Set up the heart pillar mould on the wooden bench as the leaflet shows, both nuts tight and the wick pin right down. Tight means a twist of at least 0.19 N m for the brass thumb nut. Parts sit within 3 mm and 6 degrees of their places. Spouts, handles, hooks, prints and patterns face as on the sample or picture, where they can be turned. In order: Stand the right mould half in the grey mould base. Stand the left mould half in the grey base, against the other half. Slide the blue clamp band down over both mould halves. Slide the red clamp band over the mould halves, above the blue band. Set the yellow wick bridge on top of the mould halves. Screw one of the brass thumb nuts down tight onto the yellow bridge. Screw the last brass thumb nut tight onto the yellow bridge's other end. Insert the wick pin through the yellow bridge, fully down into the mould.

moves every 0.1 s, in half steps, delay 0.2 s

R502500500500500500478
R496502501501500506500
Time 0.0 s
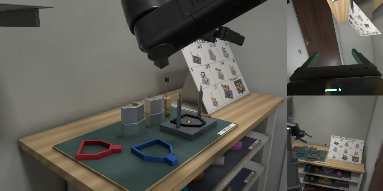C516 R544506402575523562439488578110e571447333

R489504504501500514500
R481508506500502522500
R473512509502502530500
R467514511501502535500
R467514511501504536500
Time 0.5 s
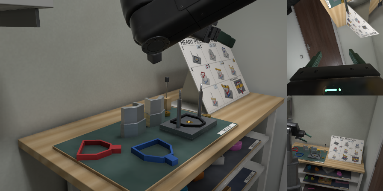C516 R541507403572532562442480579088e571447333

R468514513501506536500
R468514513499506535500
R467514511499506535500
R467514509499506537500
R465514509499508537500
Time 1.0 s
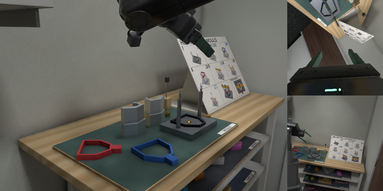C516 R532511407561553559455463581088e571447333

R466514511499508535500
R466516511499508535500
R467516511497510535500
R467514509495510536500
R465514509495510534500
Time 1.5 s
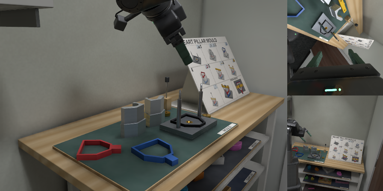C516 R522516410545571554476452584088e571447334

R467514509495512534500
R467514509495512534500
R467514509494512532500
R467514509494512532500
R473512508493510526500
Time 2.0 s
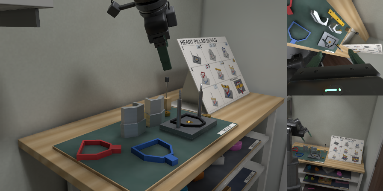C516 R513520413526585546500452588088e571448336

R482508504496508519500
R490504502498504511500
R498502498499502506500
hold
hold
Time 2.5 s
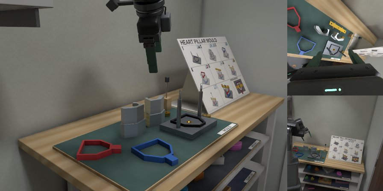C516 R507522414513590541515457589088e571448337

R500498500
hold
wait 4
R504498497
hold
hold
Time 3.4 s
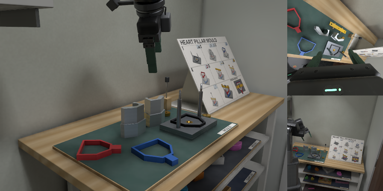C516 R507522414513590541515457589088e571448337

hold
R492508500497504507500
R480520502495506515500
R471532506491510524500
R467538507489514529500
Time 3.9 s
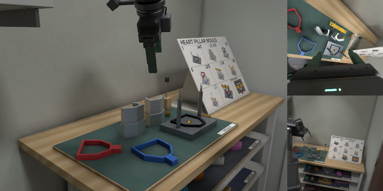C516 R507523414512591540517458589088e571448337

R465542507488514531500
R466546505488514533500
R468548502486514531500
R472548502486514531500
R476548501486514529500
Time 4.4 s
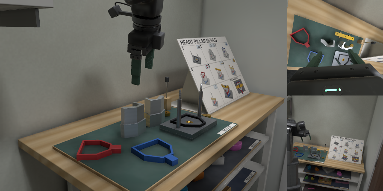C516 R498534416492595531536474589088e568449340

R484544501485514527500
R490534500488510521500
R496524499491506514500
R497512496496504509500
hold
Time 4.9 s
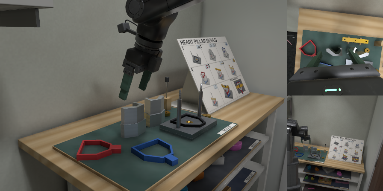C516 R492546417472594521551496586088e566450345

hold
R502500498
hold
hold
hold
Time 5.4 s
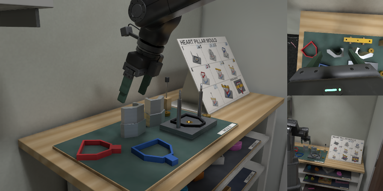C516 R491548417468593520553500585088e566451345

R500516500
R500534500
R500540500
R500536498
R500532498
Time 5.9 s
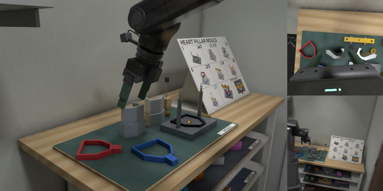C516 R491553417469593520553500585088e565451346

R502528498
R502516498
R502504498
hold
R502498500500500500460
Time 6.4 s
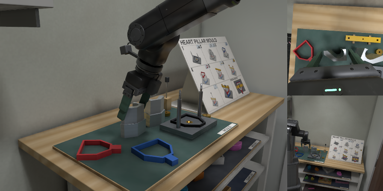C516 R491560417468593520553500585088e561453349

R502498500500500500460
R502498498500500500460
R502498498
R502498498500500500460
R502498500500500500490
R502494498500500500490
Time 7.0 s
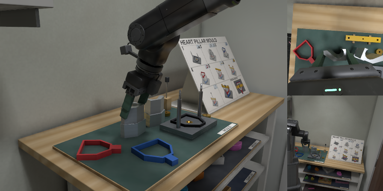C516 R491560417469593520553500585066e561453349

R502476498500494500490
R502454498500486498500
R508434498499476494500
R512424500498466492500
R518418500499462494500
R525420503499462494500
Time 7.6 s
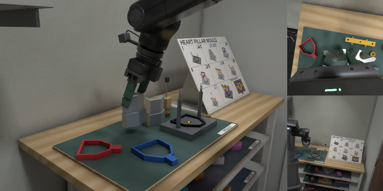C516 R492550417469594515541499591066e564452347

R534422505499462494500
R540426508499460496500
R549434510499460496500
R556440513499462496500
R562450516498462498500
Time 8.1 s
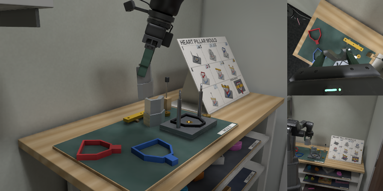C516 R500530418470595503506499600066e572449346

R569460519498460500500
R575474519498460500500
R577488519498462500500
R577508519498462502500
R571526518496462503500
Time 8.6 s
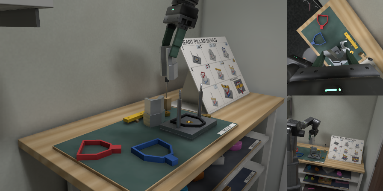C516 R518519424472596490470501595066e577448348

R562546516496460503500
R549560512497460505500
R536566507497462507500
R525566501499466506500
R512554498499474504500
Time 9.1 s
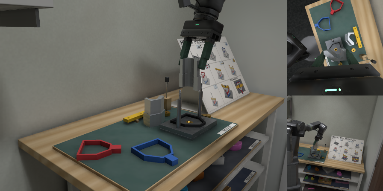C516 R534530428474594478438502579066e579450355

R505538497498482502500
R502520498500490502500
R502506498500494502500
R502498498500498500500
hold
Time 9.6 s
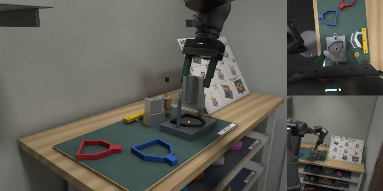C516 R536542428475593472425500566066e577453362

R500498498
hold
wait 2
R502518500
R500538502
R500546502
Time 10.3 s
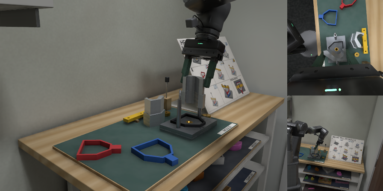C516 R536542428476593472424500566066e577453362

R500540502500500502500
R502530502
R504522501
R504514501
R504510501
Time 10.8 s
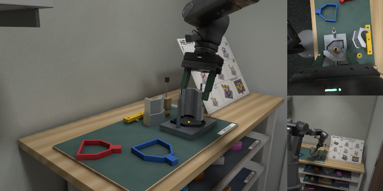C516 R536552429475593471424500565066e575455366

R502506500
hold
hold
R502500498500500500514
hold
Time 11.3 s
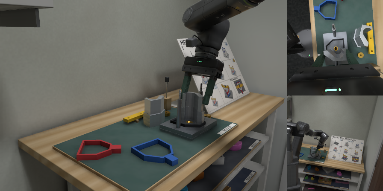C516 R537555430475593472424500565066e575456368

hold
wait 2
R500498498
R500484498
R500460498
R498450498506494501500
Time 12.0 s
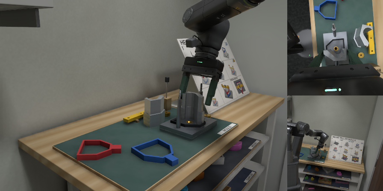C516 R537555430475593471424500566080e575456368

R494458501515482503500
R488472502522474506500
R480480504524472507500
R476484505524470505508
R473486506523470503500
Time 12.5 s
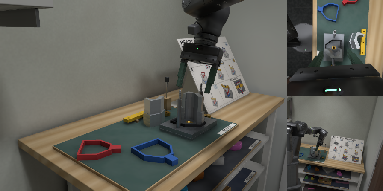C516 R535545431476595479416491554080e576453362

R471490508525470503500
R471492506525470503500
R473492506523470502500
R471494506522472500500
R471496508524472499500
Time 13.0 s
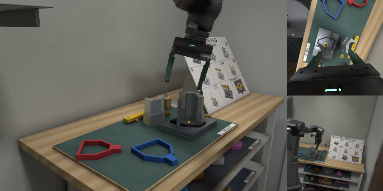C516 R527542433477597494406479525088e575451357

R471498506524470499500
R471500506524470497500
R471502506524470497500
R471502506524470495500
R473504506524470495500
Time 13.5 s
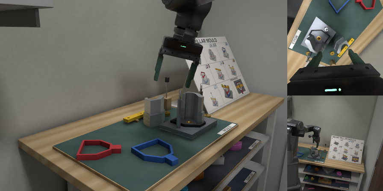C516 R519542435478597508402479494088e573451354

R473508506524470495500
R473510506523470493500
R476512505523472491500
R480516504521474492500
R486514503519476492500
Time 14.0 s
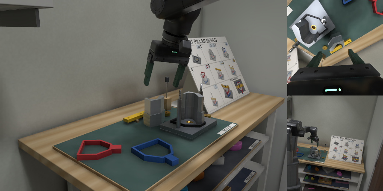C516 R512544437480595523408489463088e570451352

R492512502515482495500
R498508500510490498500
R502504500504496499500
R502500498
hold
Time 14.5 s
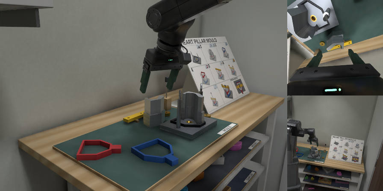C516 R509548438480593532415500448088e568452352

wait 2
R500516498
R498532498
R498540500
R500536500
R502532498
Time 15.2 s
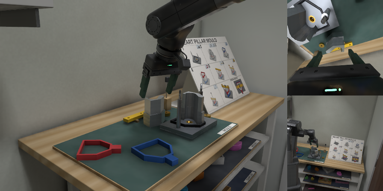C516 R509552438480593532415500448088e566452353

R502528498
R502518498
hold
hold
R502496498502500500460
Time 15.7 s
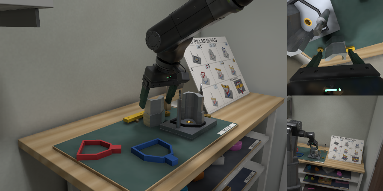C516 R508560439480593532415500448088e563454356

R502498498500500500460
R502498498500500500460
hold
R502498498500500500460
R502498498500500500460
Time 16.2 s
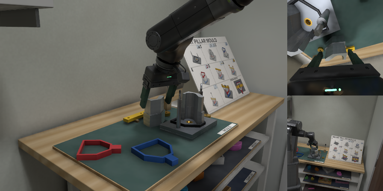C516 R509560439480593532415500448073e563454356

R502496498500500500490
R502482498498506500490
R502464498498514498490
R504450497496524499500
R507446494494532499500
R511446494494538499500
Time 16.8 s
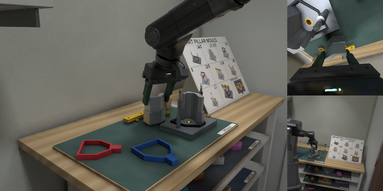C516 R509557439482593532412500452066e564454355

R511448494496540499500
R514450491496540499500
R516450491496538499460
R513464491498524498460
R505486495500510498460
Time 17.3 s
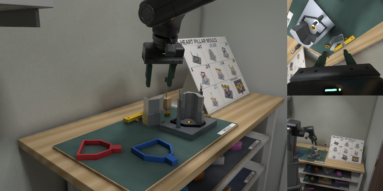C516 R511543437494595531401499484056e566452351

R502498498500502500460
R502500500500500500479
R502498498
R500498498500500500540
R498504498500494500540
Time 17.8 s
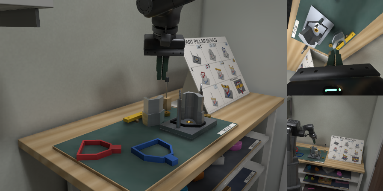C516 R513538437498595531400499495000e567451350

R496512501502486502540
R491520504504476501540
R487526507504466501540
R487530509506462501540
R487528509507464503540
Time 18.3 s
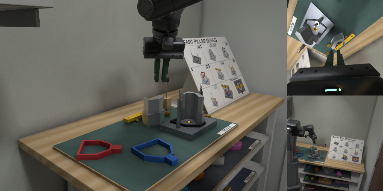C516 R511541437494595532401499486021e567452351

R489522504507470503527
R495518503506478501500
R498510500504486501500
hold
R500498498
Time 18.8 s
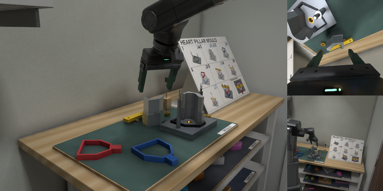C516 R508548439484593534409500457088e566453353

hold
hold
R502502498
R502516498
R502530498
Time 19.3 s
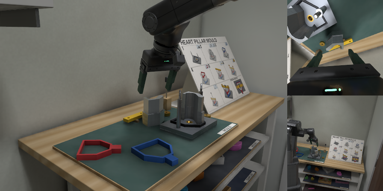C516 R508549440483593534411500455088e566453353

R502534498
R502532498
R502532498
R502528498
R502514498
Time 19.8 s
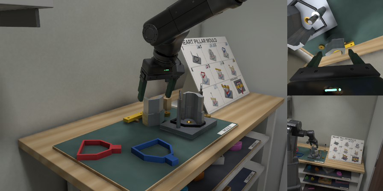C516 R508556439483593534411500455088e564454355

hold
hold
R502498498500500500460
R502498500500500500460
R500498500500500500460
hold
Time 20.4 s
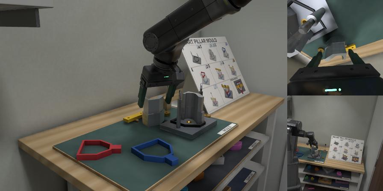C516 R508560439483593534411500455088e562455356

R502500498500500500460
R502500498500500500460
R502496498500500500490
R502482498500506498490
R504466497498512498490
R505452495496522501500
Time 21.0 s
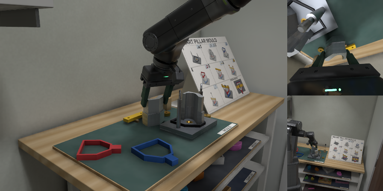C516 R508560440483593533411500455066e562455356

R507444494496532501500
R509440494496536499500
R511442492496536499500
R514444491496536499500
R518446488498536498500
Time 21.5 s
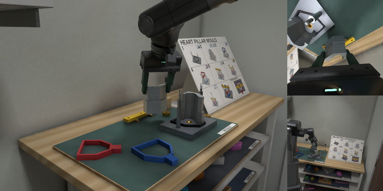C516 R509548439491594533403499476066e564453353

R522448485498536498500
R525450485500536500500
R531452482500536500500
R534456477500536498500
R538462474502536498500
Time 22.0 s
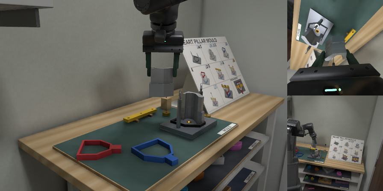C516 R514535436503595532400500510066e567451349

R541468471504536497500
R545478469504536497500
R547486470504536499500
R545502470504536499500
R540512474505532497500
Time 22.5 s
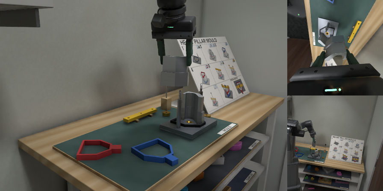C516 R524526430515594530409501542066e573449344

R525518483504524497500
R512518489502518500500
R505510495502510500500
R504504497
hold
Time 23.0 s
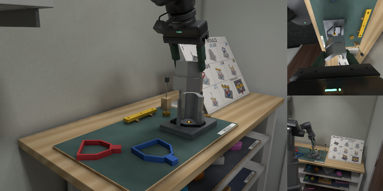C516 R532529425524593528423500564066e575448341

hold
hold
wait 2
R502512500
R504530501
R504546501
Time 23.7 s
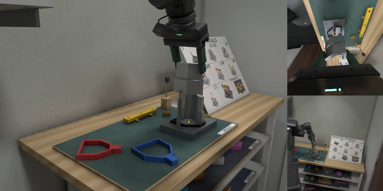C516 R532530425525593529424500565066e575448342

R502554500
R502556498
R502554498
R502548500
R502540500
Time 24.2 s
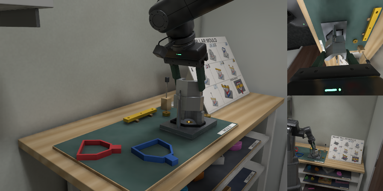C516 R533544425525593529424500565066e572449345

R502526500
R502518498
R502512498
R502510498
hold
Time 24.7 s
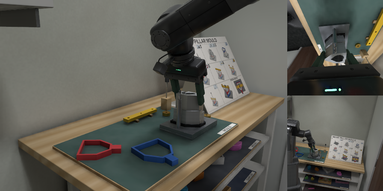C516 R533553425525593529424500565066e568451348

R502500498
hold
hold
R502498498500502500514
hold
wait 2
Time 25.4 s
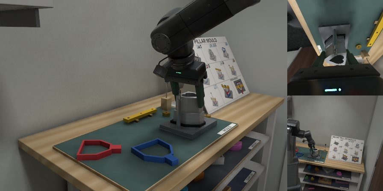C516 R533555425525593529424500566066e567451348

hold
hold
R500496500
R500474500
R499454496500502502500
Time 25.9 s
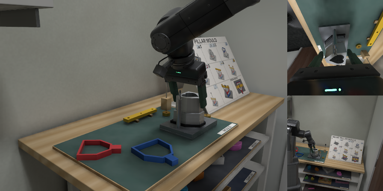C516 R533554425525593528425500566080e567451348

R492450481500512508500
R481464467498524513500
R471480457497532517500
R468494451497534517530
R467504449497534515500
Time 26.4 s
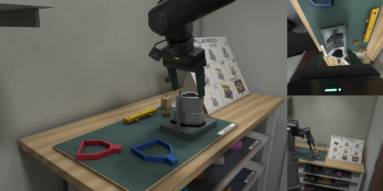C516 R530545421522594525433496574080e571449345

R467510449497534515500
R467512449497534515500
R467514449495534515500
R468518451495534513500
R470522453495534513500
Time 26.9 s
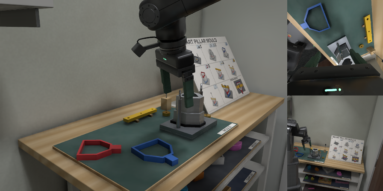C516 R521547408515597517461490592107e571448341

R470526455495534513500
R470528455493534514500
R473532458492534512500
R476538462492534510500
R479542467492534510500
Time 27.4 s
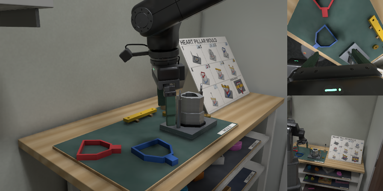C516 R513554396507599508493492599110e569449339

R483542475492532510500
R491534484493524507500
R498526492497516505500
R502514498498510502500
hold
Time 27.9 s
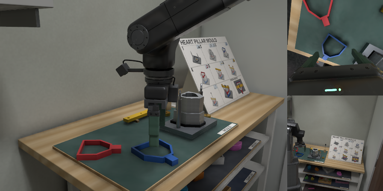C516 R508564390501600501520499598110e565450341

R500500498
hold
hold
R502498500
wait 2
R500518500
R500536500
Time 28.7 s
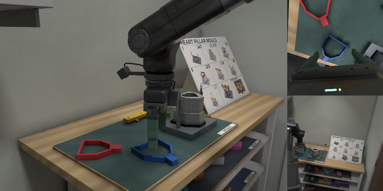C516 R508566390500600500523500597110e564451341

R500544498
R500536498
R500520500
R502506500
hold
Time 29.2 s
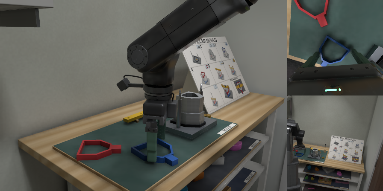C516 R508574390500600500523500597110e559453344

R502498498500500500460
R502498498500500500460
R502498500500500500460
hold
R500498500500500500460
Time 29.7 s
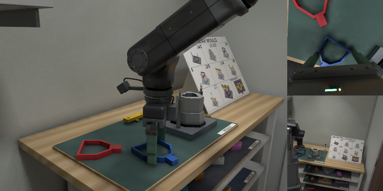C516 R508575390500600500523500597106e558453344

R500498498500500500490
R502496498500500500490
R502476500500500502490
R502452502500498502500
R507426505500496500500
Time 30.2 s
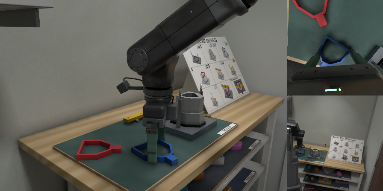C516 R508574390500600500523500597099e558453344

R511412512500494500500
R517406523500494500500
R523408532500494498500
R529414541500494498500
R534420548500494500500
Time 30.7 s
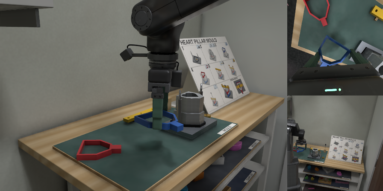C516 R510553393499600500519500598099e569449340

R540430557500494500500
R546440564500494500500
R549454572500494500500
R552468577502492500500
R553490579502492498500
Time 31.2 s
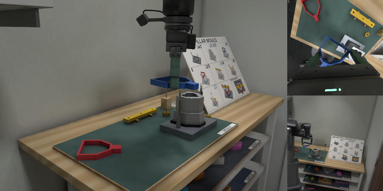C516 R521534408499600499513501599099e577447340

R552512577502494498500
R543540563500494500500
R532558547
R519556525502496500500
R508542509
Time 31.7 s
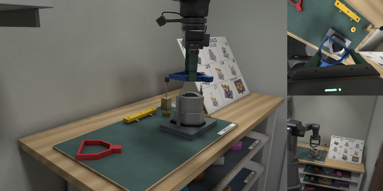C516 R533537428500600499507501600099e576449350

R504522499
R502508498
hold
hold
hold
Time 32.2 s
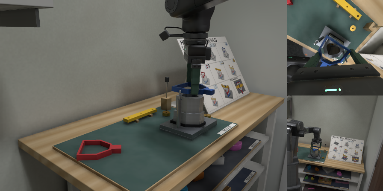C516 R535545430500600500505500600099e574451354

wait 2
R502516498500498500500
R501532496
R499546496
R500550498
R502546498
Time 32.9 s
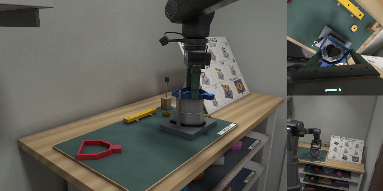C516 R535550430500600500505500600099e573451355

R502534498
R502522498
R500514498
R502516498
R502520498
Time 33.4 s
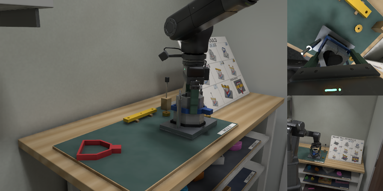C516 R535560430500600500505500600099e570453359

R502530498
R502538498
R500544498
R500544498
R502542498
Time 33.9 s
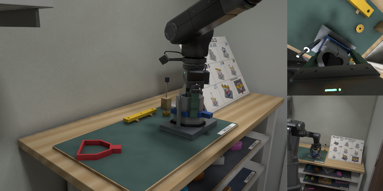C516 R535563430499600500505500600099e569454360

R502540498
R502534498
hold
hold
hold
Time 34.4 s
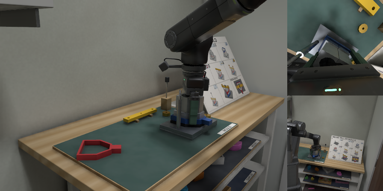C516 R535568430499600500505500600099e567455362

R500522498
R500524498
R500524498
R502526498500500498500
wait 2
R502512498
R502502498500500498510
R502500498
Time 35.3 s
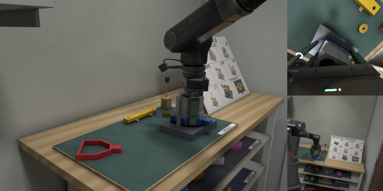C516 R535568430500600500505500600099e567455362

hold
hold
hold
R500498498
R500494498
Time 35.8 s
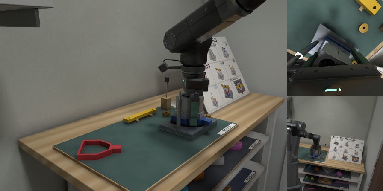C516 R535568430501600500505500600109e567455362

R500474498
R502450498
R502428498
R499416496
R494410493
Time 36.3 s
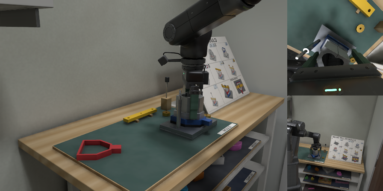C516 R535561430501600500505500600109e569454360

R483412485500502502500
R457430468503506504500
R431454453503510505497
R415482444506518511500
R410502441507524515500
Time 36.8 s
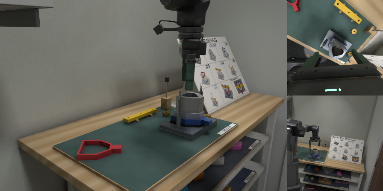C516 R529540426499600501508499600109e574450351

R410516441508526519500
R413524442508528519500
R413530444508528519500
R416534446506526519500
R418538445506526519500
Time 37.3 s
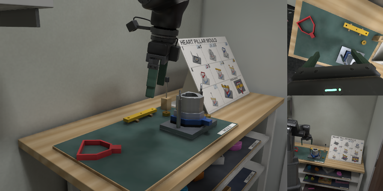C516 R505542411487599510531495595106e571449343

R418540445504526520500
R418544447504526522500
R420546449504524520500
R425550450503516514500
R434550454502508508500
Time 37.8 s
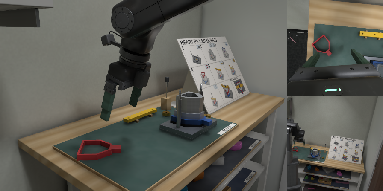C516 R482553397474594519553498584106e564450339

R452544467
R471532479
R488518490498500502500
R497506496
hold
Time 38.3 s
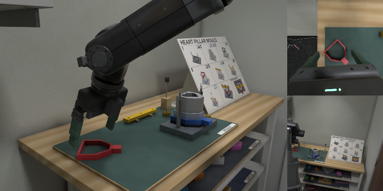C516 R469564388470593522558499581106e551455338

hold
hold
R500520498
R498538498
R498544498
R502536500
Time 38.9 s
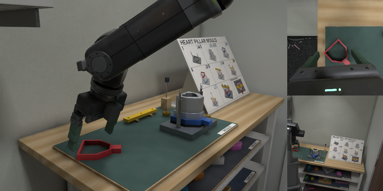C516 R468568387470593521558500581106e550456338

R504520499
hold
hold
R502498498500498500460
R500498498500498500460
R500498500500500500460
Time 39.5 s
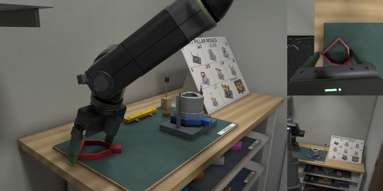C516 R468574387470593521558500581106e545458340

R502500500500500500460
R502500500500500500490
R502500500500500500490
R504496501500500500490
R511476506
R521454512
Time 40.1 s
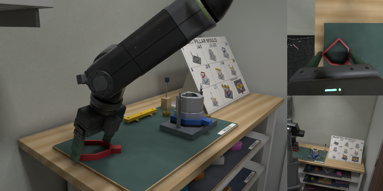C516 R468574387470593521558500582090e545458340

R542436524
R560432537
R572432545500502500500
R577434548500504500500
R581438549500518498500
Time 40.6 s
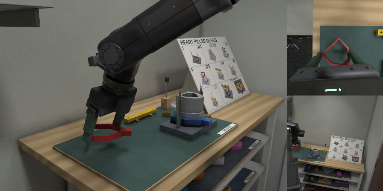C516 R476562393469593521558500582090e556453339

R584440550499530496500
R584444552499538496500
R584448554500538498500
R586452554500538498500
R589456556500538498500
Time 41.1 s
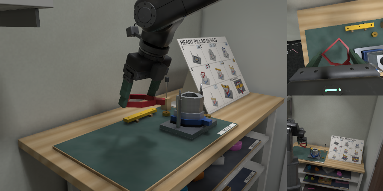C516 R497546406475593525572500569090e573447337

R589464557500540498500
R591476557502540500500
R586500554504538499500
R577526548504534499500
R549540531504526499500
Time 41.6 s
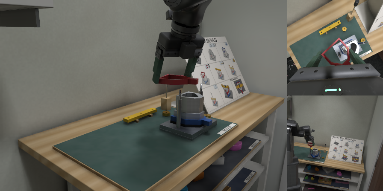C516 R521536421486594532592500540090e582445336

R521540512502518502500
R504526501502510502500
R502512500502504500500
hold
hold
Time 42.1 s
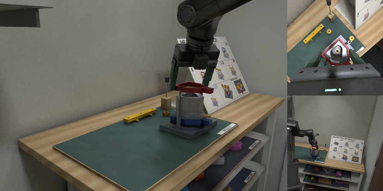C516 R532544428492593536598500520090e581446339

hold
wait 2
R502510498500502500500
R502518498
R500520498
R500514500
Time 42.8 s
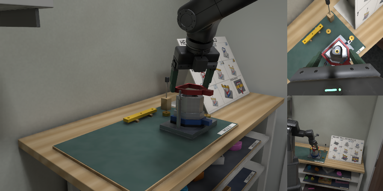C516 R532546428493593537598500518090e581446340

R502514500
R502516498
R502526498
R500536498
R500548498
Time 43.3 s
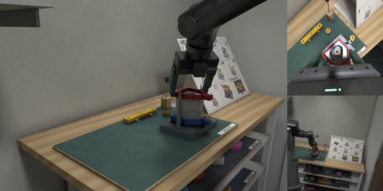C516 R532549428493592538598500519090e580447341

R502562498
R502564498
R502558498
R502554498
R502550498492500502500
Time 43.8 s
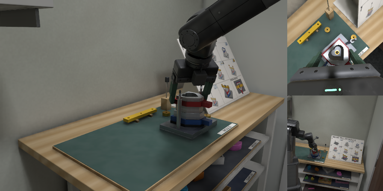C516 R532554429493592539598499519090e577447343

R502542498
hold
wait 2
R502532498
R502536498
R502538498
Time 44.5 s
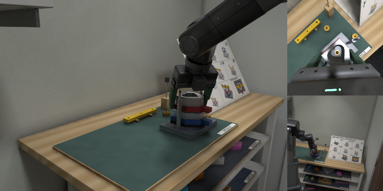C516 R532558429493592538598500519090e576448345

R502536498
R501536496
R501536496
hold
hold
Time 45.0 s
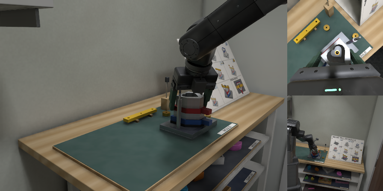C516 R532559429493592538598500519090e575448346

R502518498
R502504498494502499511
R502502498
R502500498
hold
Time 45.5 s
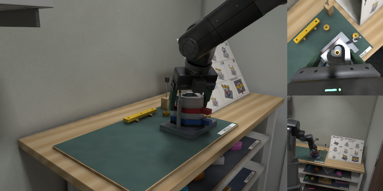C516 R532559429493593537598500519090e575448346

hold
R500500498
R500496498
R500474498
R500448498
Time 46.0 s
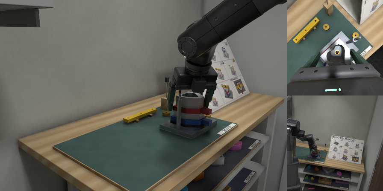C516 R532559428493593536598500518101e575448346

R496434499496508503500
R487432505493516504500
R469448517487524507500
R451468528485530507460
R442488534485534507460
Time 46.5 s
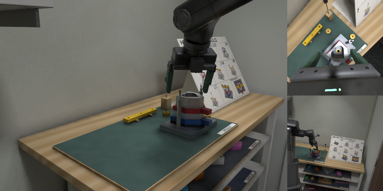C516 R530545429494594533599503511101e579447342

R438500535485534505460
R440512535483534506460
R442520534485534505476
R446526533487534505500
R445532530487534505500
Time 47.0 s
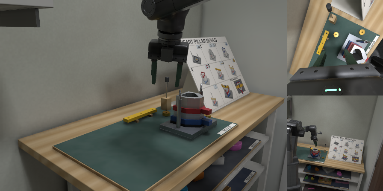C516 R514544439497598520597507479061e566453354

R451540528486534503500
R456548523486534501500
R465554517486534501500
R474556511488530500500
R487546507490524500500
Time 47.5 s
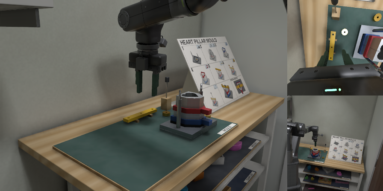C516 R501555447499600507585504448045e552465369

R496532501494516501500
R500516498496510501500
R501506496
hold
hold
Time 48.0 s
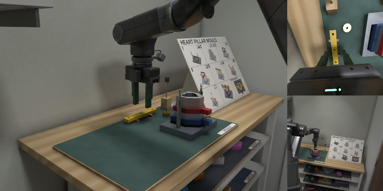C516 R498564448500600500575500434045e546472376

hold
hold
R498516498
R496534501
R496540501
R500532498
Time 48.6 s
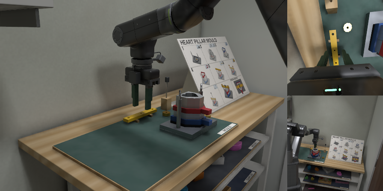C516 R498567448500600500575500434045e545473376

R501516496
R502504498
hold
R502498498502500500460
R502498498502500500460
R502498498500500500460
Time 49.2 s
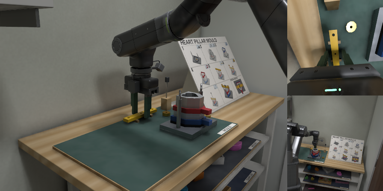C516 R497573448500600500575500434045e544475378

hold
hold
R502498498500500500477
R502494498
R509476494
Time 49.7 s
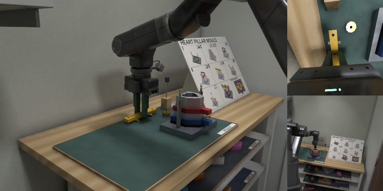C516 R497573448500600500575500434021e544475378

R520452488
R542436475
R560430465
R571428459
R575430456
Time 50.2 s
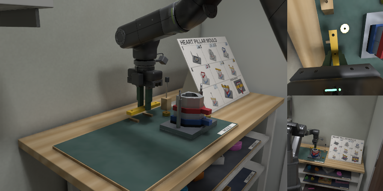C516 R502565446500600500575500434021e548470374

R577432456
R577434456
R577438456
R573446459
R557468468
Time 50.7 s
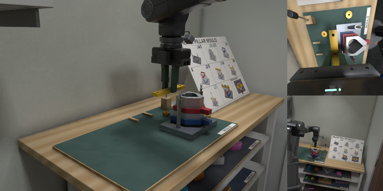C516 R521547435500600500575500434021e565455360

R538490478
R520502488
hold
R502500498
hold
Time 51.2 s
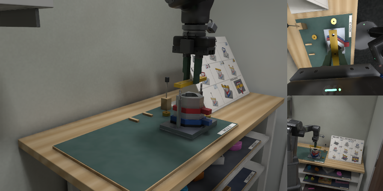C516 R534540428500600500575500434021e575450351

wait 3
R500500498
R500506498
R500510498
R502510498
R502508498
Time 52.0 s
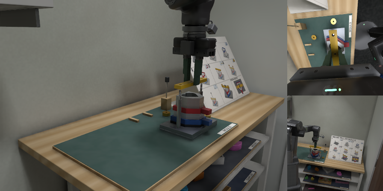C516 R534541428500600500575500434021e575450351

R502510498
R502510498
R502510498
R499510496
R499510496
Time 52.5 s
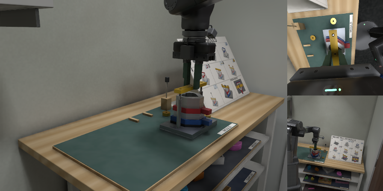C516 R534544428500600500575500434021e574450352

R500510498
R502510500
R502510498
R502510498
R502510498
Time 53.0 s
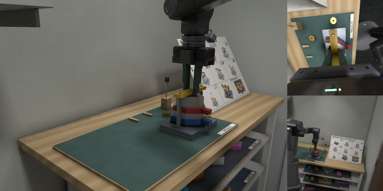C516 R534547428500600500575500434021e573451353

hold
hold
R500502498500500500515
hold
hold
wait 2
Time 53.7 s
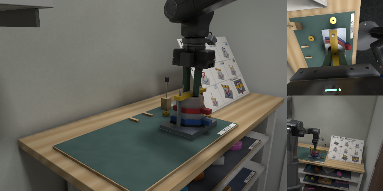C516 R534549428500600500575500434021e573451354

hold
R502494498
R504474501
R513456512502498500500
R534454536502496500500
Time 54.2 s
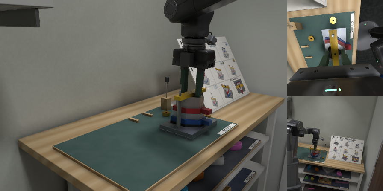C516 R534548428500600500575500434036e573451353

R555464558500494500503
R565488570498492500500
R563514569500492500500
R547552552502494500500
R531580531502494500500
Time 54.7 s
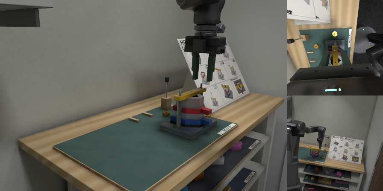C516 R546541441500600500579500438036e576451357

R517594515500494500500
R507590507500494500500
R502570502
R502546498502496500500
R502522498
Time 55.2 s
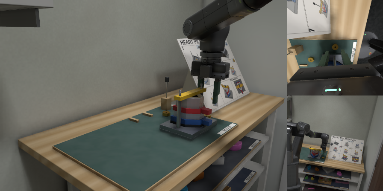C516 R552562448500600500582500443039e574457370

R502508498
R500500498
hold
hold
R502502498
R502516498
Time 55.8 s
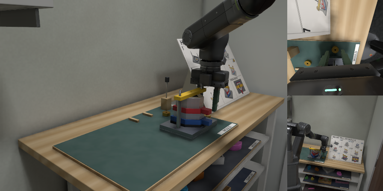C516 R552567448500600500583500444039e572458372

R502532498500502500500
R500536500
R500530500
R502516498
hold
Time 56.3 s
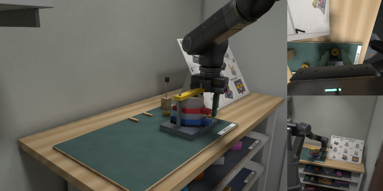C516 R552572448500600500582500443039e571460374

R502498498
R500498498500500500461
hold
hold
hold
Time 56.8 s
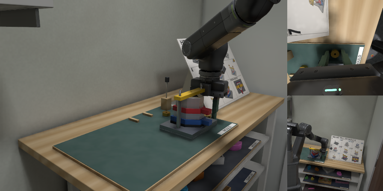C516 R552575448500600500582500443039e571461376

hold
hold
R502496498500498500500
R502486498500492500500
R502472498500486500500
R500464498500476500500
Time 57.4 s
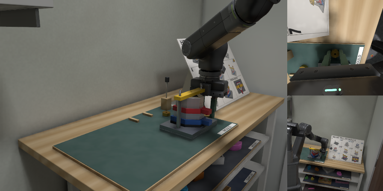C516 R552574448500600500583500444027e571461375

R500464498500466500500
R500464498500462500500
R502464498500462500500
R502464498500460500500
R500464498500460500500
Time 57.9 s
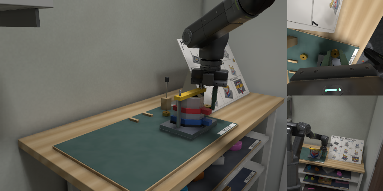C516 R552565448500600500595500469027e572458372

R500464498500462500500
R500464498500462500500
R500464498500460500500
R500464498500460500500
R499464496500462500500
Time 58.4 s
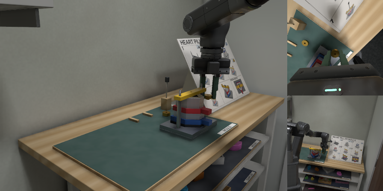C516 R552556448500600500600500505027e574456368

R499464496500462500500
R499464496500462500500
R499464496500460500500
R499464496500460500500
R499464496500462500500
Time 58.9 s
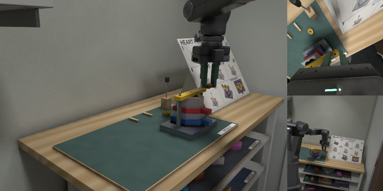C516 R552547448500600500592500540027e576454365

R499466496500462500500
R499466494500462500500
R497464495500460500500
R497464495500460500500
R497464495500462500500
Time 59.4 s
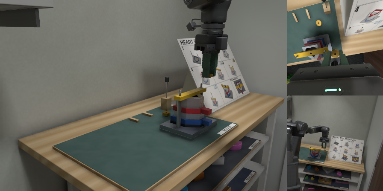C516 R551538447500600500571500570027e577453362

R496464493500462500500
R494466491500460500500
R492466491500460500500
R489472486500462500500
R486480482500462502500
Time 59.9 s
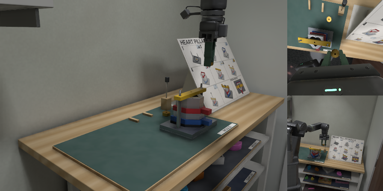C516 R550529446500600500541500591027e578452360

R485498478500462500500
R486516480500460500500
R487526484500460500500
R491528487500462500500
R494530489500462500500
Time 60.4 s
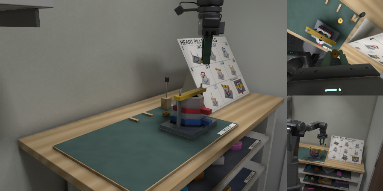C516 R546528441500600499506501600027e578451357

R494532491500462502500
R494532491500462500500
R496530493500464500500
R499522494500472500500
R499514496502480500500
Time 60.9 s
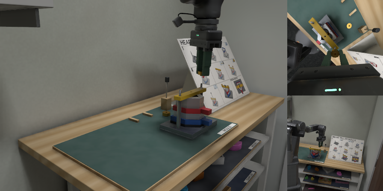C516 R544537439500600499471501596027e576451357

R500506498502490500500
R500502498500496500500
hold
hold
R502498498
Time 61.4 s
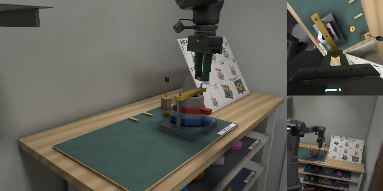C516 R544540439500600500458501591027e576451358

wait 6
R502502498500500502500
R504506499
R504508499
R500510498
R500510498
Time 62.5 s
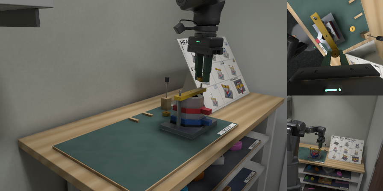C516 R544541439500600500459500591027e576452358

R500510498
R502512498
R502512498
R502506498
hold
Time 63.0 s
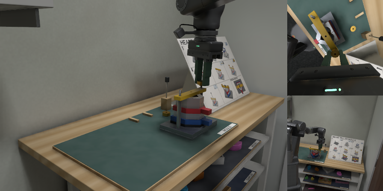C516 R544544439500600500459500591027e575452359

R502500498
hold
R502500498500506500500
R502500498500532500500
R502500498500564500500
R502500498500592500500
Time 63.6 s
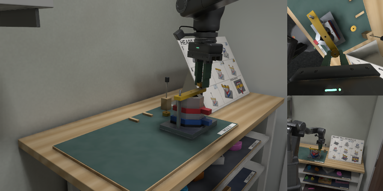C516 R544545439500600500462500593027e575452359

R502500498500606500500
R502500498500612500500
R502500498500612500500
R502500498500614500500
R502500498500614500500
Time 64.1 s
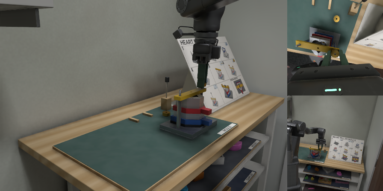C516 R544545439499600500549500587027e575452359

R502500498498614500500
R502500498498612500500
R502500498498612500500
R502500498498614500500
R502500498498614500500
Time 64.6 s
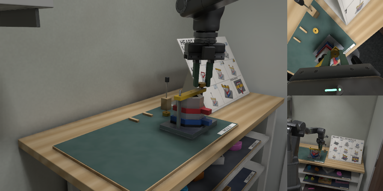C516 R544545439500600500600500502027e575452358

R502500498498614500500
R502500498500614500500
R502500498500614500500
R502500498498614500500
R502500498498608500500
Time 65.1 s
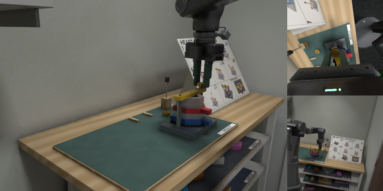C516 R544545439500600500552500415027e575452359

R502500498500582500500
R502500498500554500500
R502500498498540500500
R502500498498538500500
R502500498500538500500
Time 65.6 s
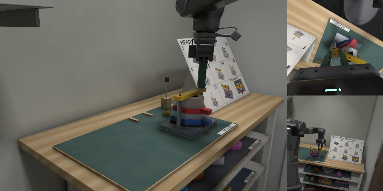C516 R544545439499600500479500402027e575452359

R502500498498540500500
R502500498498554500500
R502500498498564500500
R502500498498546500500
hold
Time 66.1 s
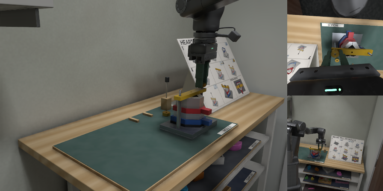C516 R544545439499600500440500420027e575452359

hold
hold
R502500498498500500510
R502500498498500500509
hold
hold
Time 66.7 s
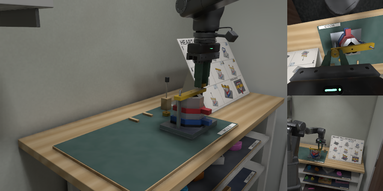C516 R544545439499600500430500429028e575452359

R500498498500484500500
R500498498502458500500
R502498498502430500500
R501500496500406500500
R502500498500392500500
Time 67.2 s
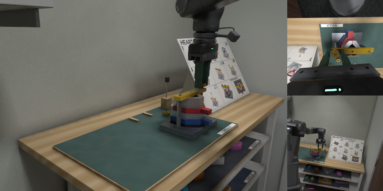C516 R544545440500600500446500416036e575452359

R500498498500388500500
R500498498500388500500
R500498498500386500500
R502498498500386502500
R502498498500386502500
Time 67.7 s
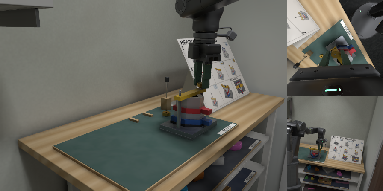C516 R544545439500600499541499409036e575452359

R502500498502388500500
R502500498502388500500
R502498498500386500500
R502498498500386500500
R500498498502386500500
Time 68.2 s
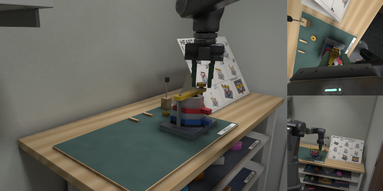C516 R544545439500600500599500489036e575452359

R500498498502388500500
R500498498500388500500
R502500498500386500500
R502498498500386500500
R502498498502388500500
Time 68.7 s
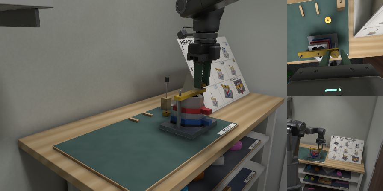C516 R544545439500600500559500581036e575452359

R500498498502388500500
R500498498500386500500
R502498498500386500500
R502500498500386502500
R501498496500388502500
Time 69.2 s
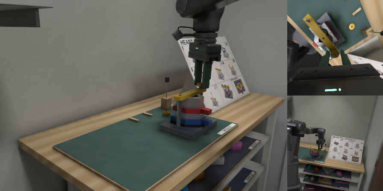C516 R544545439500600500460500592036e575452359

R502498498502388500500
R502498498502396500500
R500500498502414500500
R500498498500444500500
R500498498500474500500
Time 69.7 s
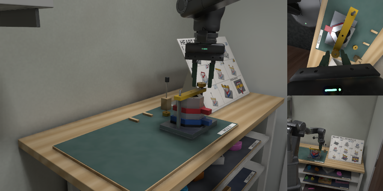C516 R544545439499600500401499517036e575452359

hold
hold
R502498498500500500465
hold
hold
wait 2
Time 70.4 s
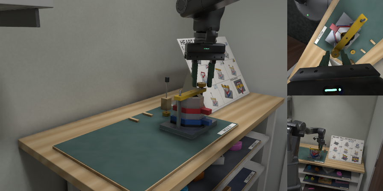C516 R544545439499600500400499499036e575452359

hold
R502500498500516500500
R502500498500542500500
R502500498500570500500
R502500498500594500500
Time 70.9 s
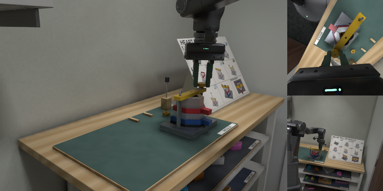C516 R544545439499600500400499507027e575452359

R502500498500608500500
R502500498500612500500
R502500498498612500500
R502500498498612500500
R502500498500614500500
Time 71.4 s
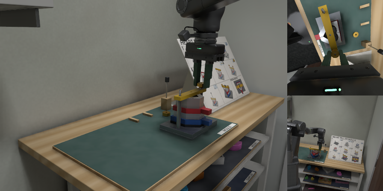C516 R544545439499600500444499583027e575452359

R502500498500614500500
R502500498498614500500
R502500498498614500500
R502500500498614500500
R502500500498612500500
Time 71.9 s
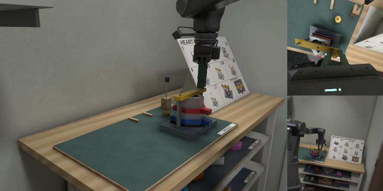C516 R544545439499600501544500590027e575452359

R502500500498612500500
R502500500498614500500
R502500500498614502500
R502500500498614502500
R502500500498614502500
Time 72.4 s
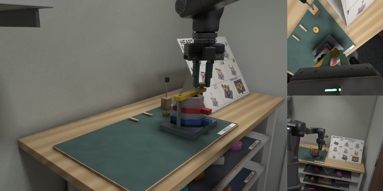C516 R544545439500600500600500508027e575452359

R502500500500614502500
R502500500500614500500
R504500499500612500500
R504500499500612500500
R504500499500614500500
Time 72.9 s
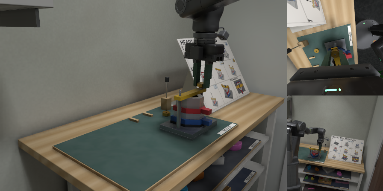C516 R544545439500600499557499418027e575452359

R504500499500614500500
R504500497500614500500
R504500497500604500500
R504500497500584500500
R504500497500556500500
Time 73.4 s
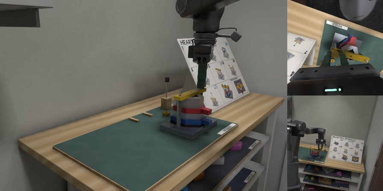C516 R544545439499600500458500409027e575452359

R504500497500526500500
hold
hold
R502498498500500500500
hold
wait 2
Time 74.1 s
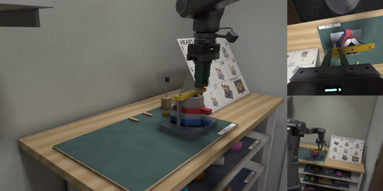C516 R544545439499600500430500429027e575452359

R502498498500500500500
hold
hold
hold
R502498498500500500510
R502498498500500500509
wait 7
R500500498500482500500
R502500498500454500500
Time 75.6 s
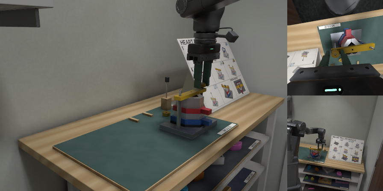C516 R544545439500600500430500429036e575452359

R502500498500426500500
R502500498500404500500
R502498498500392500500
R502498498500388500500
R500498498502386500500
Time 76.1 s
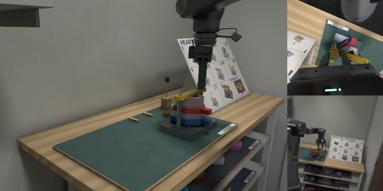C516 R544546439500600499482499402036e575452359

R500500498502386500500
R502498498500386500500
R502498498500388500500
R500498498500388500500
R500498498500386500500
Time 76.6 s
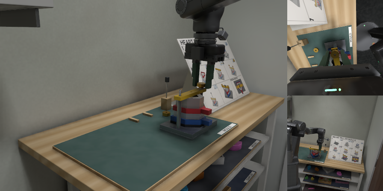C516 R544545439500600500576500435036e575452359

R502498498500386500500
R502500498500386500500
R500500498500388500500
R500498498502388500500
R502498498502386502500
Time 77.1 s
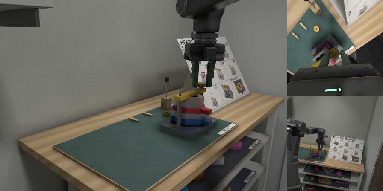C516 R544546439500600500594500534036e575452359

R502498498500386500500
R502498498500388500500
R500500498502386500500
R500498498502386500500
R500498498500386500500
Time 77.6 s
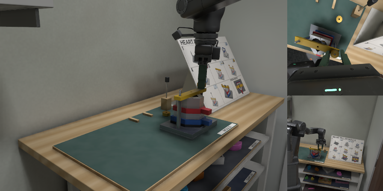C516 R544546439499600500519500598036e575452359

R502498498500388500500
R502500498502388500500
R502498498502386500500
R500498498500386500500
R500498498500400500500
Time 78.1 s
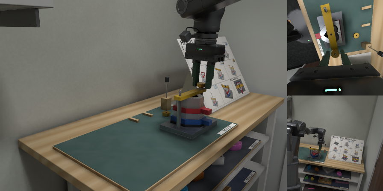C516 R544546439499600500425499566036e575452359

R500500498500418502500
R501498496500446502500
R502498498502476500500
hold
R500498498500500500465
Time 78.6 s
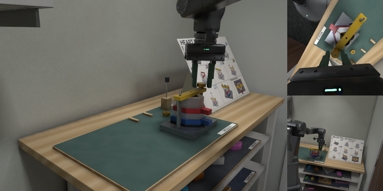C516 R544545439499600499400499499036e575452359

hold
hold
R502500498
hold
hold
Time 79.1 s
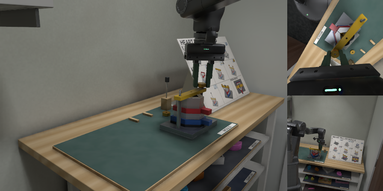C516 R544545439499600500400499498027e575452359

hold
R502500498500518500500
R502500498500544500500
R502500498500572500500
R502500498500596500500
R502500498500610500500
R502500498500614500500
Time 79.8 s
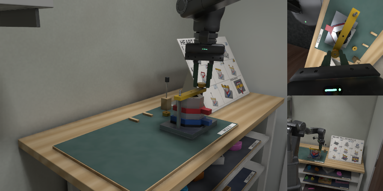C516 R544545439499600500404499528027e575452359

R502500498498614500500
R502500498498612500500
R502500498498612500500
R502500498498614500500
R502500498498614500500
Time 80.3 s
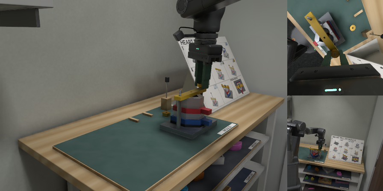C516 R544545439499600500474499597027e575452359

R502500498498614500500
R502500498498614500500
R502500500498614500500
R502500500498612500500
R502500500498612502500
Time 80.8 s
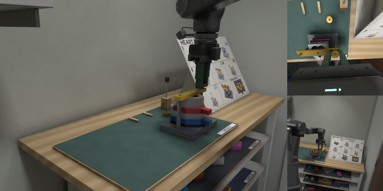C516 R544546439500600501570499571027e575452358

R502500500498614502500
R502500500498614502500
R502500500498614502500
R502500500500614502500
R502500500500614502500
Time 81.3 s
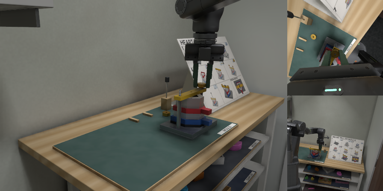C516 R544546439500600500597500475027e575452359

R502500500500614502500
R504500499500614500500
R504500499500612500500
R504500499500612500500
R504500497500614500500
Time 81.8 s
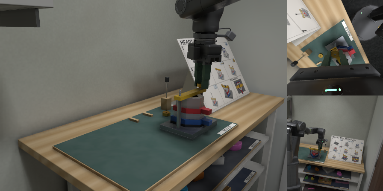C516 R544546439500600500527500404027e575452359

R504500497500602500500
R504500497500584500500
R504500497500554500500
R504500497500524500500
hold
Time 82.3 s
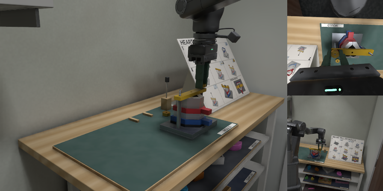C516 R544546439500600500438500421027e575452359

hold
R502498498500500500500
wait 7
R502498498500500500510
R502498498500500500509
hold
hold
hold
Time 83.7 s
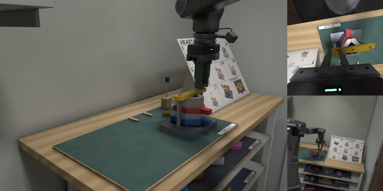C516 R544546439500600500430500429027e575452359

hold
hold
R500500498500480500500
R502500498500452502500
R502500498500422502500
R502498498500402500500
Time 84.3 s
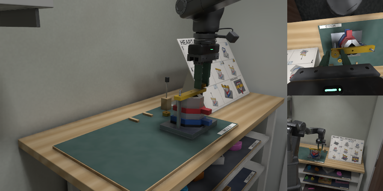C516 R544546439500600500438500422036e575452359

R502498498500390500500
R502500498500386500500
R502500498502386500500
R500498498502388500500
R500498498500388500500
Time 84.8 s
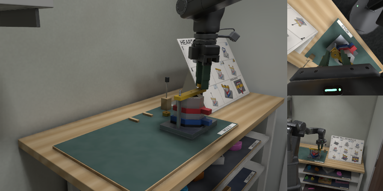C516 R544546439500600499526499404036e575452359

R502498498500386500500
R502498498500386500500
R502498498500388500500
R500500498500388500500
R500500498500386500500
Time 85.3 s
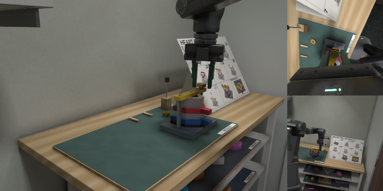C516 R544546439500600500597500474036e575452359

R500498498502386500500
R502498498502386500500
R502498498500388500500
R500498498500388500500
R500498498500386500500
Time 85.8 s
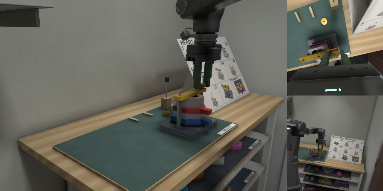C516 R544546439500600500571500570036e575452359

R502498498500386500500
R502498498500388500500
R500500498502388502500
R500500498502386502500
R502498498500386500500
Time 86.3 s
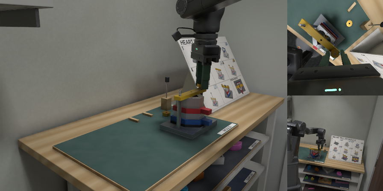C516 R544546439500600500476500597036e575452359

R502498498500386500500
R500498498502388500500
R500498498502400500500
R502498498500420500500
R502500498500450500500
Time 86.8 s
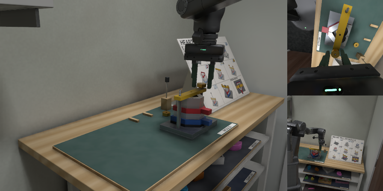C516 R544546439499600500404499529036e575452359

hold
R499498496500496500500
R500498498500500500465
hold
hold
R502498498
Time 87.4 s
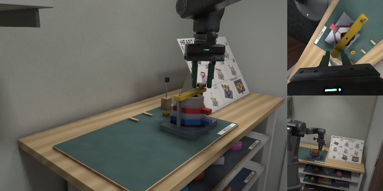C516 R544546439499600500400499498036e575452359

hold
hold
hold
R502498498500518500500
R502498498500546500500
R502498498500576500500
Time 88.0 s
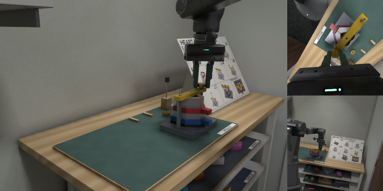C516 R544546439499600500400499500027e575452359

R502498498500598500500
R502498498500610500500
R502498498500614500500
R502498498500614500500
R502498498500612500500
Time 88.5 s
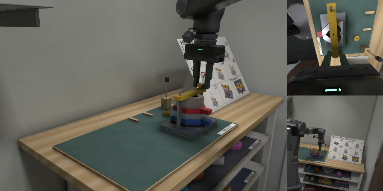C516 R544546439499600500431499572027e575452359

R502498498500612500500
R502498498500614500500
R502498498498614500500
R502498498498614500500
R502498498498614500500
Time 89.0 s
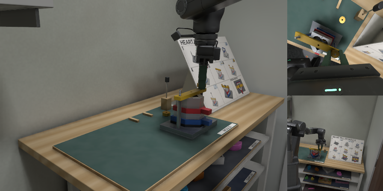C516 R544546439500600501527499596027e575452359

R502498500498612500500
R502498500498612500500
R502498500500614502500
R502498500500614502500
R502498500500614502500
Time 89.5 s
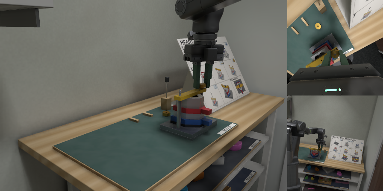C516 R544546439501600500597499525027e575452359

R502498500500614502500
R502498500500614502500
R502498500500614502500
R504498499500614502500
R504498499500612502500
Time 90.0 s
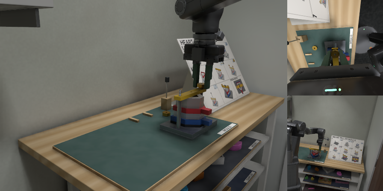C516 R544546439501600500570500429027e575452359

R504498499500612500500
R504498499500614500500
R504498497500614500500
R504498497500600500500
R504498497500580500500
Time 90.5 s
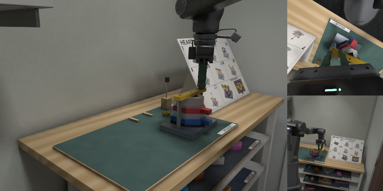C516 R544546439500600500474499403027e575452359

R504498497500550500500
R504498497500522500500
hold
hold
R504498497500498500510
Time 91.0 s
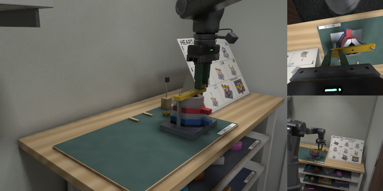C516 R544546439500600500430500428027e575452359

R504498497500498500509
hold
hold
R500500498500492500500
R500500498500466500500
R500498498500438500500
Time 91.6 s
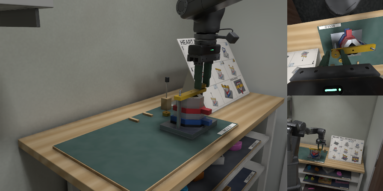C516 R545546439500600500431500428036e575452359

R502498498500412500500
R502498498500396500500
R502500498500388500500
R500498498500386500500
R500498498500386500500
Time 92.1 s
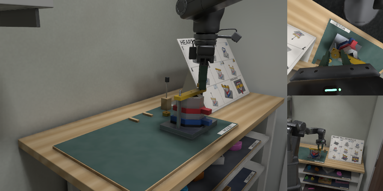C516 R545546439500600499495499400036e575452359

R500498498500388502500
R502500498500388502500
R502498498500386500500
R502498498502386500500
R500498498502386500500
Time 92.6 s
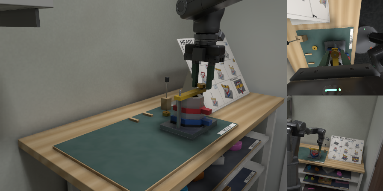C516 R544546439500600500584500446036e575452359

R500498498500388500500
R500500498500388500500
R502500498500386500500
R502498498500386500500
R502498498502388500500
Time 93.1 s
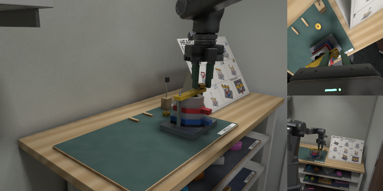C516 R544546439500600500589500545036e575452359

R500498498502388500500
R499498496500386500500
R500498498500386500500
R502500498500386500500
R502498498500388500500
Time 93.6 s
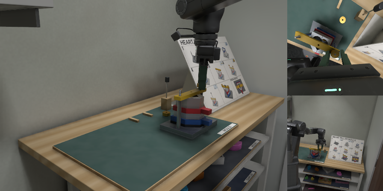C516 R544546439500600500506500600036e575452359

R502498498500388500500
R500498498502386502500
R500500498502386502500
R502498498500392500500
R502498498500410500500
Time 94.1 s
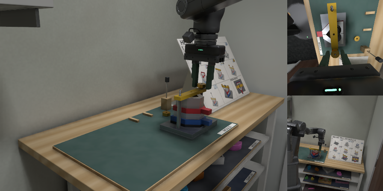C516 R544546439499600500417499555036e575452359

R500498498500434500500
R500498498500466500500
R500500498500488500500
R502500498
R502498498502500500465
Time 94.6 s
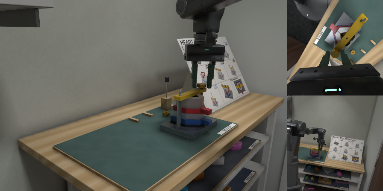C516 R544546439499600499400499498036e575452359

hold
hold
hold
hold
hold
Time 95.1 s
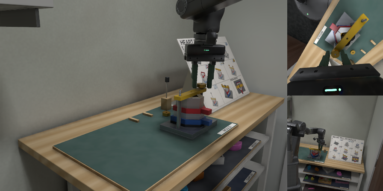C516 R544546439500600500400500497028e575452359

R502500498500508500500
R502500498500532500500
R502500498500560500500
R502500498498588500500
R502500498498604500500
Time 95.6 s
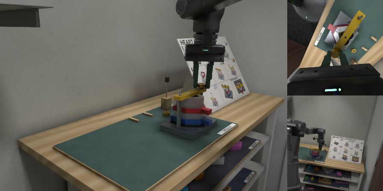C516 R544546439499600500401499513027e575452359

R502500498500612500500
R502500498500614500500
R502500498500614500500
R502500498500612500500
R502500498500612500500
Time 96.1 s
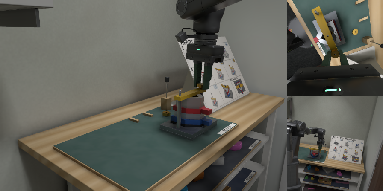C516 R544546439499600500455500589027e575452359

R502500498500614500500
R502500498498614500500
R502500498498614500500
R502500498498612500500
R502500498498612500500
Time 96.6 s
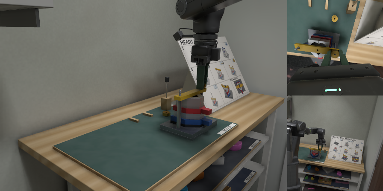C516 R544546439500600501555500584027e575452359

R502500500498614500500
R502500500498614500500
R502500500500614502500
R502500500500614502500
R502500500500614500500
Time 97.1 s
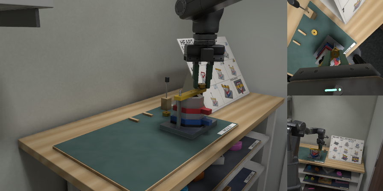C516 R544546439500600500600500495027e575452359

R502500500500608500500
R502500500500590502500
R502500498500568500500
R502500498500548500500
R502500498500538500500
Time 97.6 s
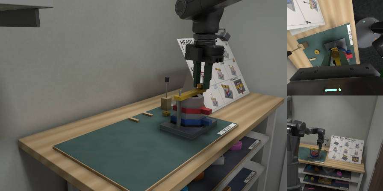C516 R544546439500600500556500417027e575452359

R504500499500536500500
R504500499500538500500
R502500498500540500500
R502500498500540500500
R500500498500536500500
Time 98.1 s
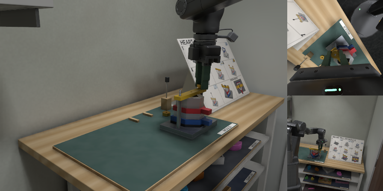C516 R544546439500600499523499403026e575452359

R500500498500530500500
R500500498500518500500
hold
hold
R500500498500502500513
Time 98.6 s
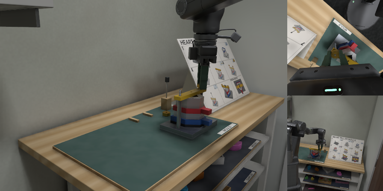C516 R544546439500600499499499400025e575452359

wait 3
R502498498
hold
hold
R500480498500496500500
R498462498500490500500
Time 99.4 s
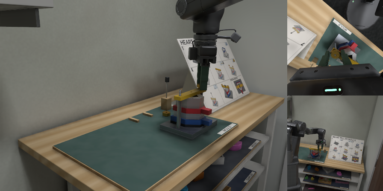C516 R544546439500600499498499400038e575452360

R494458501502478500500
R487466507502468500500
R478474513500464500500
R471486516500462500500
R467496517500462500500
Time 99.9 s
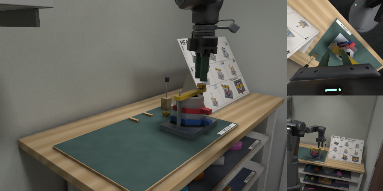C516 R543539440500600500513500401038e575452358

R467504517500462502500
R467510517500462502500
R469516517500462500500
R471520516500464500500
R473522516500464500500
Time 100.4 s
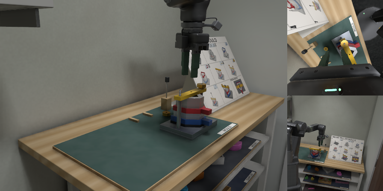C516 R534538445500600500547500412038e570455363

R474522513500462500500
R476524511502462502500
R478528511502462502500
R480530510500462500500
R480532510500464500500
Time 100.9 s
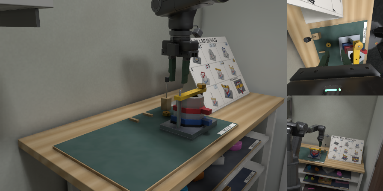C516 R527545450500600500574500433038e564460369

R482532510500464500500
R487534507500462500500
R489534506500462500500
R491536504500462502500
R491536504502464502500
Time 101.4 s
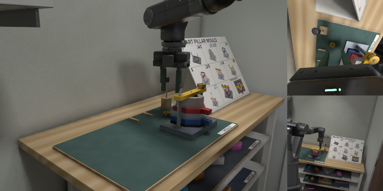C516 R521554453500600499593500463038e559464374

R494536501502464500500
R496534501500466500500
R500526500500474500500
R502518498500482500500
R501508496500490500500
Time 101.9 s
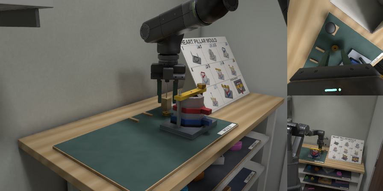C516 R519564454500600500600500496038e556468378

R500502498
hold
hold
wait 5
R504514497500498500500
R504530497500496500500
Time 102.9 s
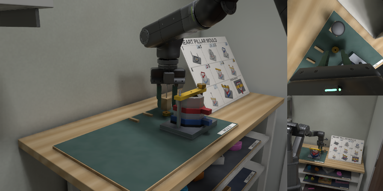C516 R519567454500600500600500504038e556469379

R502536498
R502530498
R502518498
hold
hold
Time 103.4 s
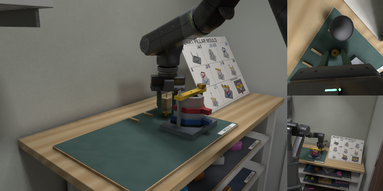C516 R519573454500600499600500506038e554471381

R502496498502500502462
hold
R502498498500500500500
hold
hold
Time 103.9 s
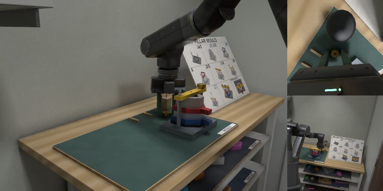C516 R519574454500600500600500506038e554471380

hold
R502496498
R502484498500494500500
R502472498500486500500
R501464496500476500500
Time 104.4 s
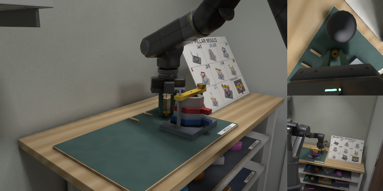C516 R519574454500600500600500506027e554471381

R501464494500468500500
R501464494500464500500
R502464491500464500500
R504466487500464500500
R503466483500464500500
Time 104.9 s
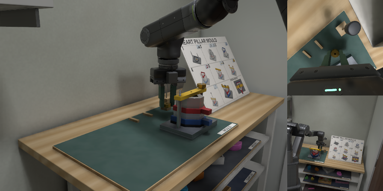C516 R519565453500600500595500532027e556468378

R503466483500462500500
R505468483500462500500
R504468481500464500500
R504470479500464500500
R503470477500464500500
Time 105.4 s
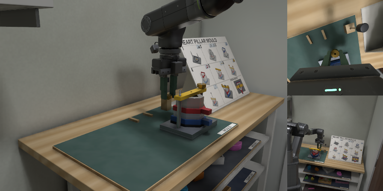C516 R520557450500600500578500562027e558464373

R505472476500462500500
R505474474500462500500
R505474473500464500500
R505474473500464500500
R505474473500464502500
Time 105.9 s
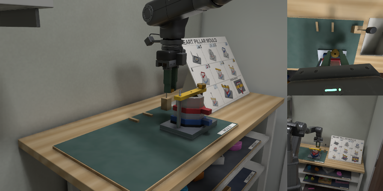C516 R521550444500600500553500585027e561460368

R505476473500464500500
R506476470500462500500
R506480468500462500500
R506480468500464500500
R504480469500464500500
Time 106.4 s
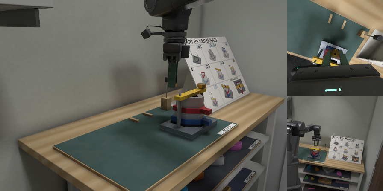C516 R522544437500600500520500598027e565456361

R506480468500464500500
R506482468500464500500
R505484466500462500500
R505486466500462500500
R505486466500464500500
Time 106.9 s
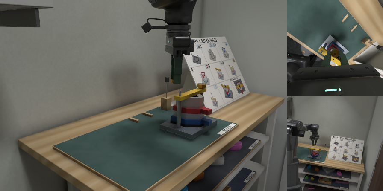C516 R523539429500600500487500599027e569452355

R505490466500464500500
R505492464500464500500
R505498464500464500500
R506504470500466500500
R504508481500474500500
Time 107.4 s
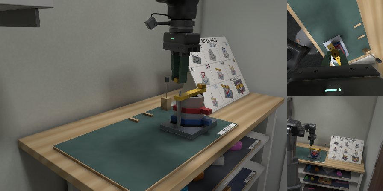C516 R524537420500600500454500589027e573449348

R502510489498482500500
R501506494500490500500
hold
hold
hold
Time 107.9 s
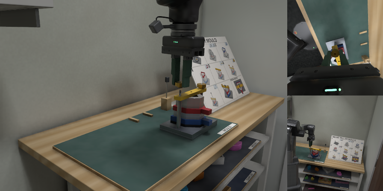C516 R525539416500600500438500579027e574449346

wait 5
R502504500
R502508500
R502510500
R502510498500500502500
R502510498
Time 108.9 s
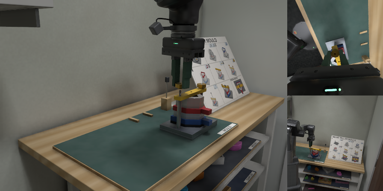C516 R525541417500600500439500579027e574449346

R502510498
R502512498
R500512498
R500508498
R502502498
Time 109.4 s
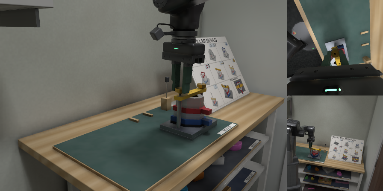C516 R525544417499600500439500579027e574449346

R502500498
hold
R502500498500504500500
R502500498498532500500
R502500498498564500500
R502500498500590500500
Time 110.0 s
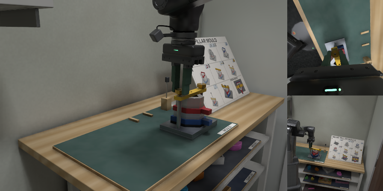C516 R525545417500600500439500579027e573449347

R501500496498604500500
R501500496498612500500
R501500496498614500500
R501500496498614500500
R501500496498612500500
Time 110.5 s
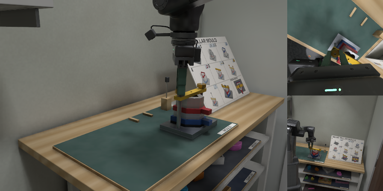C516 R525545417499600500516500599027e573449346

R500500498498612500500
R500500498498614500500
R500500498498614502500
R500500498500614502500
R500500498500614502500
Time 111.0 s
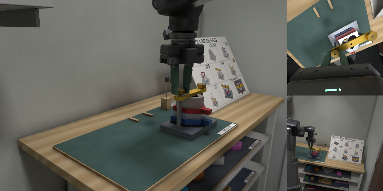C516 R525545416500600500593500536027e573449347

R500500498500612502500
R500500498500612502500
R500500498500614502500
R500500498500614502500
R500500498500614502500
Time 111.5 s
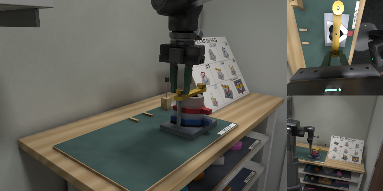C516 R524545416500600500578500438027e573449347

R502500498500614502500
R502500498500608500500
R502500498500578500500
R502500498500544500500
R502500498500528500500
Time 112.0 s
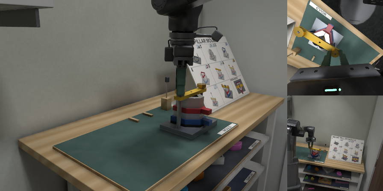C516 R524545417500600500487500401027e573449347

R502500498500526500500
R502500498500526500500
R502500498500524500500
R502500498500516500500
hold
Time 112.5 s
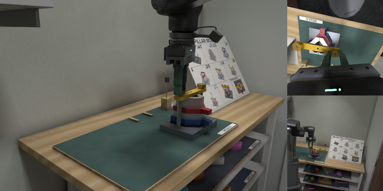C516 R524545417500600500456500410027e573449347

hold
R502500498500500500510
R502500498500500500509
hold
hold
R500500498502494500500
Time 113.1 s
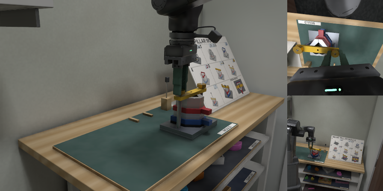C516 R524545417500600500449500414035e573449347

R500500498502472500500
R502498498500444500500
R502498498500416500500
R502498498500398500500
R500498498500390500500
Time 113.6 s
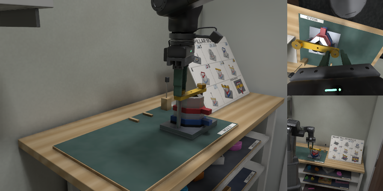C516 R524545417500600500468500405036e573449347

R500498500500388500500
R502500500500386500500
R502500498500386500500
R502498498500386500500
R502498498500388500500
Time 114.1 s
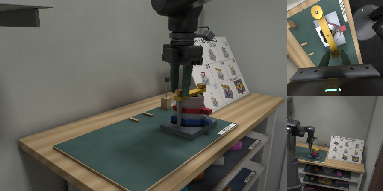C516 R524545417500600500562500422036e573449347

R502498498500388500500
R502500498500386500500
R502498498500386500500
R502498498500388500500
R500498498500388500500
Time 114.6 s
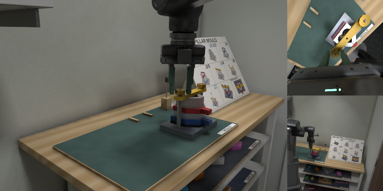C516 R524545417500600500599500514036e573449347

R500500498500386500500
R502500498500386500500
R502498498500386500500
R502498500500386500500
R502500500500388500500
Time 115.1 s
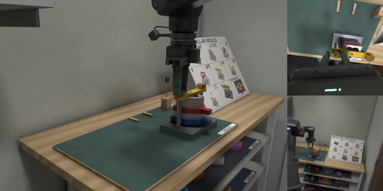C516 R524545417500600499537501593036e573449347

R502500498500388502500
R502498498500386502500
R502498498502386500500
R500498498502388500500
R500498498500388500500
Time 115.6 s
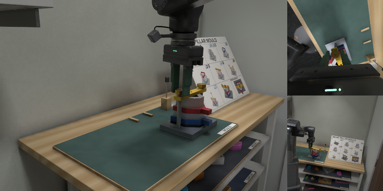C516 R525545417500600499439501579036e573449347

R502498498500390500500
R502500498500406500500
R502500498500426502500
R502498500500458502500
R502498500
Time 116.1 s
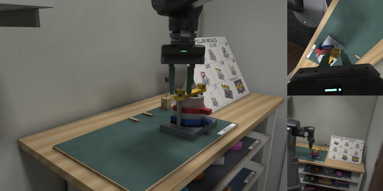C516 R525545416501600500400500493036e573449347

hold
R500500498500500500465
hold
hold
R502498498
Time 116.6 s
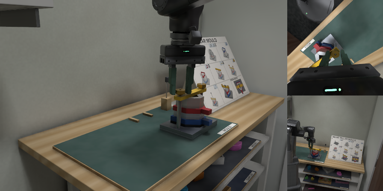C516 R525545417500600500403500474036e573449347

hold
hold
R502498498500504500500
R502498498500528500500
R502498498500556500500
R502498498500584500500
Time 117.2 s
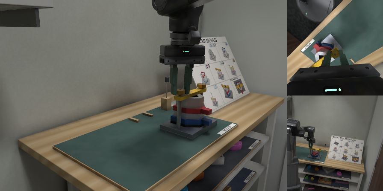C516 R525545417500600500403500477027e573449347

R502498498500602498500
R502498498500610498500
R502498498500612500500
R502498498500614500500
R502498498500614500500
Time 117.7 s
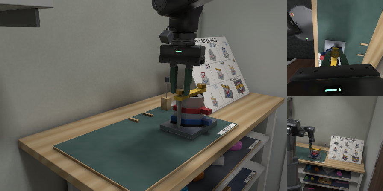C516 R525545417500600500419500558027e573449347

R502498498498614500500
R502498498498614500500
R502498498500612500500
R502498498498612500500
R502498498498614500500
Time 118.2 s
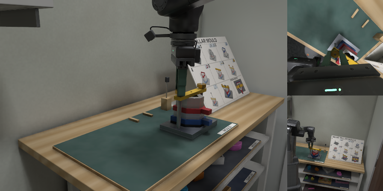C516 R525545417500600500510500600027e573449347

R502498498498614500500
R502498498498614500500
R502498498498614500500
R502498498500614500500
R502498498500612500500
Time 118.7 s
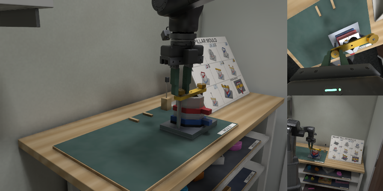C516 R525545417500600500591500542027e573449347

R502498498500612502500
R502498498500614500500
R502498498500614500500
R502498498500614500500
R502498498500614500500
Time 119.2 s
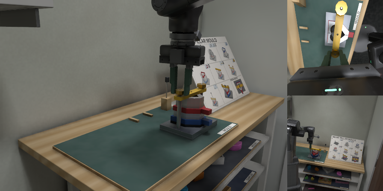C516 R524545417500600500582500443027e573449347

R502498498500612500500
R502498498500612500500
R502498498500610500500
R502498498500594500500
R502498498500574500500
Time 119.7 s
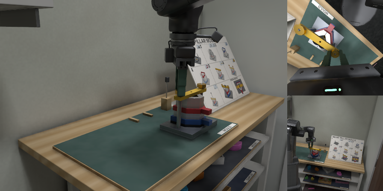C516 R524545417500600500492500400027e573449347

R502498498500542500500
hold
hold
hold
R502498498500500500510
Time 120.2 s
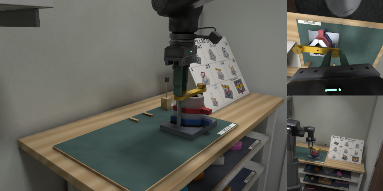C516 R524545417500600500450500413027e573449347

R502498498500500500509
hold
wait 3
R502500498500486500500
R502500498500460500500
R502498498500430500500
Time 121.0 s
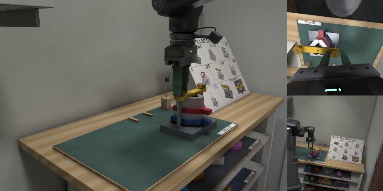C516 R525545417500600500451500413036e573449347

R500498500500406500500
R500498500500392502500
R502500498500386502500
R502498498500386500500
R502498498500388500500
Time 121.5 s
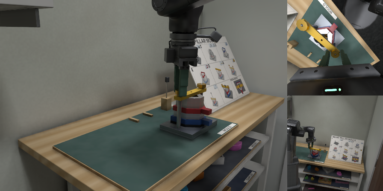C516 R525545417500600500525500403036e573449347

R500500498500388500500
R502500498500386500500
R502498498500386500500
R502498498500386500500
R500498498500386500500
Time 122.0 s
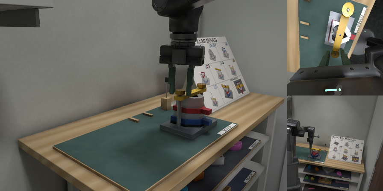C516 R525545417500600500596500473036e573449347

R500500498500388500500
R502500498500388502500
R502498498500386502500
R502498500500386500500
R500498500502388500500
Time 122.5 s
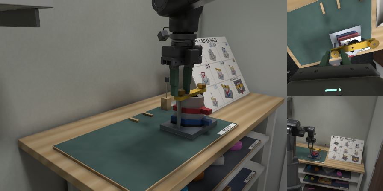C516 R525545416500600499572501570036e573449347

R500500498502388500500
R502498498500386500500
R502498498500386500500
R502498498500386500500
R502498498500388500500
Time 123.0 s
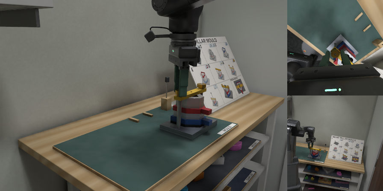C516 R525545417500600500476500597036e573449347

R500500498500388500500
R500500498500386500500
R502498498500386500500
R502498498500398502500
R502498500500416502500
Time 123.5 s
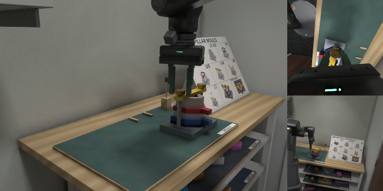C516 R525545417501600500404501528036e573449347

R502498500500442500500
R500498498500474500500
R500500498
hold
R502500498500500500465
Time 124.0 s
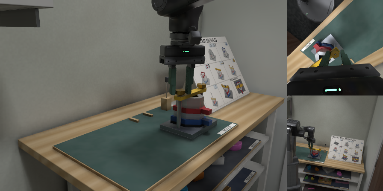C516 R525545417500600500403500474036e573449347

R502498498
hold
hold
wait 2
R502500498502514500500
R502500498502540500500
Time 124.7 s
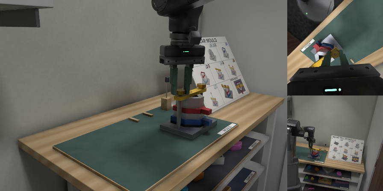C516 R525545417500600499403500474027e573449347

R502500498500570500500
R502500498500596500500
R502500498500608500500
R502500498500612500500
R502500498500614500500
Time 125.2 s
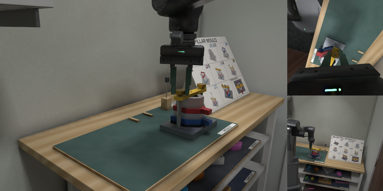C516 R525545417500600500405500531027e573449347

R502500498500614500500
R502500498500614500500
R502500498500612500500
R502500498500612500500
R502500498500614500500
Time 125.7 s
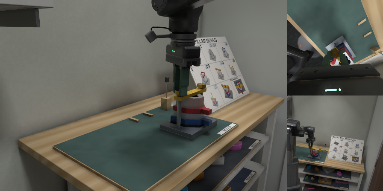C516 R524545417500600500479500598027e573449347

R502500498500614500500
R502500498500614500500
R502500498500614500500
R502500498500614500500
R502500498500612500500
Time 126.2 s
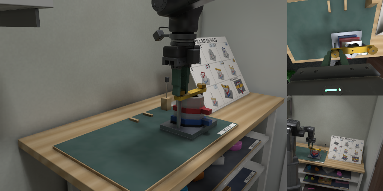C516 R525545417500600500574500568027e573449347

R502500498500612500500
R502500498500614500500
R502500498500614500500
R502500498500614500500
R502500498500614500500
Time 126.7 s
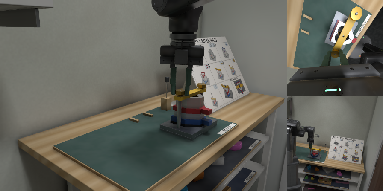C516 R525545417500600500596500471027e573449347

R502500498500612500500
R502500498500612500500
R502500498500614500500
R502500498500614500500
R502500498500604500500
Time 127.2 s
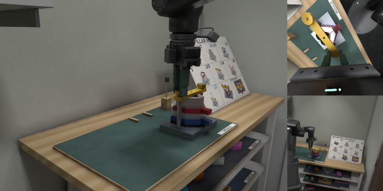C516 R525545417500600500523500403027e573449347

R502500498500586500500
R502500498500556500500
R502500498500526500500
hold
hold
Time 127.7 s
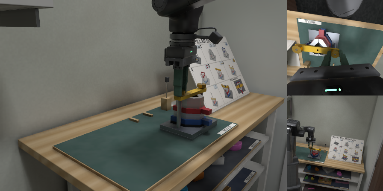C516 R525545417500600500451500413027e573449347

R502500498500500500510
R502500498500500500509
hold
hold
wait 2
R500498500500494500500
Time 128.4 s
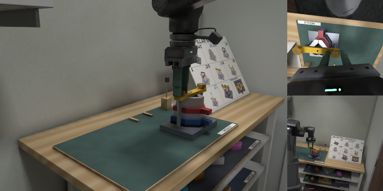C516 R525546416500600500450500414036e573449347

R500498500500472500500
R502498498500446500500
R502498498500418500500
R502498498500398500500
R500500498500388502500
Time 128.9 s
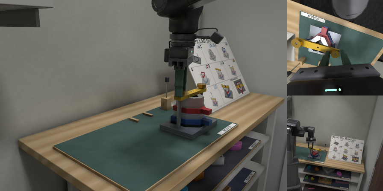C516 R525546417500600500476500403036e573449347

R502500498500386502500
R502498498500386500500
R502498498500386500500
R500498498500388500500
R502498498500388500500
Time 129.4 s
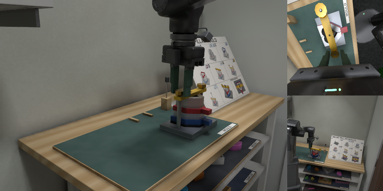C516 R525546417500600500570500429036e573449347

R500498498500386500500
R502500498500386500500
R502500500500386500500
R502498500500388500500
R500498498500388500500
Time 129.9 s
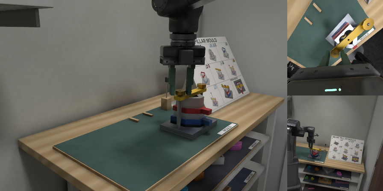C516 R525546416500600500597500525036e573449347

R500500498500386500500
R502500498500386502500
R502498498500388502500
R502498498500388500500
R500498498502386500500
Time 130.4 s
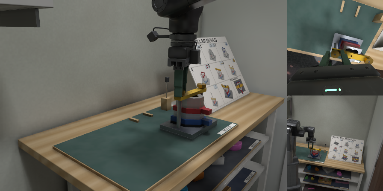C516 R525546417500600499527501596036e573449347

R500500498502386500500
R502498498500386500500
R502498498500388500500
R502498500500388500500
R502500498500386500500
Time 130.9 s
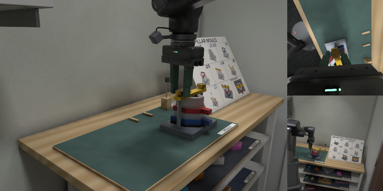C516 R525546417500600500431500572036e573449347

R500500498500390500500
R500498498500406500500
R502498498500428500500
R502498498500458502500
hold
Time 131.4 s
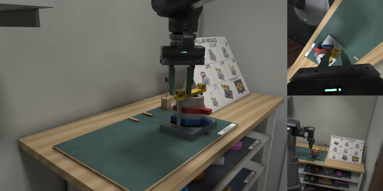C516 R525546417501600500401500486036e573449347

hold
R502500500500500500465
hold
hold
R500498498
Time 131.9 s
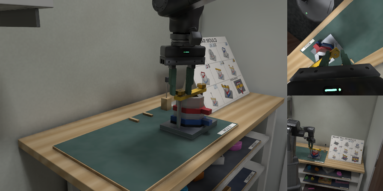C516 R525546417500600500404500474036e573449347

hold
hold
R502498498500506498500
R502498498500528498500
R502498498500554500500
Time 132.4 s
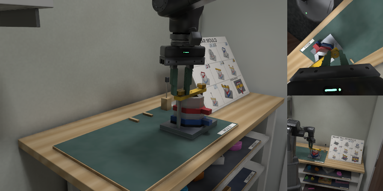C516 R525546417499600500403499474026e573449347

R502498498500582498500
R502498498500602498500
R502498498500612498500
R502498498500614498500
R502498498500614498500
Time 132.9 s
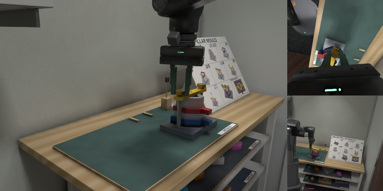C516 R525546417500600500408500540026e573449347

R502498498500614498500
R502498498500614498500
R502498498498612500500
R502498498498612500500
R502498498498614500500
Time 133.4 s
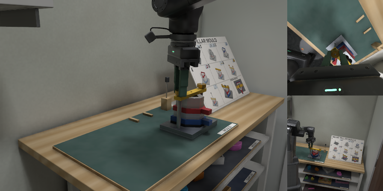C516 R525546417500600500489500599026e573449347

R502498498498614500500
R502498498498614500500
R502498498500614500500
R502498498500614500500
R502498498500612500500
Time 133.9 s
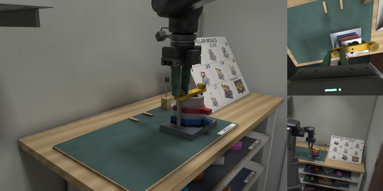C516 R525546417500600500580500560026e573449347

R502498498500612500500
R502498498500614502500
R502498498500614502500
R502500498500614500500
R502500498500614500500
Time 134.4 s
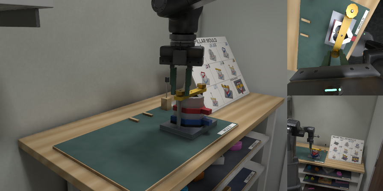C516 R525546417500600500592500461026e573449347

R502500498500614500500
R502500498500612500500
R502500498500612500500
R502500498500610500500
R502500498500594500500
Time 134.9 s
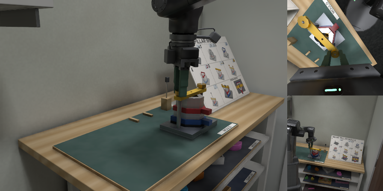C516 R525546417500600500513500401026e573449347

R502500498500574500500
R502500498500542500500
hold
hold
hold
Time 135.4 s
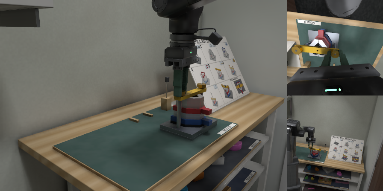C516 R525546417500600500450500413026e573449347

R502498498500500500510
R502498498500500500509
hold
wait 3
R502500498502486500500
R502500498502460500500
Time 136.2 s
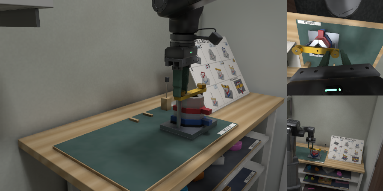C516 R525546417500600500450500413035e573449347

R500498498500430500500
R500498500500406500500
R502500500500392500500
R502498498500386500500
R500498498500386500500
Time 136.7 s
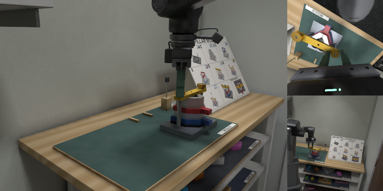C516 R525546417500600500495500400035e573449347

R500498498500388500500
R502500498500388500500
R502498498500386500500
R502498498500386500500
R500498498500386500500
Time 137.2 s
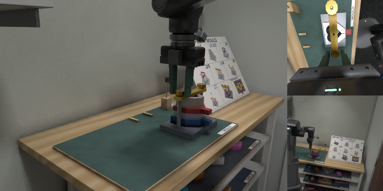C516 R525546417500600500583500445035e573449347

R502500498500386500500
R502500498500388500500
R502498498500388500500
R500498500500386500500
R500498500500386500500
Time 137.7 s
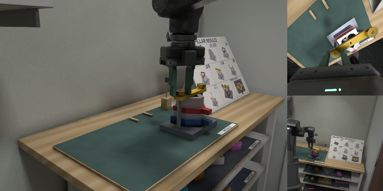C516 R525546416500600500590500544035e573449347

R502500498500388500500
R502500498500388500500
R502498498500386500500
R502498498500386500500
R502498498500386500500
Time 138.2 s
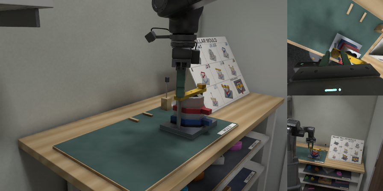C516 R525546417500600499507501600035e573449347

R500500498500388500500
R500500498500388502500
R502498498500386502500
R502498498500386500500
R502498500502398500500
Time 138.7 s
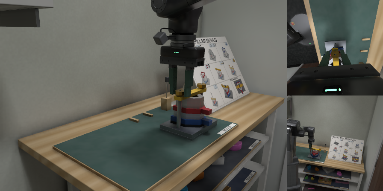C516 R524546417500600499417501556035e573449347

R500500500500416500500
R502498498500442500500
hold
R502498498500494502500
hold
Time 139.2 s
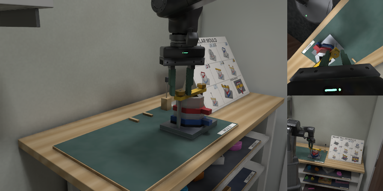C516 R525546417501600500403501477035e573449347

R502498498500500500465
hold
hold
R500500498
hold
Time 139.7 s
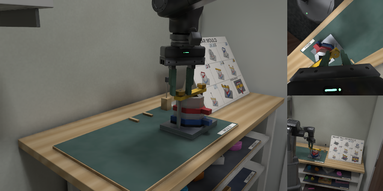C516 R525546417500600500403500474032e573449347

hold
R502500500500514500500
R502500500500540500500
R502500500500570500500
R502500500500596500500
R502500500500608500500
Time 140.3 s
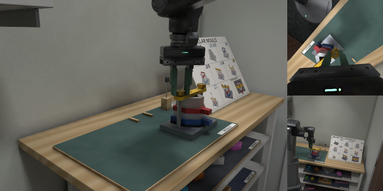C516 R525546416500600500401500487026e573449347

R502500498500612500500
R502500498500614500500
R502500498500614500500
R502500498500614500500
R502500498500614500500
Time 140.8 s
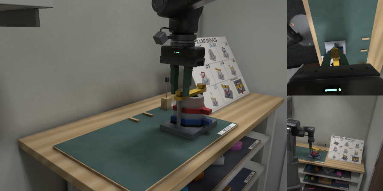C516 R524546417500600500432500574026e573449347

R504500497500614500500
R504500497500614500500
R504500497498612500500
R502500498498612500500
R502500498498614500500
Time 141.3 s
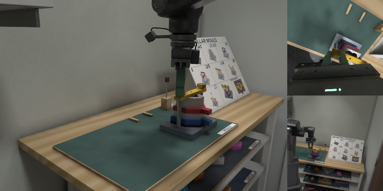C516 R524546417500600500530500595026e573449347

R502500498498614500500
R502500498498614500500
R502500498500614500500
R502500498500614500500
R502500498500612500500
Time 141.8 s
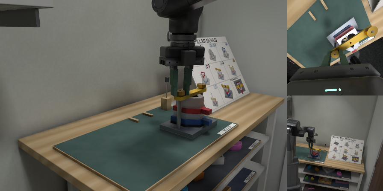C516 R525546417500600500597500523026e573449347

R502500498500602500500
R502500498500584500500
R502500498500564500500
R502500498500546500500
R502500498500536500500
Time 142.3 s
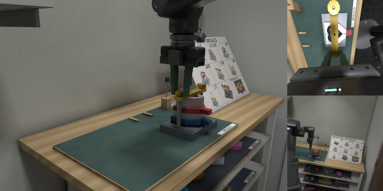C516 R525546417500600500575500434026e573449347

R502500498500538500500
R502500498500540500500
R502500498500542500500
R502500498500540500500
R502500498500536500500
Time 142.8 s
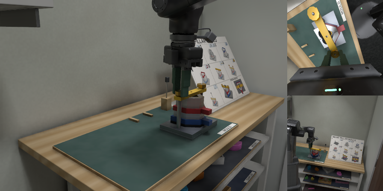C516 R525546417500600500546500411026e573449347

R502500498500528500500
R502500498500516500500
hold
hold
R502500498500504500512
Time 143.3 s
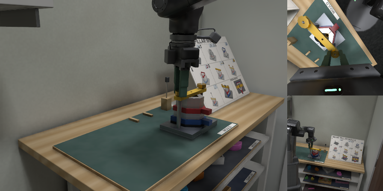C516 R525546417500600500523500403026e573449347

hold
R502500498500504500500
hold
R500488500500500500500
R498468502502496500500
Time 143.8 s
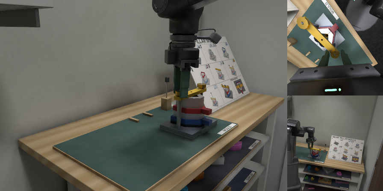C516 R525546417500600500521500402038e573449347

R499460516506486499500
R499466537510474498500
R499478553511466496503
R496486562511464496500
R495490564511464496500
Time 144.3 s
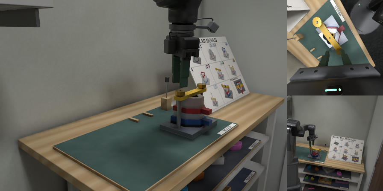C516 R524539422501600505534504406038e573449347

R496492562513464493500
R496492562513466493500
R496494562513466491500
R496494562513464491500
R496494562513464491500
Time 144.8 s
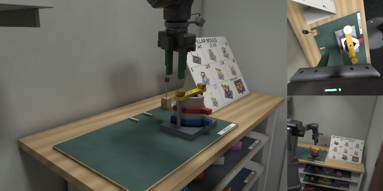C516 R523537440503599516563510423041e569452354

R496496562510466490500
R496496562510466490500
R496498562512466487500
R496498562512466487500
R496500560512466487500
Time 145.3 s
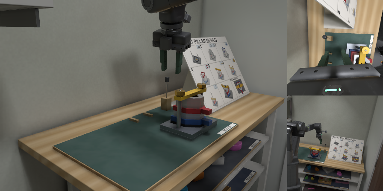C516 R522536457505596527585510449041e564457363

R497504558510468488500
R499508545510472488500
R498514529506480491500
R500512512505488495500
R501506504
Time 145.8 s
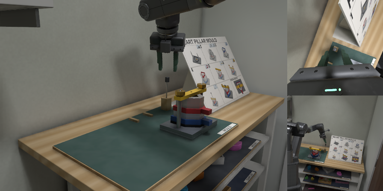C516 R521538472507593537597502476041e559462371

R502498500502498500500
hold
R502498498
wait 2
R502516500
R502534500
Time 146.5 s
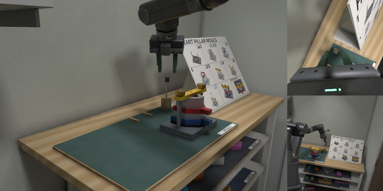C516 R520539473507592538598501480041e559463372

R502540500
R502532498
R504518497
R502504498
R502498498
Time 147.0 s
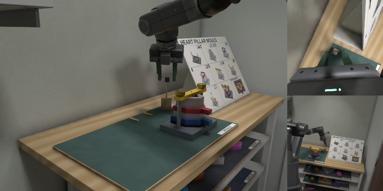C516 R521548473508592538598500480041e558465374

R502498498500500500460
R502498498
hold
hold
hold
hold
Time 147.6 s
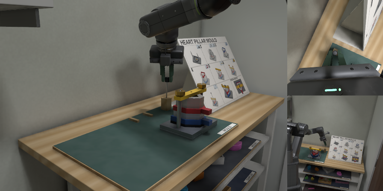C516 R521548473508592538598500480015e557465374

R502494498
R502476498
R502456498
R502442498
R503440493
R508440478500498500500
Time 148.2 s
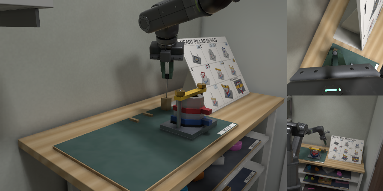C516 R521543473508592538598500480015e558464373

R514442456
R521446434500496500500
R525452420
R527456413500496500500
R529460411
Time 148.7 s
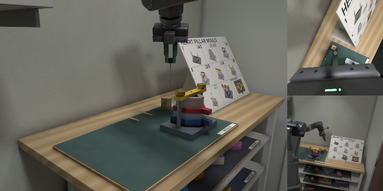C516 R523528465507592538598501481015e564457364

R528462409500496500500
R529464411
R527468413498496498500
R527476419
R518494439500498500500
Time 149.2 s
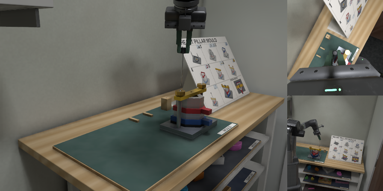C516 R530518442505592539599501485015e578448344

R512508461
R504510481
R503504493
R502500498
hold
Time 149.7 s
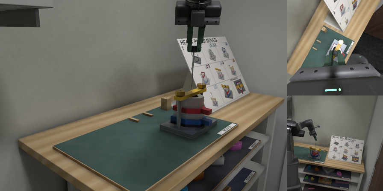C516 R535517428505592539599500486015e586445334

hold
hold
hold
R500500500
hold
hold
hold
R500500498
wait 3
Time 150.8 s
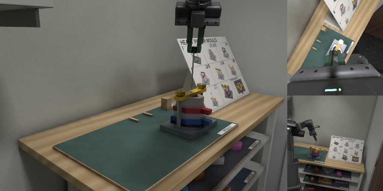C516 R534517428505592539599500486015e586445334

hold
R500500498
R501504496502500500500
R501508496
R501510496502500500500
R500510498
R500510498
R500510498
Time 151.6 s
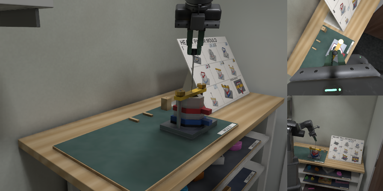C516 R535519428505592540599500486015e586445334

hold
hold
hold
R502520498
R502544498
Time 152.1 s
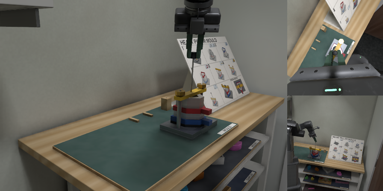C516 R534521428505591540599500486015e586445334

R500558498
R500562498
R500562498
R502558498
R502544498
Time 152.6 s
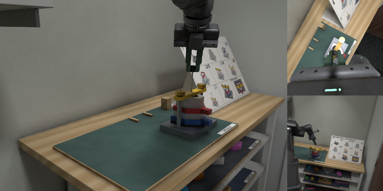C516 R534532428505591540599500486015e583445336

R502530498
R502520498
R500518500
R500518500498500500500
R502518498
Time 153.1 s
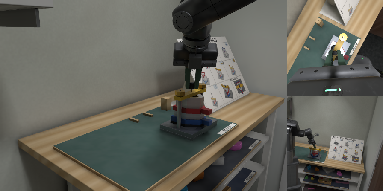C516 R534543428505591540599500486015e580446339

R502522498
R500524498
R500524498
hold
hold
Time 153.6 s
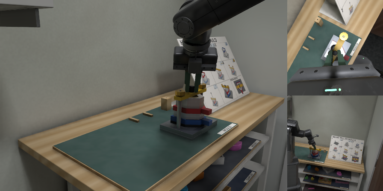C516 R534545428505591540599501486015e579447340

R500512498
R500504498496500499520
R500502498
hold
hold
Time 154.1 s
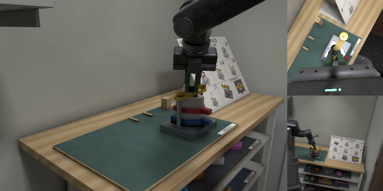C516 R534545428505591540599500486015e579447340

hold
R498500498
R498498498498500500526
R500482498
R501460496
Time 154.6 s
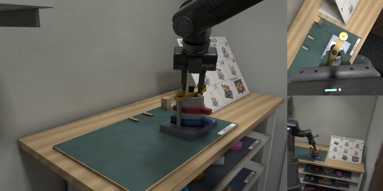C516 R535545428506592539599500486045e579447340

R511442484
R519432472
R525432462
R524442458
R518456468
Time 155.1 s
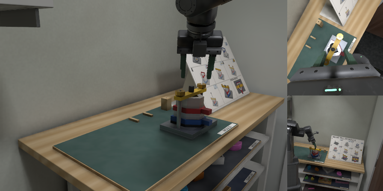C516 R537533424505592539599500486060e585445335

R511468482
R505482493
R502492498
hold
hold
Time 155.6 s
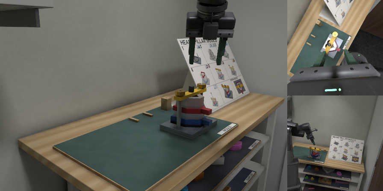C516 R540524418505592539599500486060e593444327

hold
hold
hold
hold
hold
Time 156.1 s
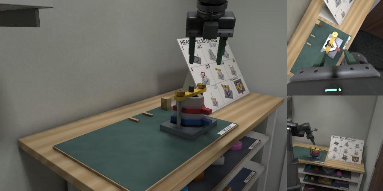C516 R540524418505592539599500486060e593444327

hold
hold
hold
hold
hold
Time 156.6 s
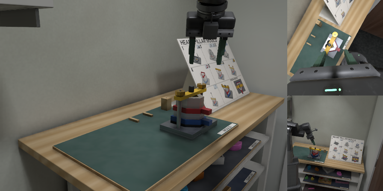C516 R540524418505592539599500486060e593444327

done
